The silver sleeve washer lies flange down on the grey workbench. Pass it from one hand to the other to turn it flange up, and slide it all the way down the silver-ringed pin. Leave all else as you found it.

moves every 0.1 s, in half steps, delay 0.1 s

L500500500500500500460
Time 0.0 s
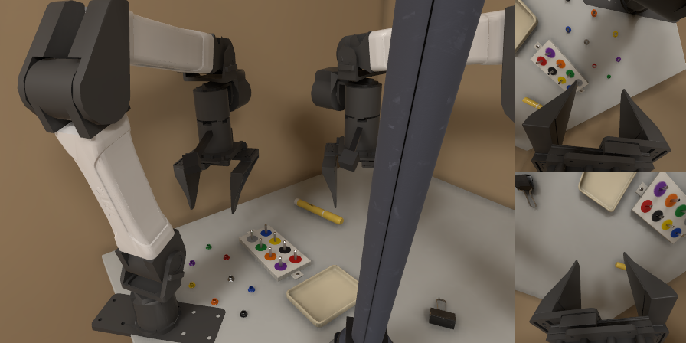C526 R538583383500600498403501523075 L476582385501600499403501525075

L503504494503500500460
L506510486504500501462
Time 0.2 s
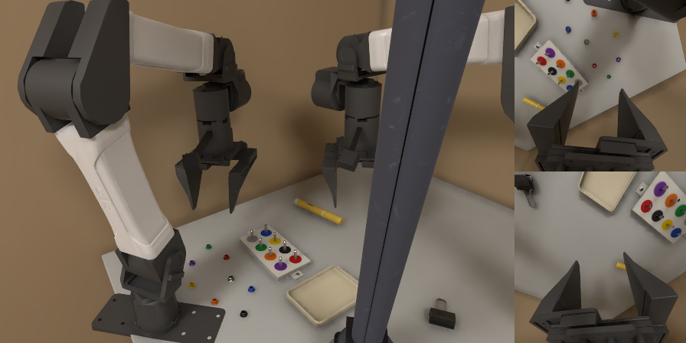C526 R538583383500600498403501523075 L476582385501600499403501525057

L510518473508500500500
L519528459513498499500
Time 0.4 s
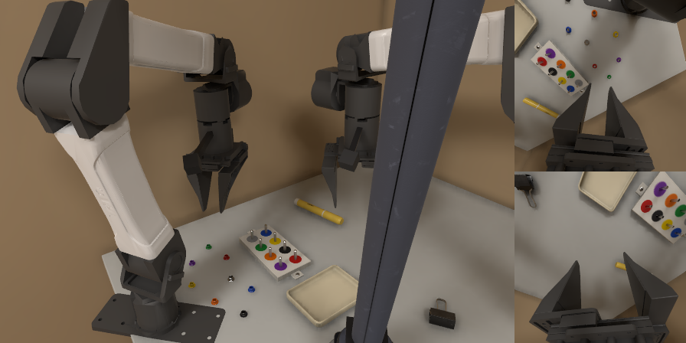C526 R538583383500600498403501523075 L476582385501600499403501526030

L525544448517498495500
L532560438521496490500
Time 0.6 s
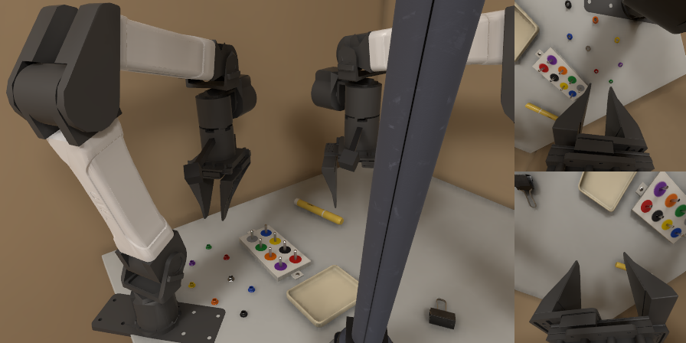C526 R538583383500600498403501523075 L477584381501600501404501527030

L532576441521492487500
L529582452520490486500
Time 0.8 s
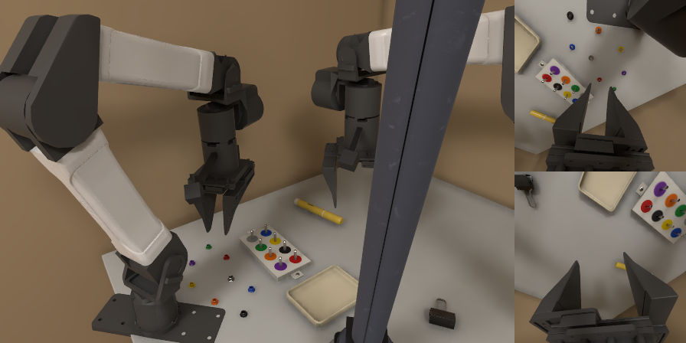C526 R538583383500600498403501523075 L479588375503600504404502529030

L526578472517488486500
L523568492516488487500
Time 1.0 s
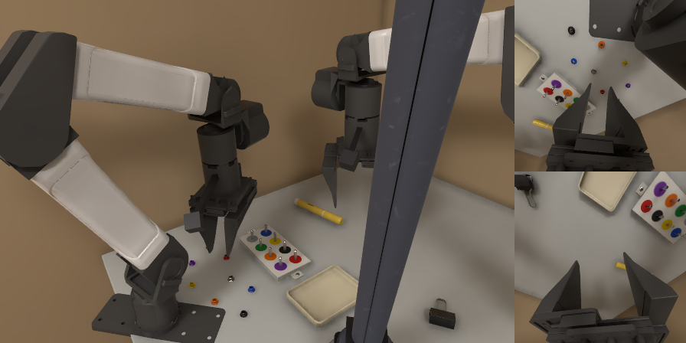C526 R538583383500600498403501523075 L480595369505600507404503530030

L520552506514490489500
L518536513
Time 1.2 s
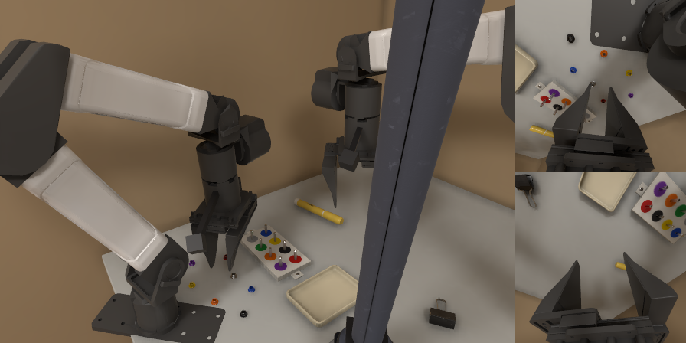C526 R538583383500600498403501523075 L481600367506599509404504528030

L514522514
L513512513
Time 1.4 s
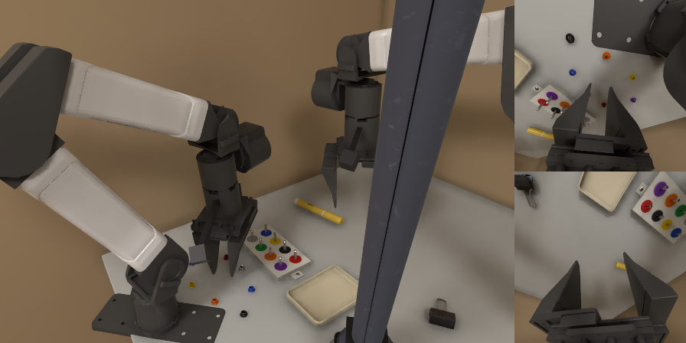C526 R538583383500600498403501523075 L481602367508599511404505526030

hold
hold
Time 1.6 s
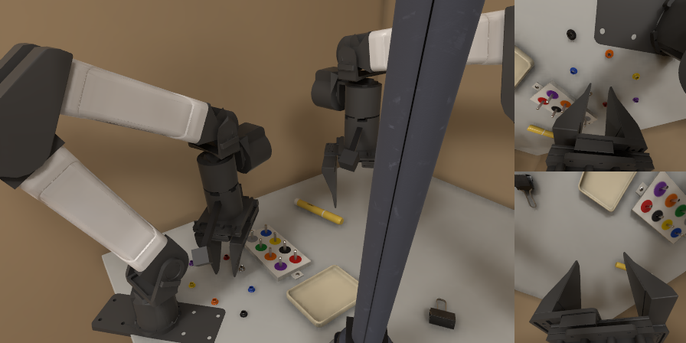C526 R538583383500600498403501523075 L482603368509599512404506526030

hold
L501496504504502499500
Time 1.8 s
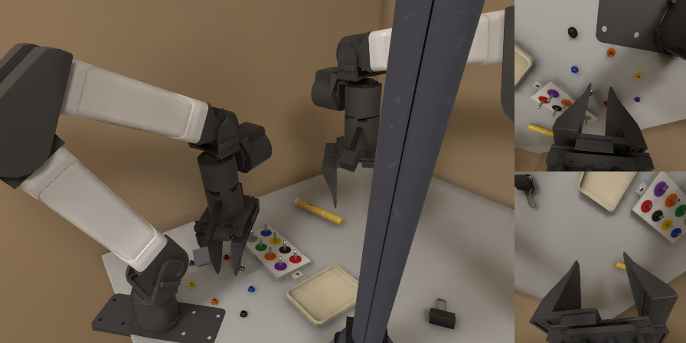C526 R538583383500600498403501523075 L483603369510599513404506526030

L506486509506504500500
L517476520511510497500
L527466533517516495500
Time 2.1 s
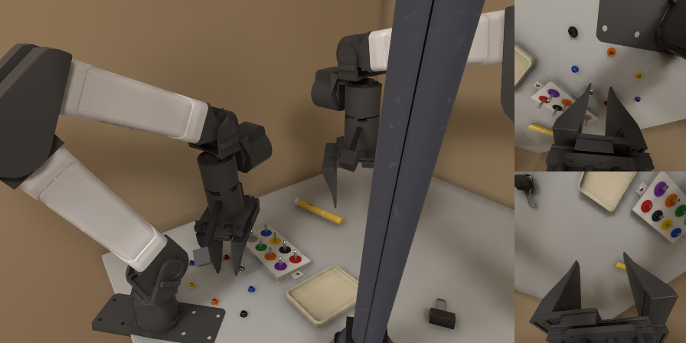C526 R538583383500600498403501523075 L483602369510599513404506526030

L536466543521518493500
L536476543521520493500
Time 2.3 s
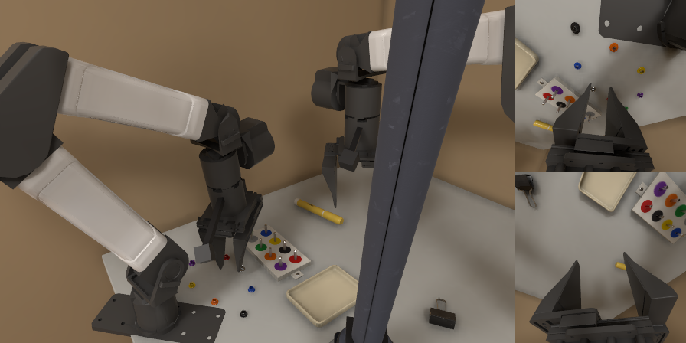C526 R538583383500600498403501523075 L485600371512598516405507529030

L525502531517518497500
L511522520513514502500
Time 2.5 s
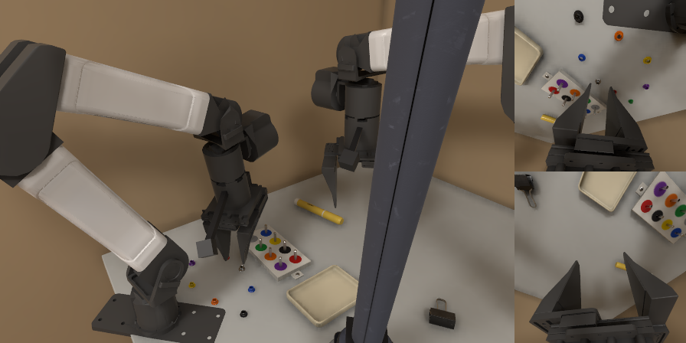C526 R538583383500600498403501523075 L487599373514597519406507533030

L506526514
L500528508
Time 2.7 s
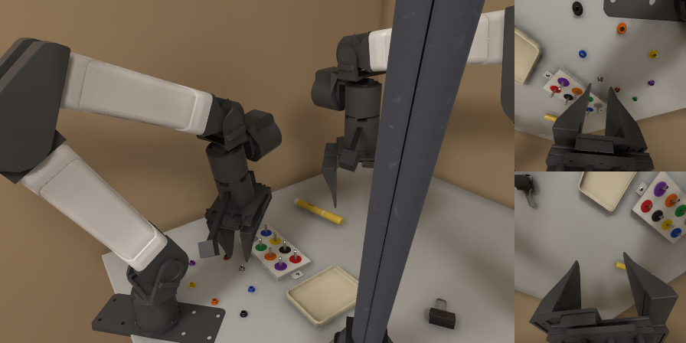C526 R538583383500600498403501523075 L488599374515597521407507536030

L497522506
L500514506504504501500
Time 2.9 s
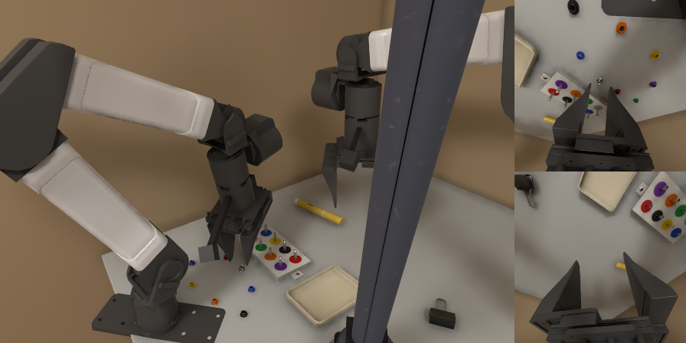C526 R538583383500600498403501523075 L488601374515597521407506537030

hold
hold
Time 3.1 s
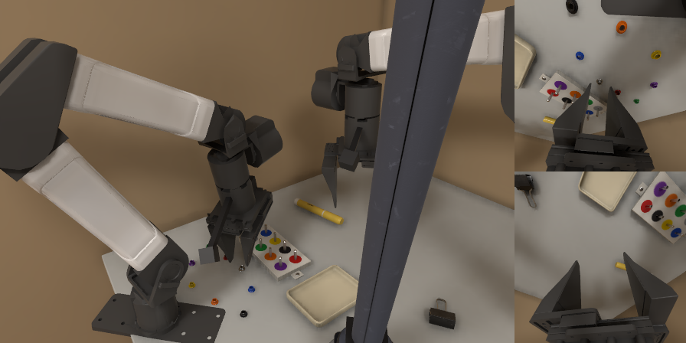C526 R538583383500600498403501523075 L488602374515596522407506537030

L503510506501502501496
L507512507
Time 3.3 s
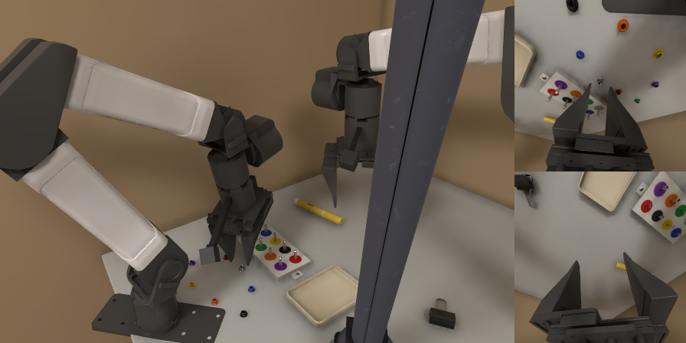C526 R538583383500600498403501523075 L488602375515596522407506537030

L507518507499500504500
L506520506497500506500
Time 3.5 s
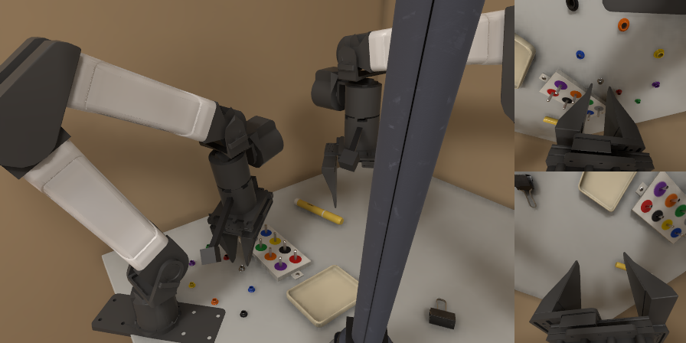C526 R538583383500600498403501523075 L489603375515596522407506537026

L504518504497500506500
L503514503499502504500
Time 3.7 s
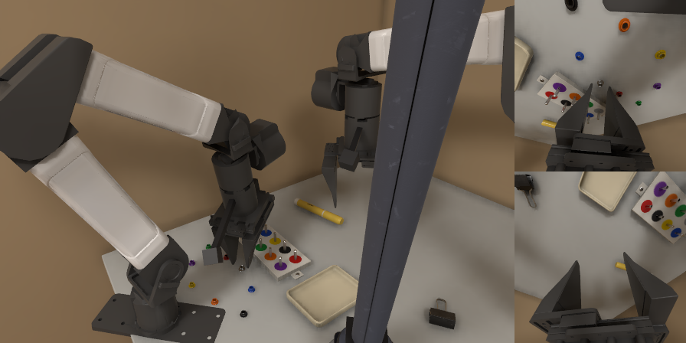C526 R538583383500600498403501523075 L489604375513597520407505537026

hold
hold
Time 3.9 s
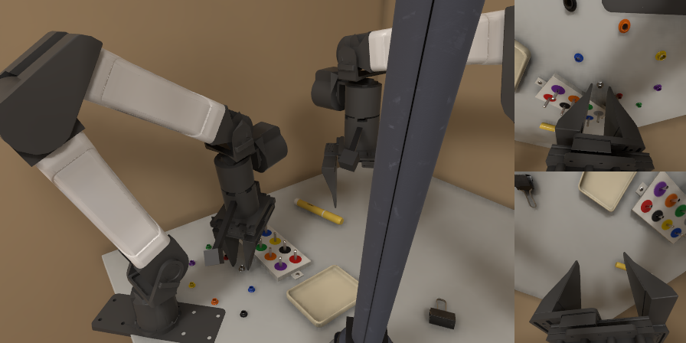C526 R538583383500600498403501523075 L489605375512597519407504537026

L501502501501500501500
L500500500
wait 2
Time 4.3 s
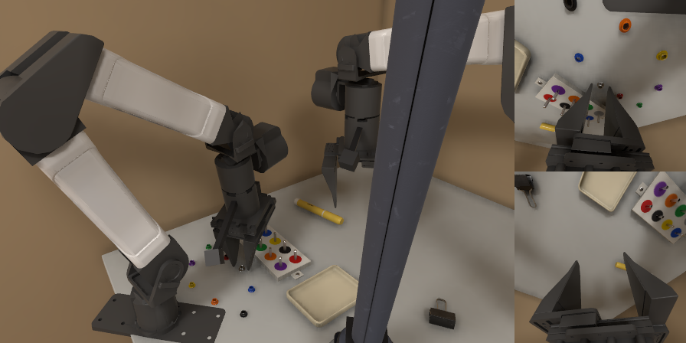C526 R538583383500600498403501523075 L489605375512597519407504537026

L499500501500500500497
hold
L499500501500500500497
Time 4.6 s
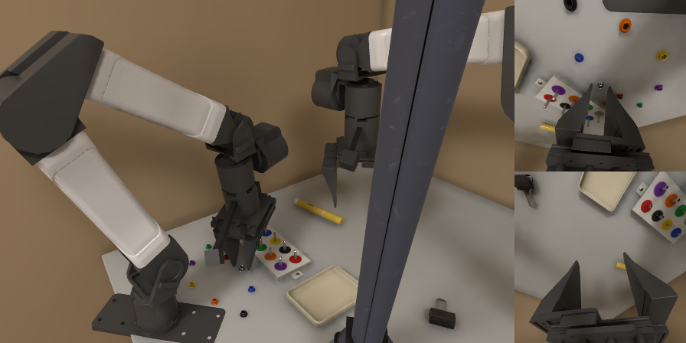C526 R538583383500600498403501523075 L489605375512597519407504537024

hold
L500500500500500500497
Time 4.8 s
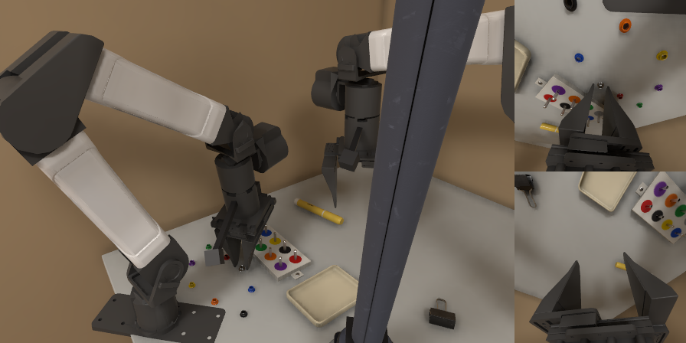C526 R538583383500600498403501523075 L489605375512597519407504537021

hold
L500500500501500501497
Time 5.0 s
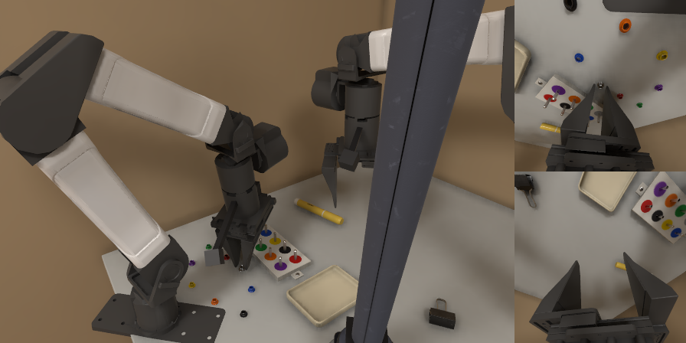C526 R538583383500600498403501523075 L489605375512597519407504537018

hold
L499500501501500501497
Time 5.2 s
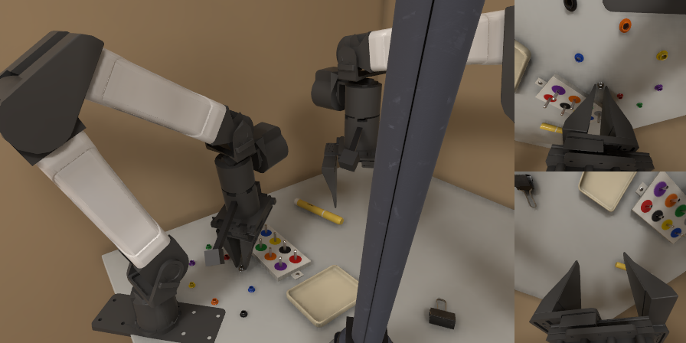C526 R538583383500600498403501523075 L489605375512597519407504537015

L499500501
L499500501500500500497
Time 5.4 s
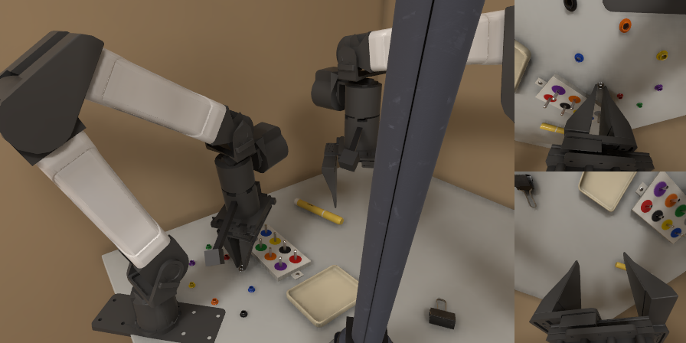C526 R538583383500600498403501523075 L489605375512597519407504537012

hold
L499500501500500500497
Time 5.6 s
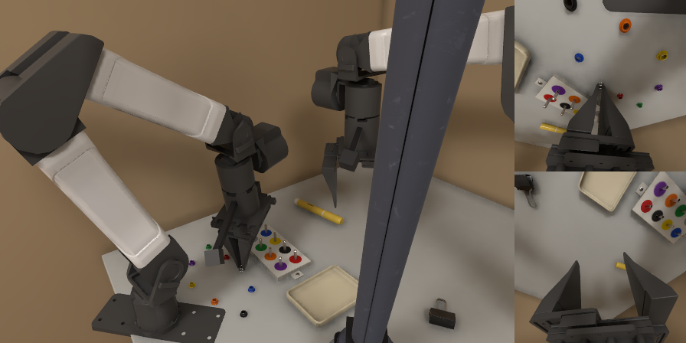C526 R538583383500600498403501523075 L489605375512597519407504537008

hold
R497500503500502503497 L503494503503500497500
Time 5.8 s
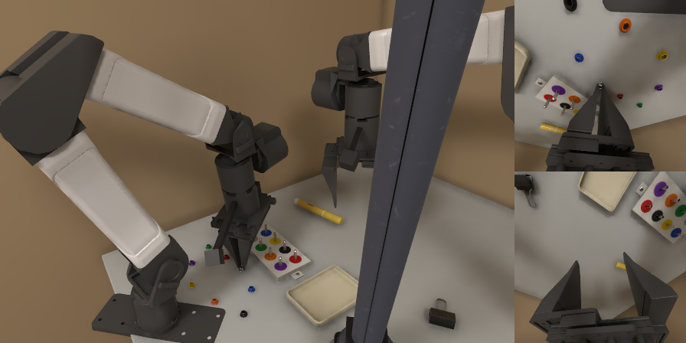C526 R538583383500600498403501523075 L489605375512597519407504537007

R493498507503506509500 L508482506509500492500
R483500514506510514500 L514468509510500485500
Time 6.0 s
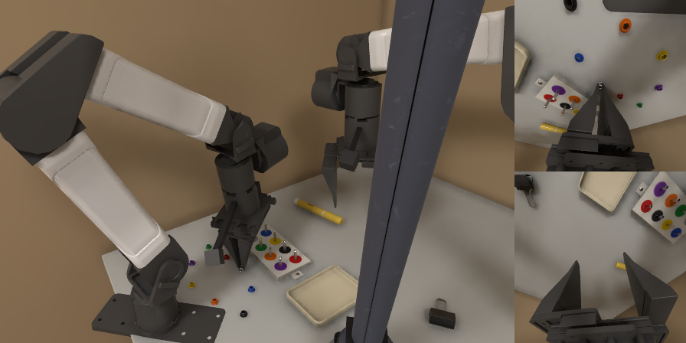C526 R538583383500600498403501523075 L489605375512597519407504537007

R470506527508514520497 L518454513510502479500
R456512541512520530500 L524446513509502475500
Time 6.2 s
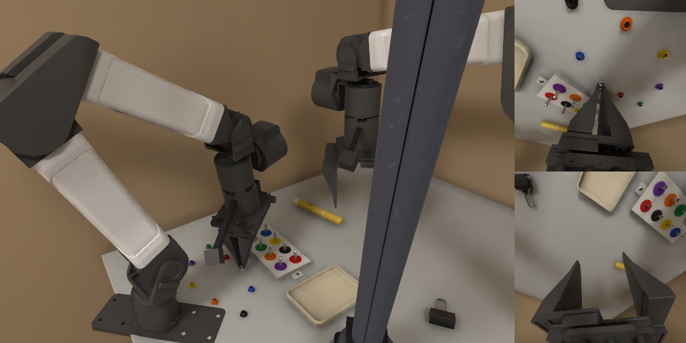C526 R537583384499600498403500524072 L489604375514597521407506537007

R437512556517524540497 L532444516507504470500
R426512567519528548500 L539442520510506462500
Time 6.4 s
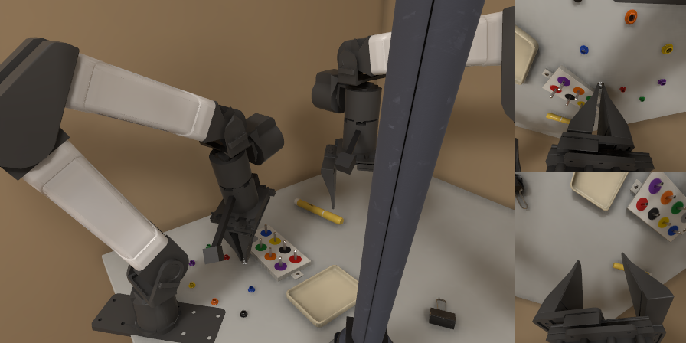C526 R536585385496600499404496526069 L490601377519595524408509537007

R419508577522528554497 L545444523513508453500
R413498583523528558500 L548448523516510448500
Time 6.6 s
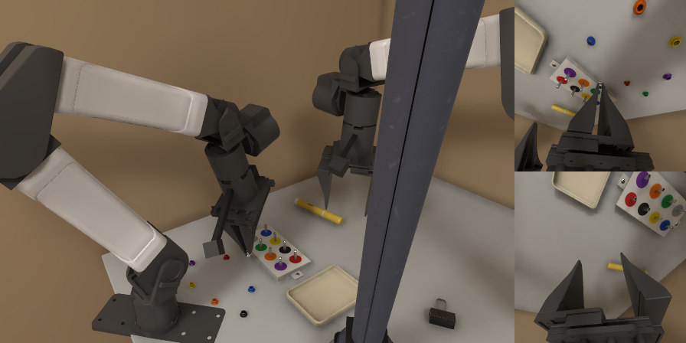C526 R532588389488599502406488531066 L492597378526593527408515537007

R411488587523528561497 L549452525518514446500
R411476587525526562500 L546456522520516446500
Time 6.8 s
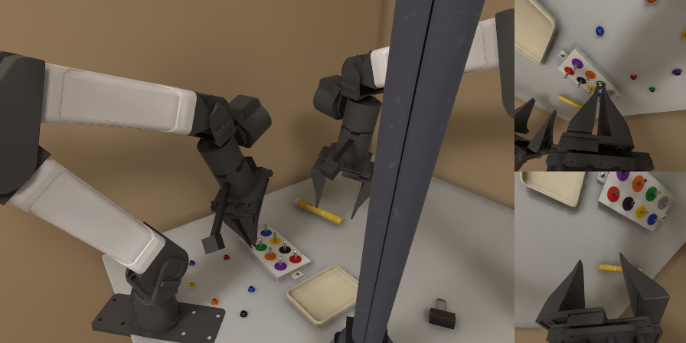C526 R528590393479597507410478537063 L494593380536589530410523538007

R414468584525524565497 L542458520523518449500
R420460578523522567500 L541450522527520451500
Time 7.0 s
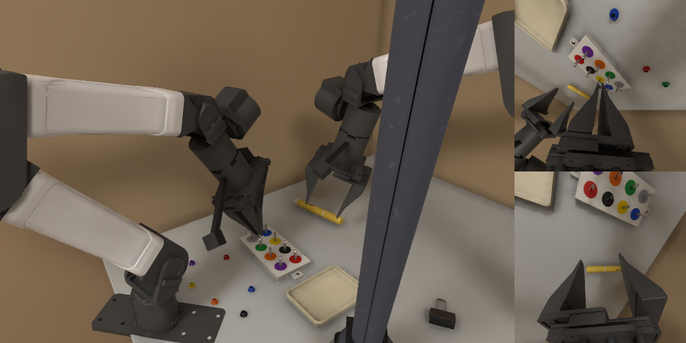C526 R523591398468594513415466541060 L497590382547582534414532541007

R427452574523518567497 L541440524533522451500
R431438570522516568500 L538432524537522452500
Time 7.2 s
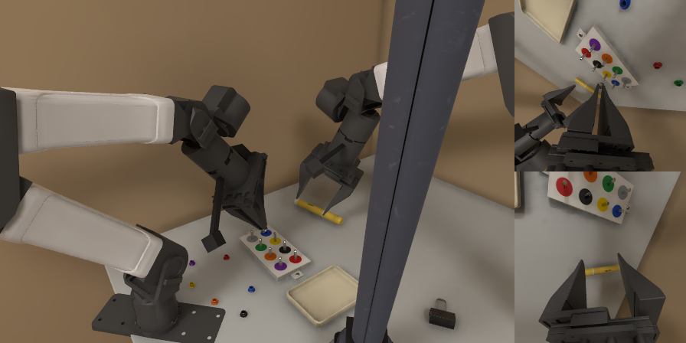C526 R518592403458589518422454543057 L499587383556575537419538544007

R436424569523514570497 L534430523541522454500
R440416562525510571500 L528430520544522457500
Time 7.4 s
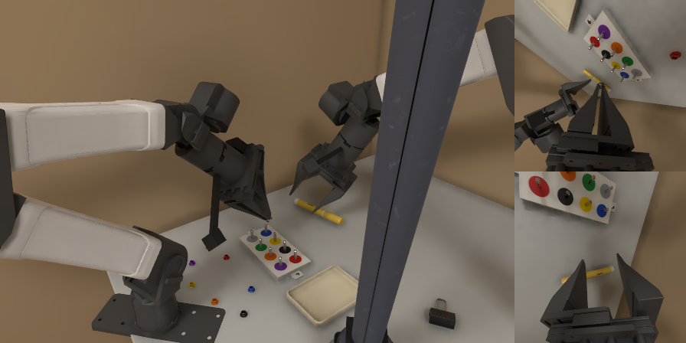C526 R514592407448583523430444545054 L501583385564565541425543550007

R447410552525506571497 L524430516546524461500
R456404541526502570500 L520430514548524464500
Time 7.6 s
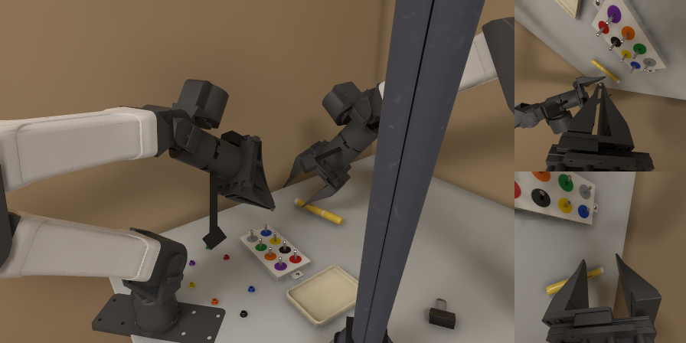C526 R511590412439574528440434545051 L502578387572554544431545556007

R463396531526500570497 L515430510551524467500
R472388520526496570500 L514432506554524469500
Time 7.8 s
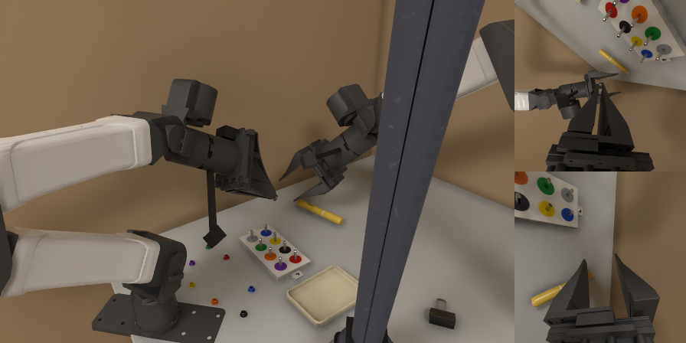C526 R508588414430564532450425543048 L503573388577543547437545563007

R480382508528492568497 L510434502555524474500
R489380497526488567500 L507434499558522477500
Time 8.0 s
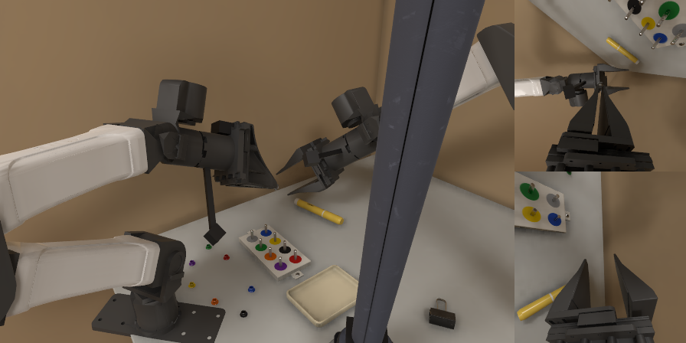C526 R506585416423553535461417540045 L503569389582532548442541570007

R496380484529484564497 L503436494561522479500
R503380469529480561500 L500440492560520484500
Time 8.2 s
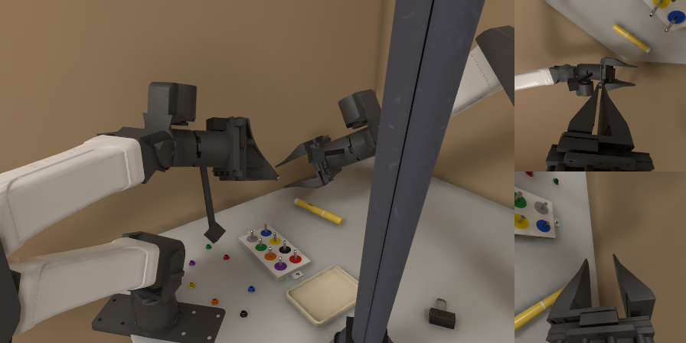C526 R505580416416541536472411537042 L503565390585522548447536577007

R509382455529478558497 L500448489555518488500
R515384441531474554500 L500456489550516491500
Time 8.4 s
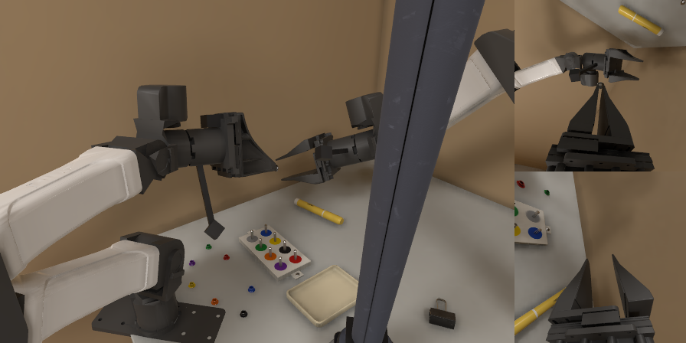C526 R505576416411529535482407532039 L503560389587511548451527583007

R521388427532472553497 L502466487541514493500
R518394415532470547500 L502478490533512496500
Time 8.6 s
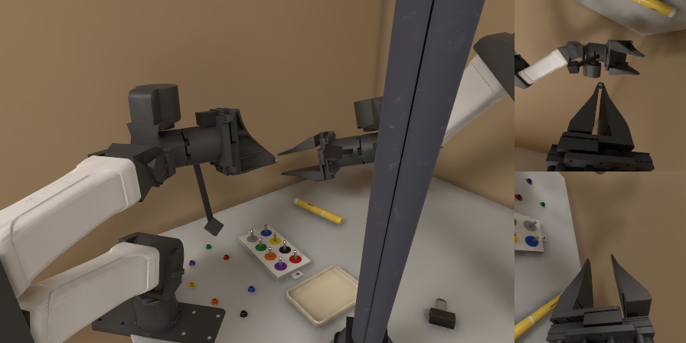C526 R506572413407518532491404528036 L502557389589504546454519587007

R514402405531470543497 L500484492525510497500
R505412405529472536500
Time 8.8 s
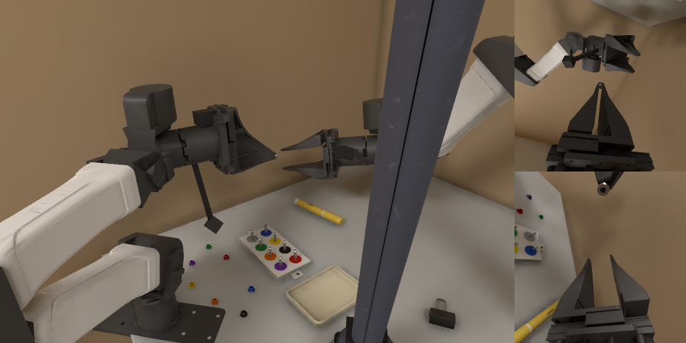C526 R507567408404507528499403522033 L502555388590499544456513589007

R497420411527474530500
R491432422522478523500
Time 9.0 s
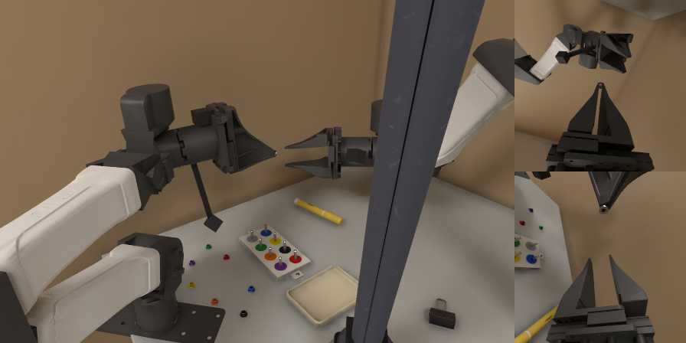C526 R507563403403499522506402518030 L502554388590497543458509590007

R488444436517482517500
R491456453
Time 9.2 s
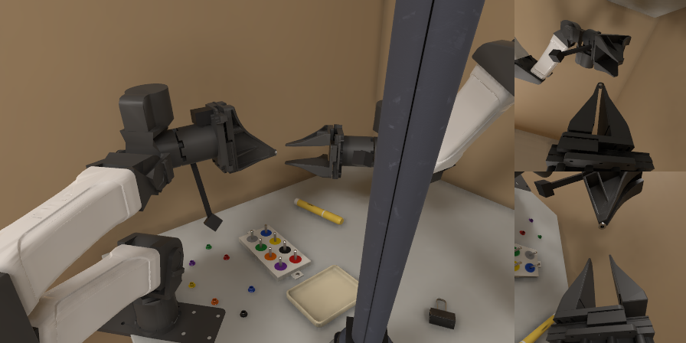C526 R507560398402492518510401514030 L502554387591496542458508591007

R497466469508492509497
R502474479506496506497
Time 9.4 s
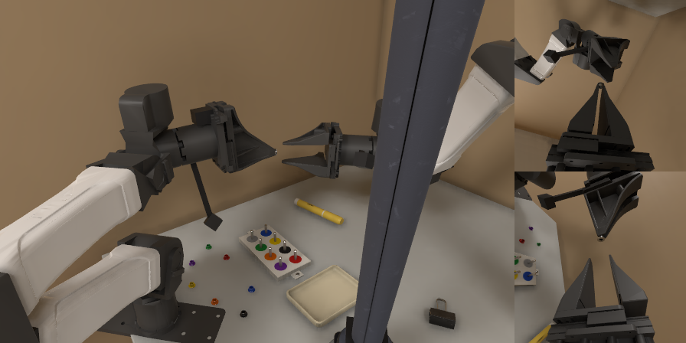C526 R505558395402489514512401511030 L502553387591496542459508591007

R503478483504496504500
hold
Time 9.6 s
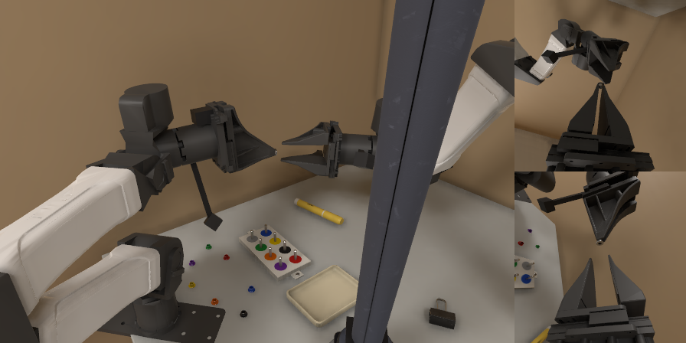C526 R505557394402488513513401511027 L502553387591496542459508591007

hold
hold
R496480482506500503497
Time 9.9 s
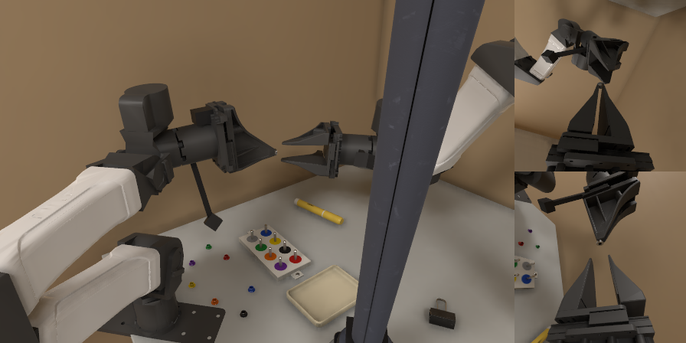C526 R505557394402488513513401511027 L502553387591496541459508591007

R489478477506504503500
R483476472
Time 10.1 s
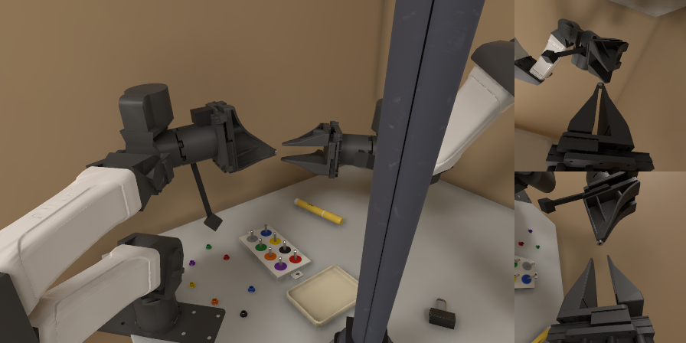C526 R505557394402488513513401511024 L502553387591496542459508591007

R479472470507506504500
R483474477
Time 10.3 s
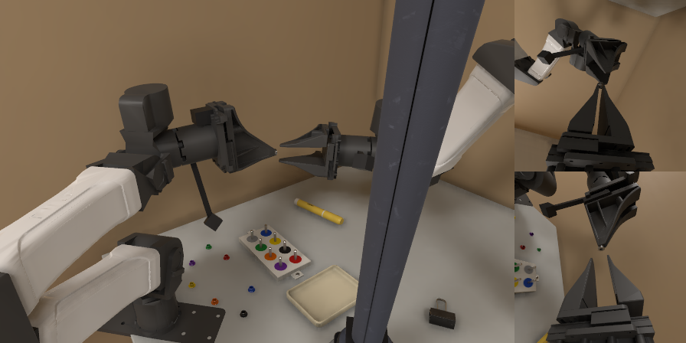C526 R504557391402488513513401511024 L502553387591496542459508591007

R489478483507508504500
R494482491506508503497
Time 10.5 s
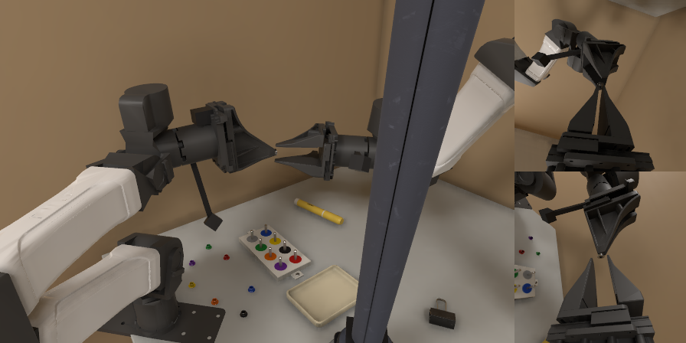C526 R502556389402488513514401510024 L502553387591496542459508591007

R499484496506506503497
R501488501503504503500
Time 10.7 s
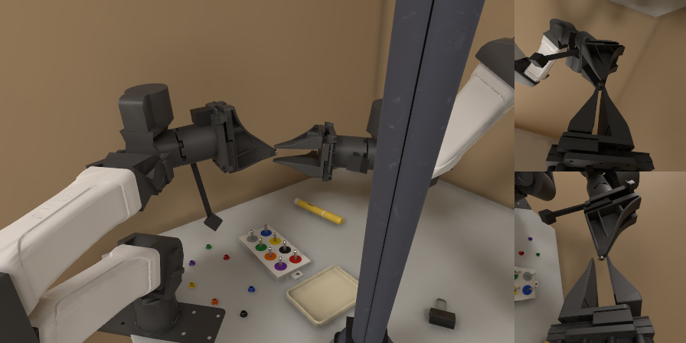C526 R502556389402488515514402510021 L502553387591496542459508591007

R501492504501502501500
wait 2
R503492503500504503500
R506490503497506506500
R506490503497508506500
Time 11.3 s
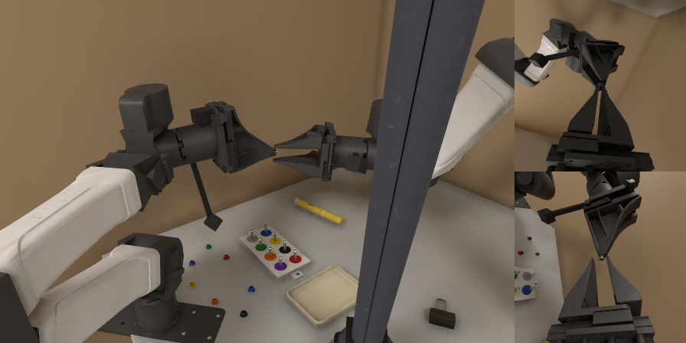C526 R502556390402488515514402510021 L502553387591496542459508591007

hold
R503492503499504504500
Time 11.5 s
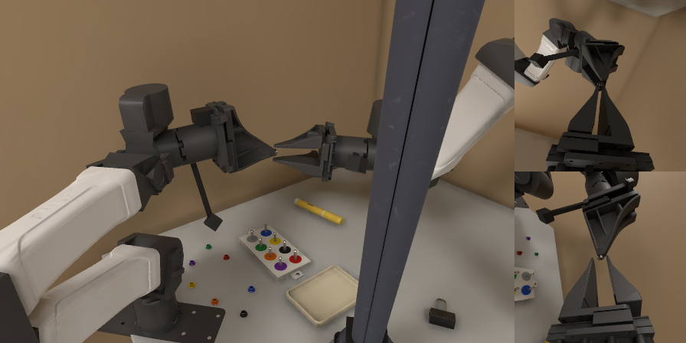C526 R502556390402487517515402511021 L502553387591496542459508591007

R500490503500502503500
R499490501501500501500
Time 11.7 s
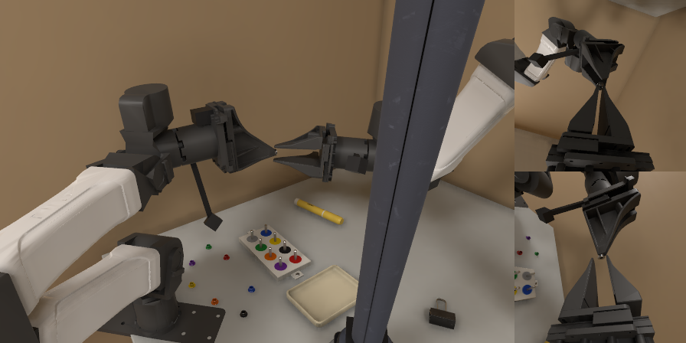C526 R502556390402487517515402511021 L502553387591496542459508591007

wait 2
R499490501501500501497
hold
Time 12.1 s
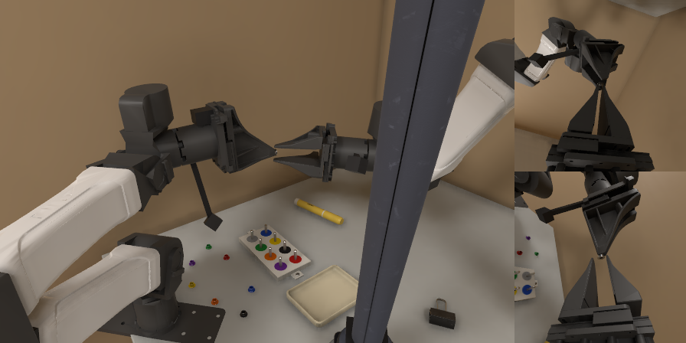C526 R502556390402487517515402511020 L502553387591496542459508591007

R499490501501500501497
hold
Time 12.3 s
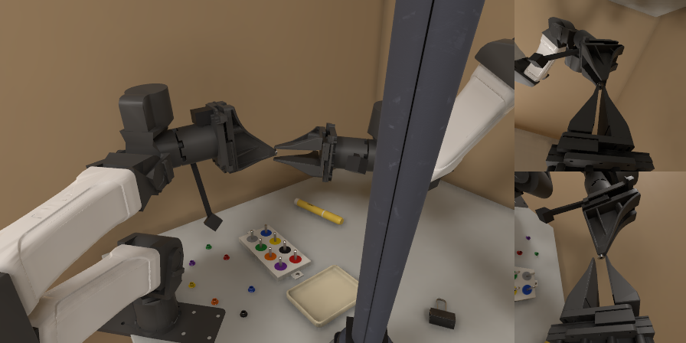C526 R502556390402487517515402511015 L502554387591496542459508591007

R499492501501500501497
hold
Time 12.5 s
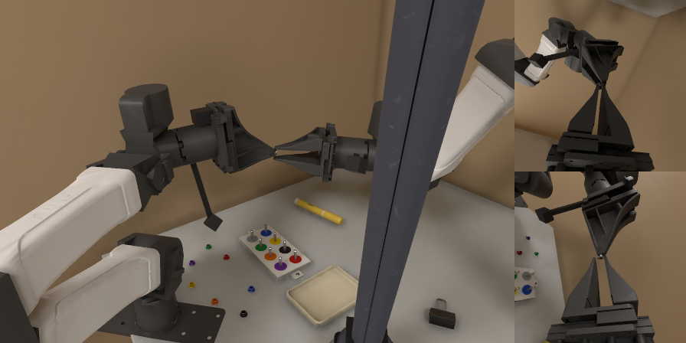C526 R502556390402487517515402511012 L502554387591496542459508591007

R499492501501500501497
hold
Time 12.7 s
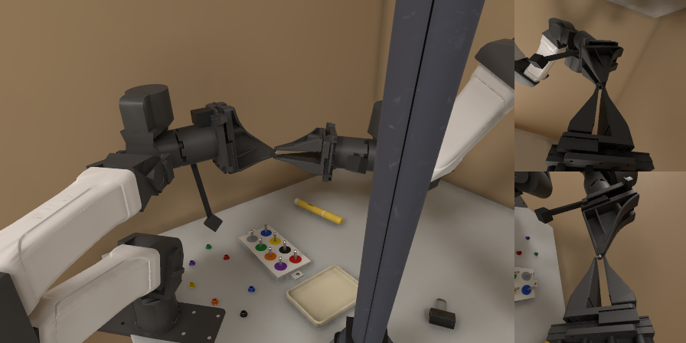C526 R502556390402487517515402511011 L502554387591496542459508591007

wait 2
R499492501501500501497 L500500500506500500521
R499492501501500501497
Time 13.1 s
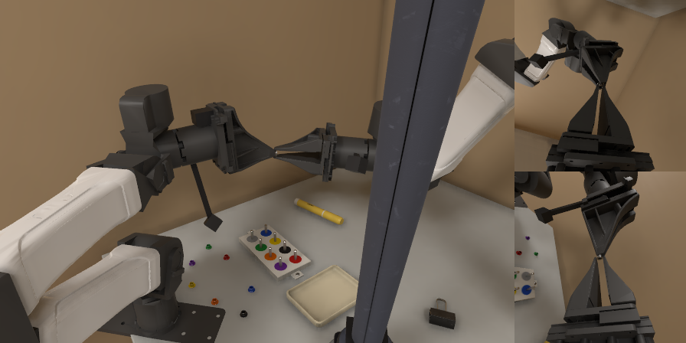C526 R502556390402487517515402511011 L502554387591496542459508591007

R499492501501500501497
hold
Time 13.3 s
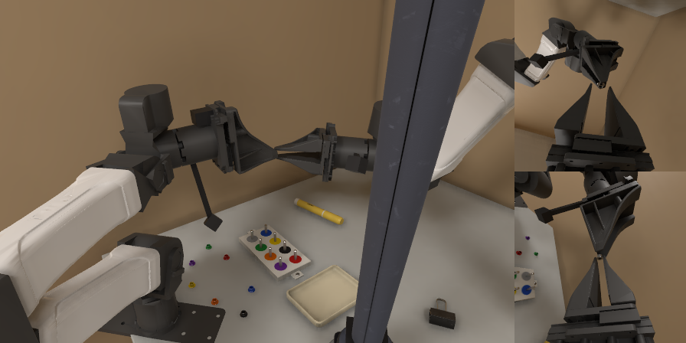C526 R502556390402487517515402511011 L502553387591495541459507591028

R503500509501500499500 L497500500
R510514518501502496500 L493494499503500500500
R508526534503504492500 L486478494504500499500
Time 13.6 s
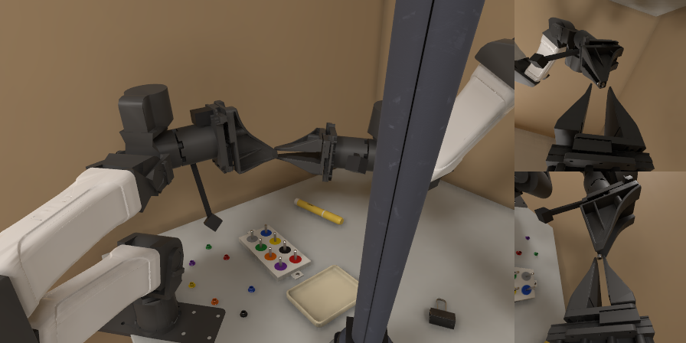C526 R502556390402487517515402511011 L502553387591495542459507591028

R501534550509510486500 L482458490509498497500
R484542563516514479500 L479428484511496494500
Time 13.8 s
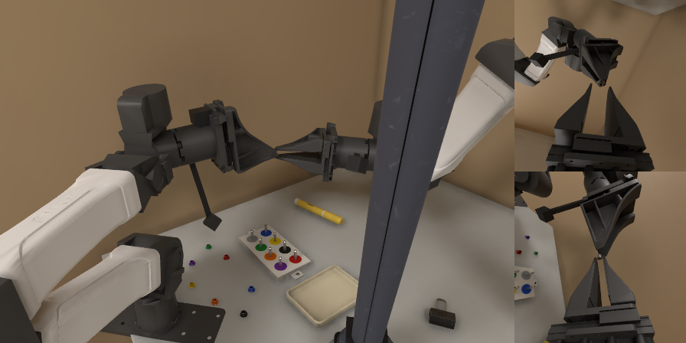C526 R503556391402487518515402510011 L501553388590495542458506590028

R460552567523518469500 L480396477517496492500
R441560566529520461500 L482376476520494489500
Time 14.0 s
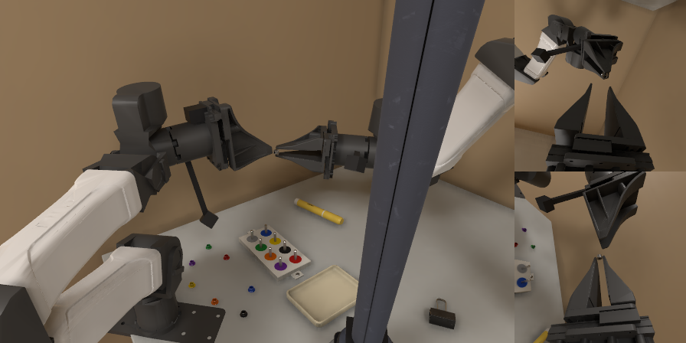C526 R503557395403489520513401507011 L499550388589493544456505590028

R432568562532520455500 L486372477519492487500
R427576549532518449500 L492380474516492487500
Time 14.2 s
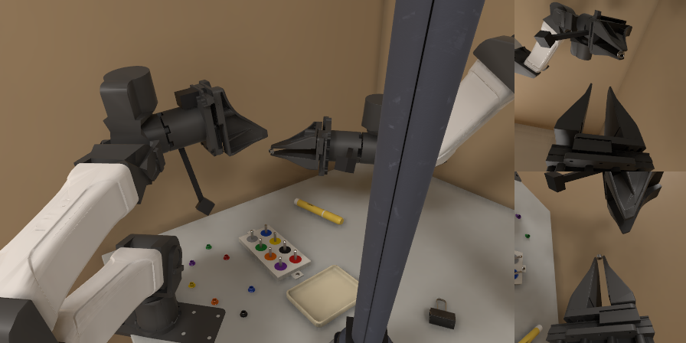C526 R500558399403493523507400500011 L498541387588488546454500589028

R430584537533514445500 L495390474513494487500
R439590532532512444500 L495408480507492487500
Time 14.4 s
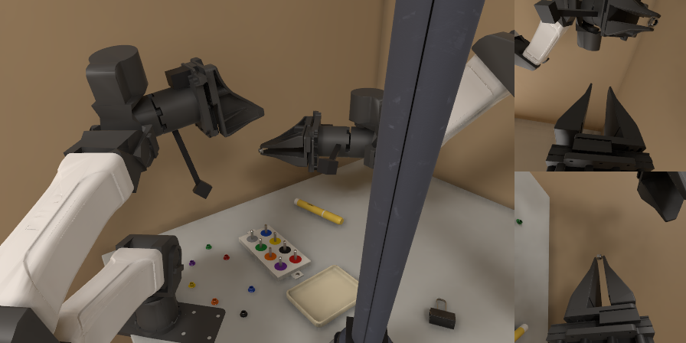C526 R495559402404498526499400491011 L497532385587483546453496588028

R449590528532510441500 L494430486503492489500
R457588522532508441500 L494452494499494490500
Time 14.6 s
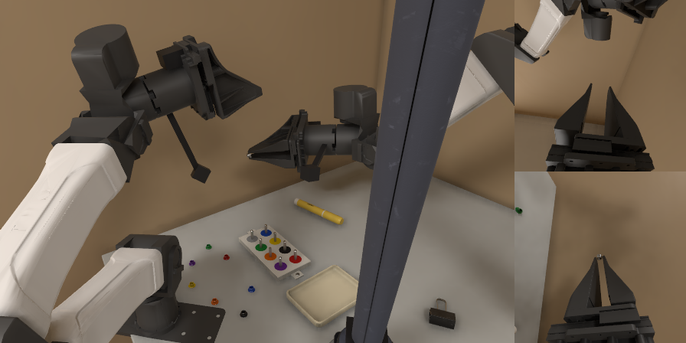C526 R489562404404506529489402483011 L497524383586478546452492587028

R463586517532506438500 L494470500496494493500
R470582510532502438500 L493480504494494494500
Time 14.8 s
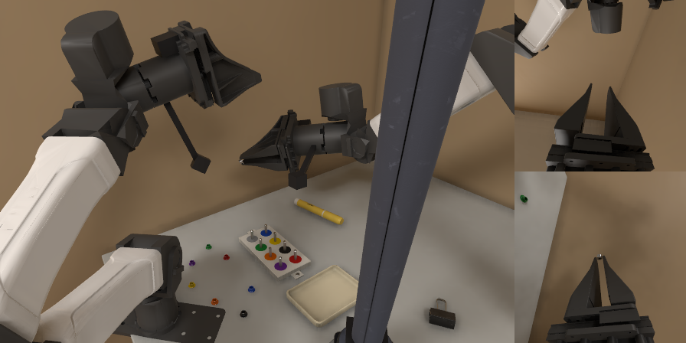C526 R486566405406514531478406475011 L497519381586475546451491587028

R476580504532500438500 L496488504
R484580498532496438500
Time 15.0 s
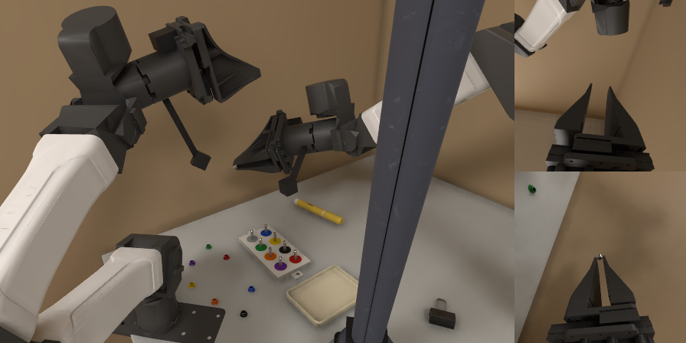C526 R482568406408522533468411468011 L496518381585475546450492586028

R493580496530494437500
R500578492530492437500
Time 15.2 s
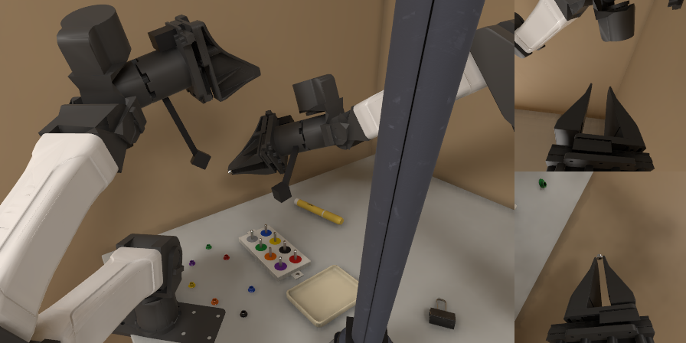C526 R480571405411529534458418461011 L496518381585474547450493586028

R506576489529490438500
R511572486527486437500
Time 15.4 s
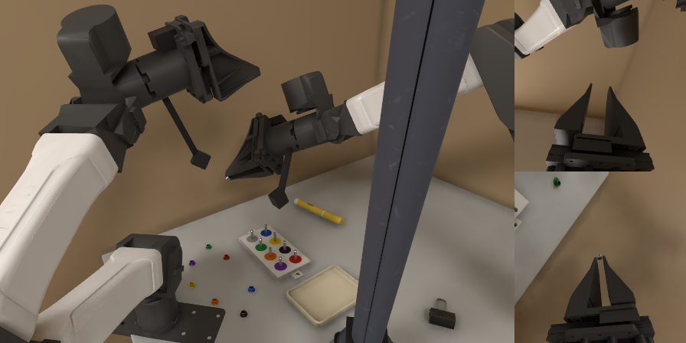C526 R479573405414537535450427454011 L496518381585474547450493586028

R516568485527484437500
R520564483526482438500
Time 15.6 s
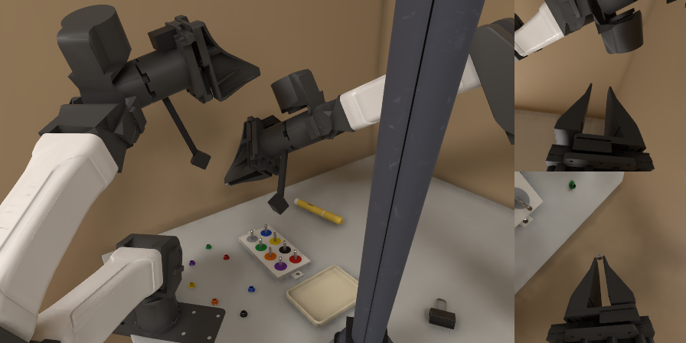C526 R478576404418544536443436448011 L496518381584474547450493586028

R524562479526480438500
R530562476523478438500
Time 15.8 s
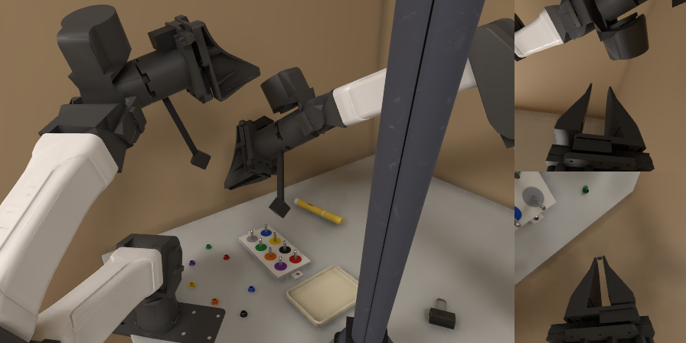C526 R478578403422551536438447442011 L496518381584474547450493586028

R534560475523476438500
R537560475523474438500
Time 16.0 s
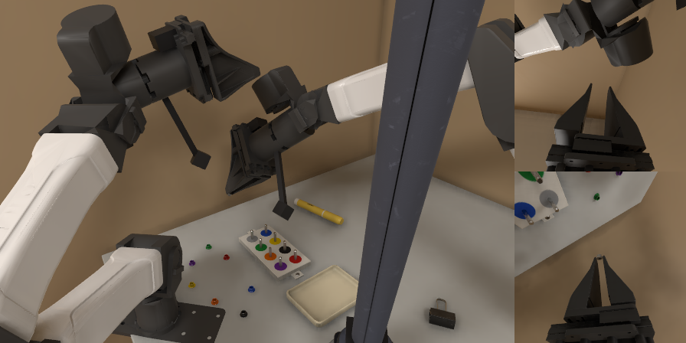C526 R479580401427558536436458436011 L496518381584474547450493586028

R540560475520472438500
R541560476518472441500
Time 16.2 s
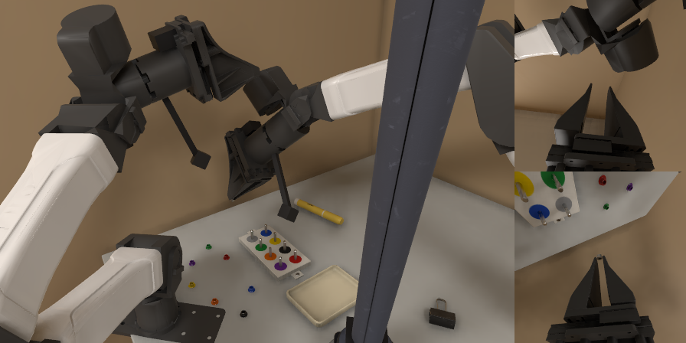C526 R480582399432564536435470430011 L496518381584474547450493586028

R540562478515474444500
R540562481510476451500
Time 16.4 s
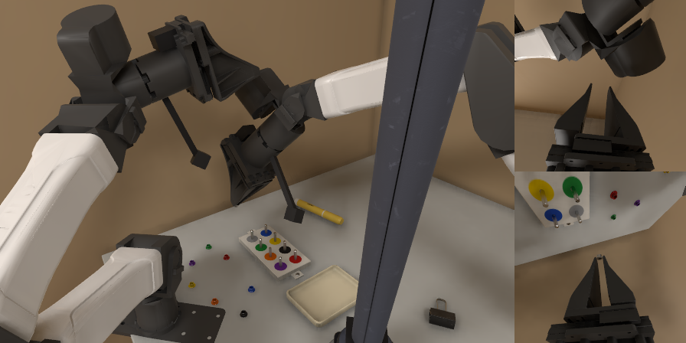C526 R482584397438570535436481425011 L496518381584474547450493586028

R536564485508480456500
R528560489503486463500
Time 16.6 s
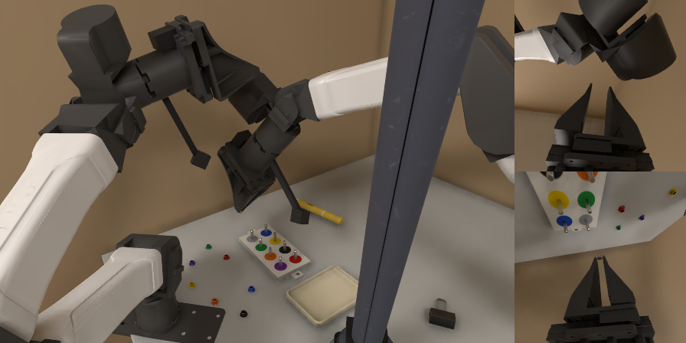C526 R484587396443575534439490421011 L496518381584474547450493586028

R521552493502490473500
R514540497
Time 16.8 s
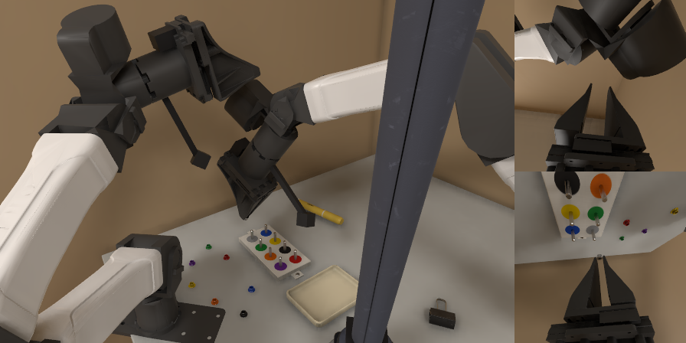C526 R486591395448579533442495419011 L496518381584474547450493586028

hold
R506518500
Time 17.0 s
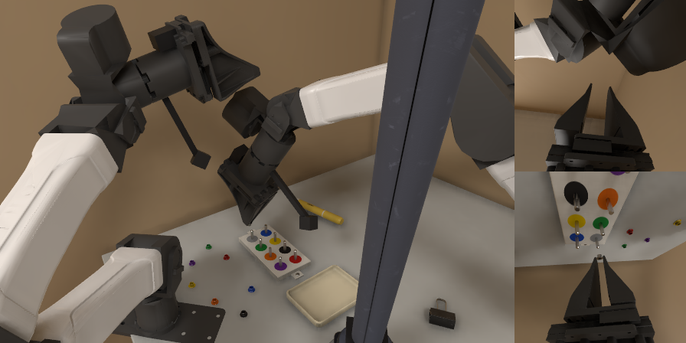C526 R487593394451581532443498418011 L496518381584474547450493586028

hold
hold
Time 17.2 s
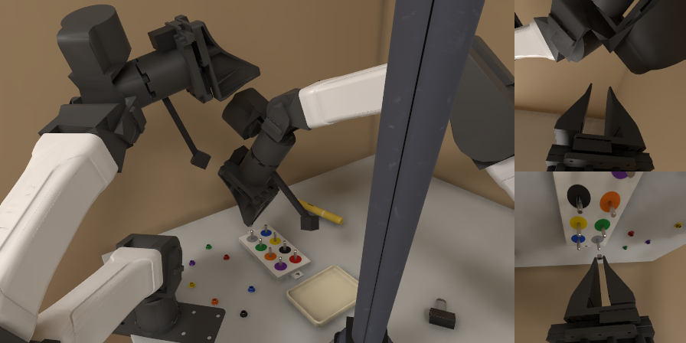C526 R487594394452582532443498418011 L496518381584474547450493586028

R504512493497498494500
R504508487493496496500
hold
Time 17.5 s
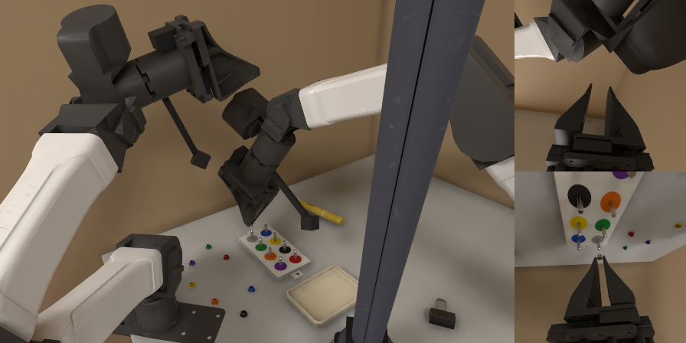C526 R487594394452582532443498418011 L496518381584474547450493586028

R503506486
hold
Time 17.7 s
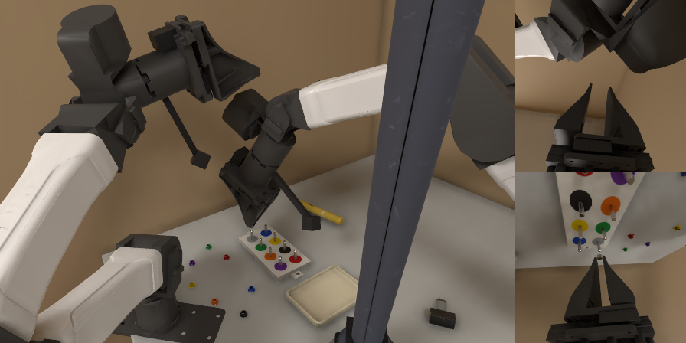C526 R488594393453583530443498418011 L496518381584474547450493586028

hold
hold
R490498498500498503500
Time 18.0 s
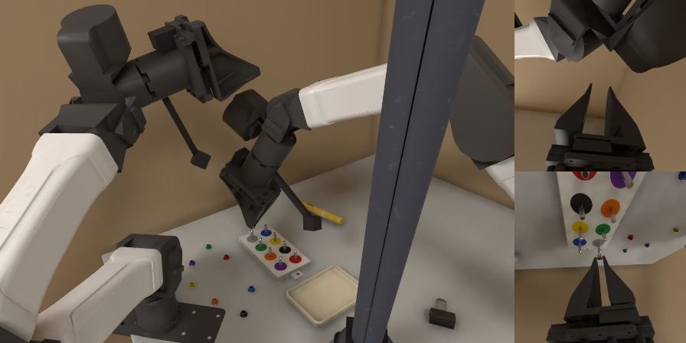C526 R488594393453583530443498418011 L496518381584474547450493586028

R484492501501498507500
R483492503
hold
R483492503
hold
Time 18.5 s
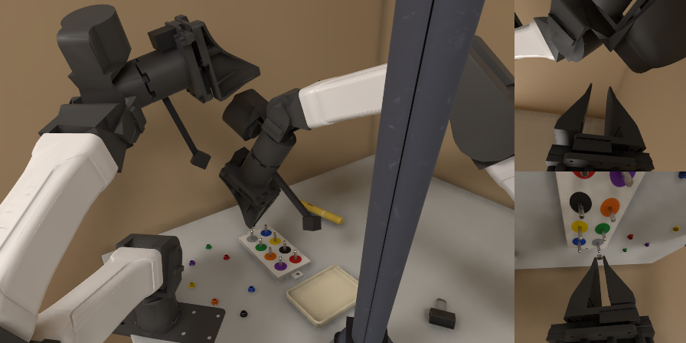C526 R488594393452583530443498418011 L496518381584474547450493586028

hold
R490512501499498501500
R494528500497498497500
R494536500
R496542499496498496500
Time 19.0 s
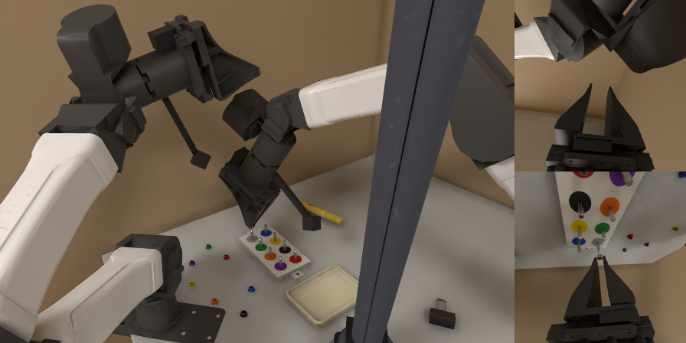C526 R488594393452583530444498418011 L496518381584474547450493586028

R497542497494498494500
R500540497
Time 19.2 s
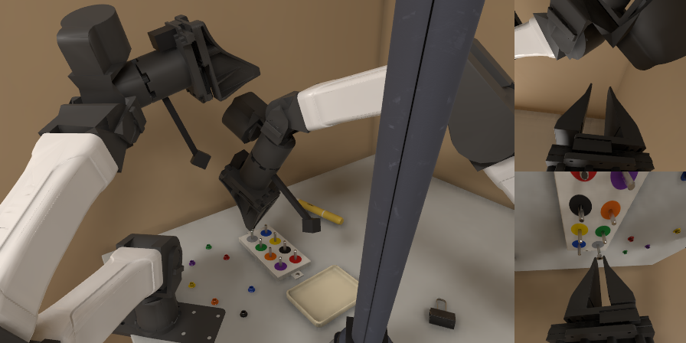C526 R488596393453583530444498418011 L496518381584474547450493586028

R501540496493498493500
R503540494
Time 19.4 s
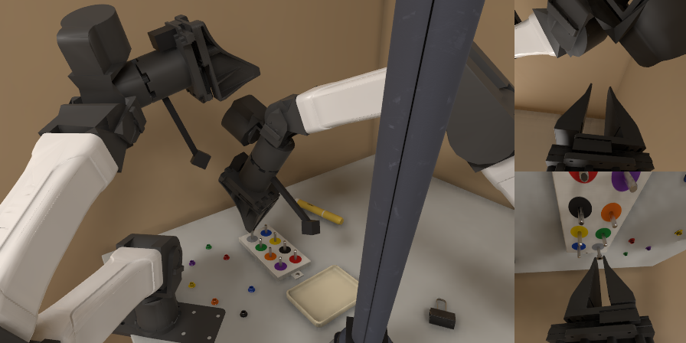C526 R488597393453583529444497418011 L496518381584474547450493586028

hold
hold
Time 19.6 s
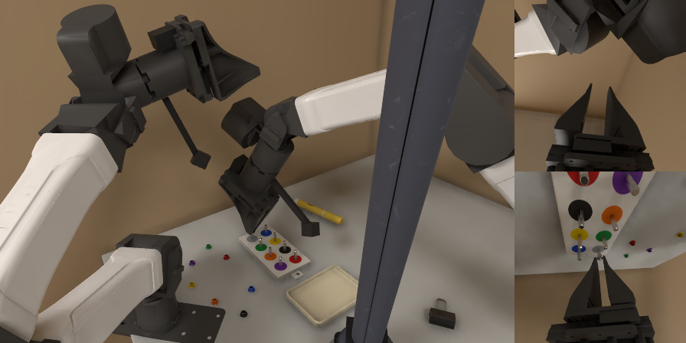C526 R488598394454584529444497418011 L496518381584474547450493586028

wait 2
R500528497
R494532500497498497500
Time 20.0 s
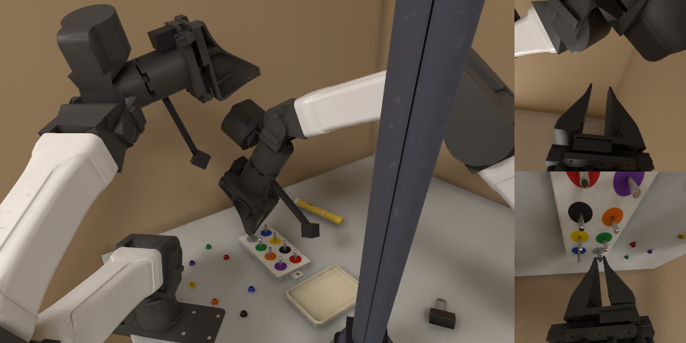C526 R488599393454584529444497418011 L496518381584474547450493586028

R494538500
R494542500496498496500
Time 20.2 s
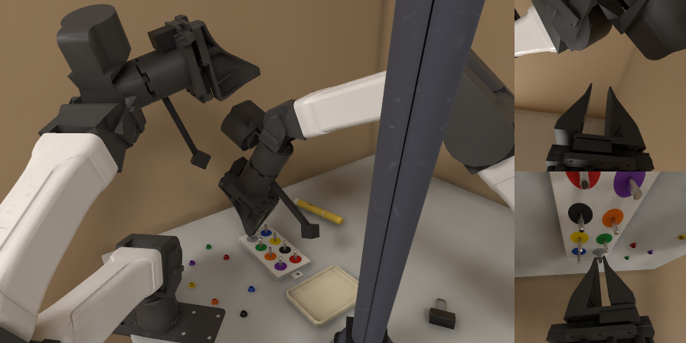C526 R488600393454584529443497418011 L496518381584474547450493586028

R497542500
R497542500496498496500
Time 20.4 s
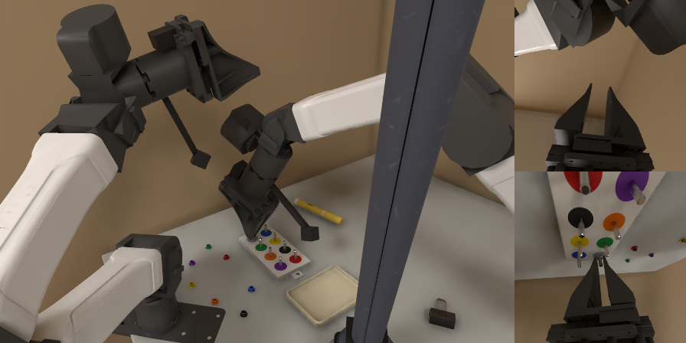C526 R488601393455585528444497418011 L496518381584474547450493586028

hold
R497542497
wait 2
R499520499499500499500
R497502500500500500511
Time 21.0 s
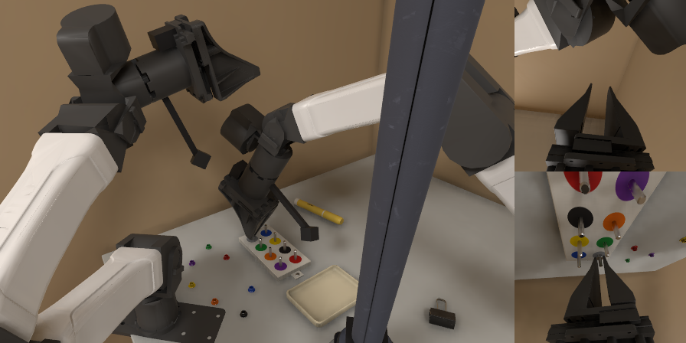C526 R487601394455584528444497418011 L496518381584474547450493586028

R497498500
hold
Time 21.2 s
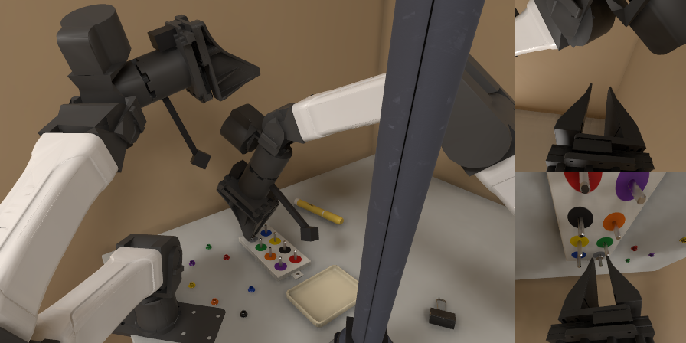C526 R487601394455584528443497418022 L496518381584474547450493586028

hold
R499496501
R500472503503500503500
R503450503504500504500
R513440493501498501500
R526430483500498500500
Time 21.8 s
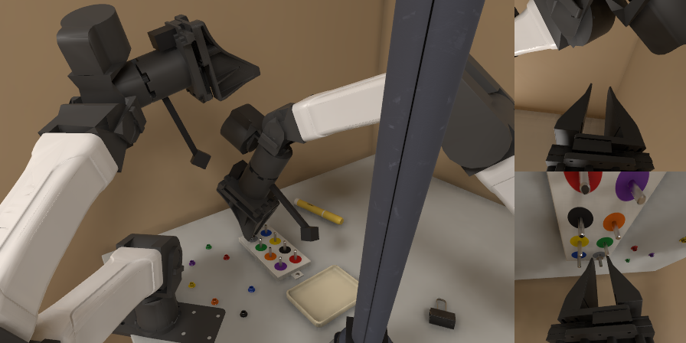C526 R488601394455584529443497418022 L496518381584474547450493586028

R540408472
R551394464501498504500
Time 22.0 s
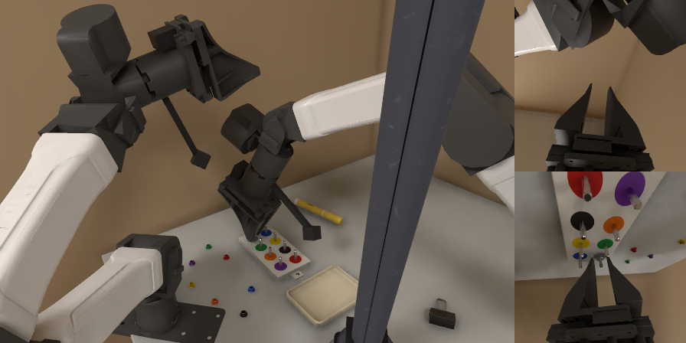C526 R489600393456586528443497418022 L496518381584474547450493586028

R561402454
R564424451
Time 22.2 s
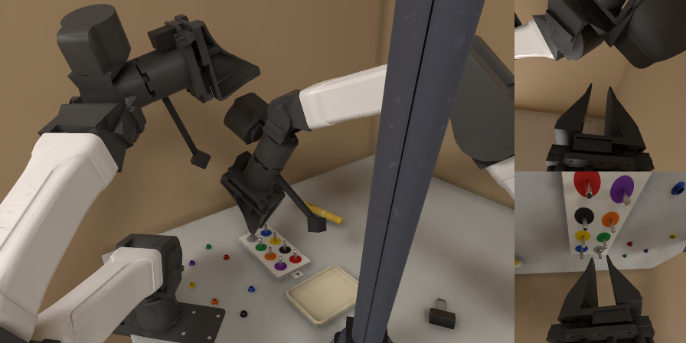C526 R491593391455585528443497418022 L496518381584474547450493586028

R556452457
R547476465
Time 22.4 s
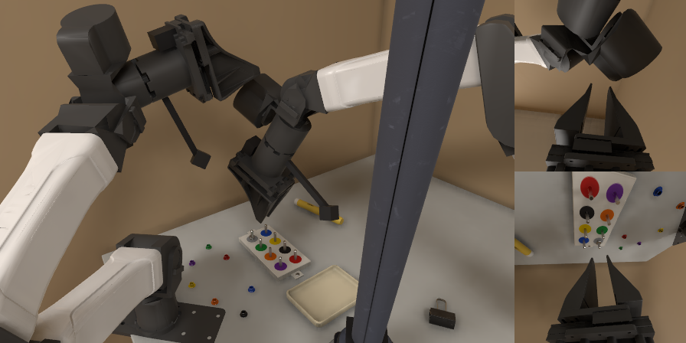C526 R496586388454584529443497418022 L496518381584474547450493586028

R531490475496498496500
hold
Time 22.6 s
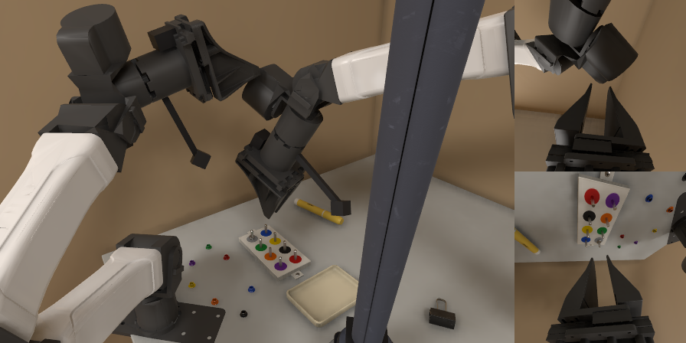C526 R499583386454584529443497418022 L496518381584474547450493586028

hold
hold
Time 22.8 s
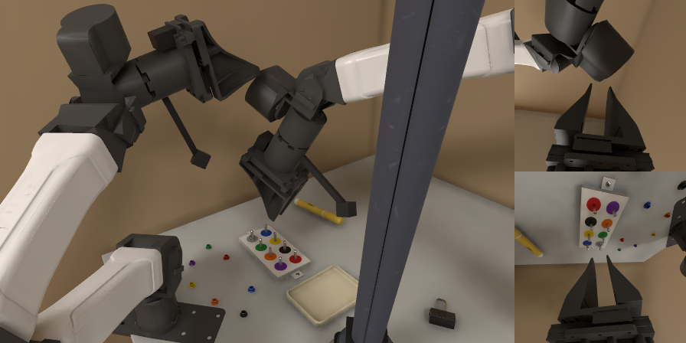C526 R500584385455585528443497418022 L496518381584474547450493586028

hold
hold
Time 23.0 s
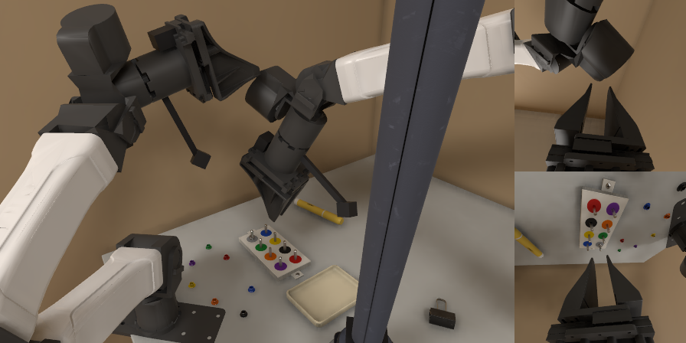C526 R501584385455585528443497418022 L496518381584474547450493586028

hold
hold
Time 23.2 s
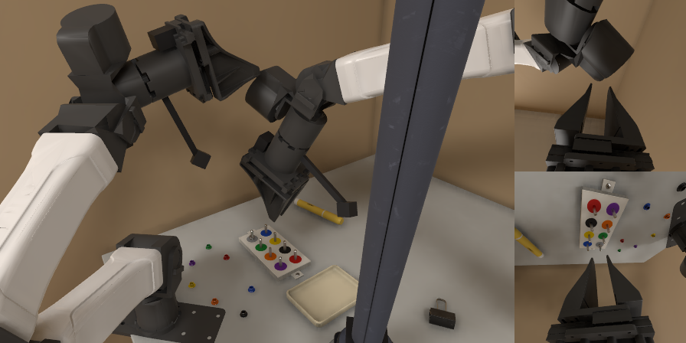C526 R501584385455585528443497418022 L496518381584474547450493586028

hold
hold
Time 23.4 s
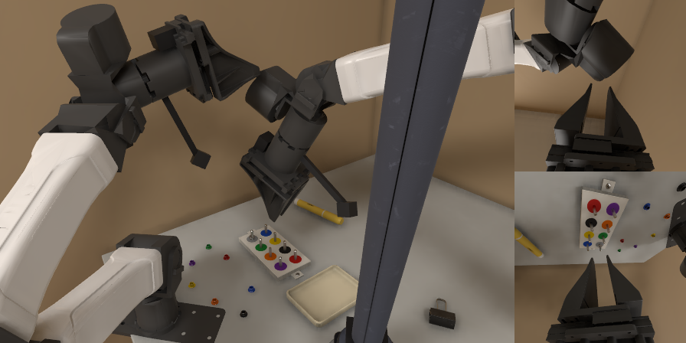C526 R501584385455585528443497418022 L496518381584474547450493586028

hold
hold
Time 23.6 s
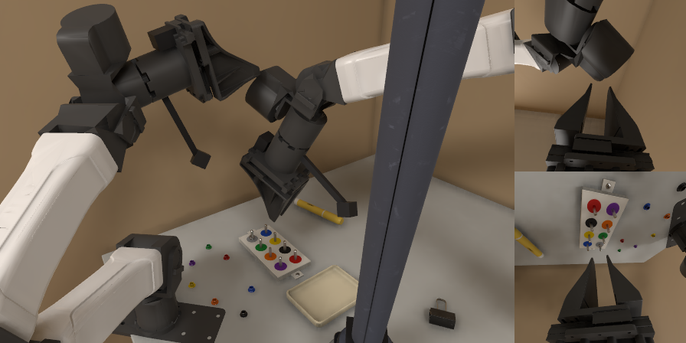C526 R501584385455585528443497418022 L496518381584474547450493586028

done
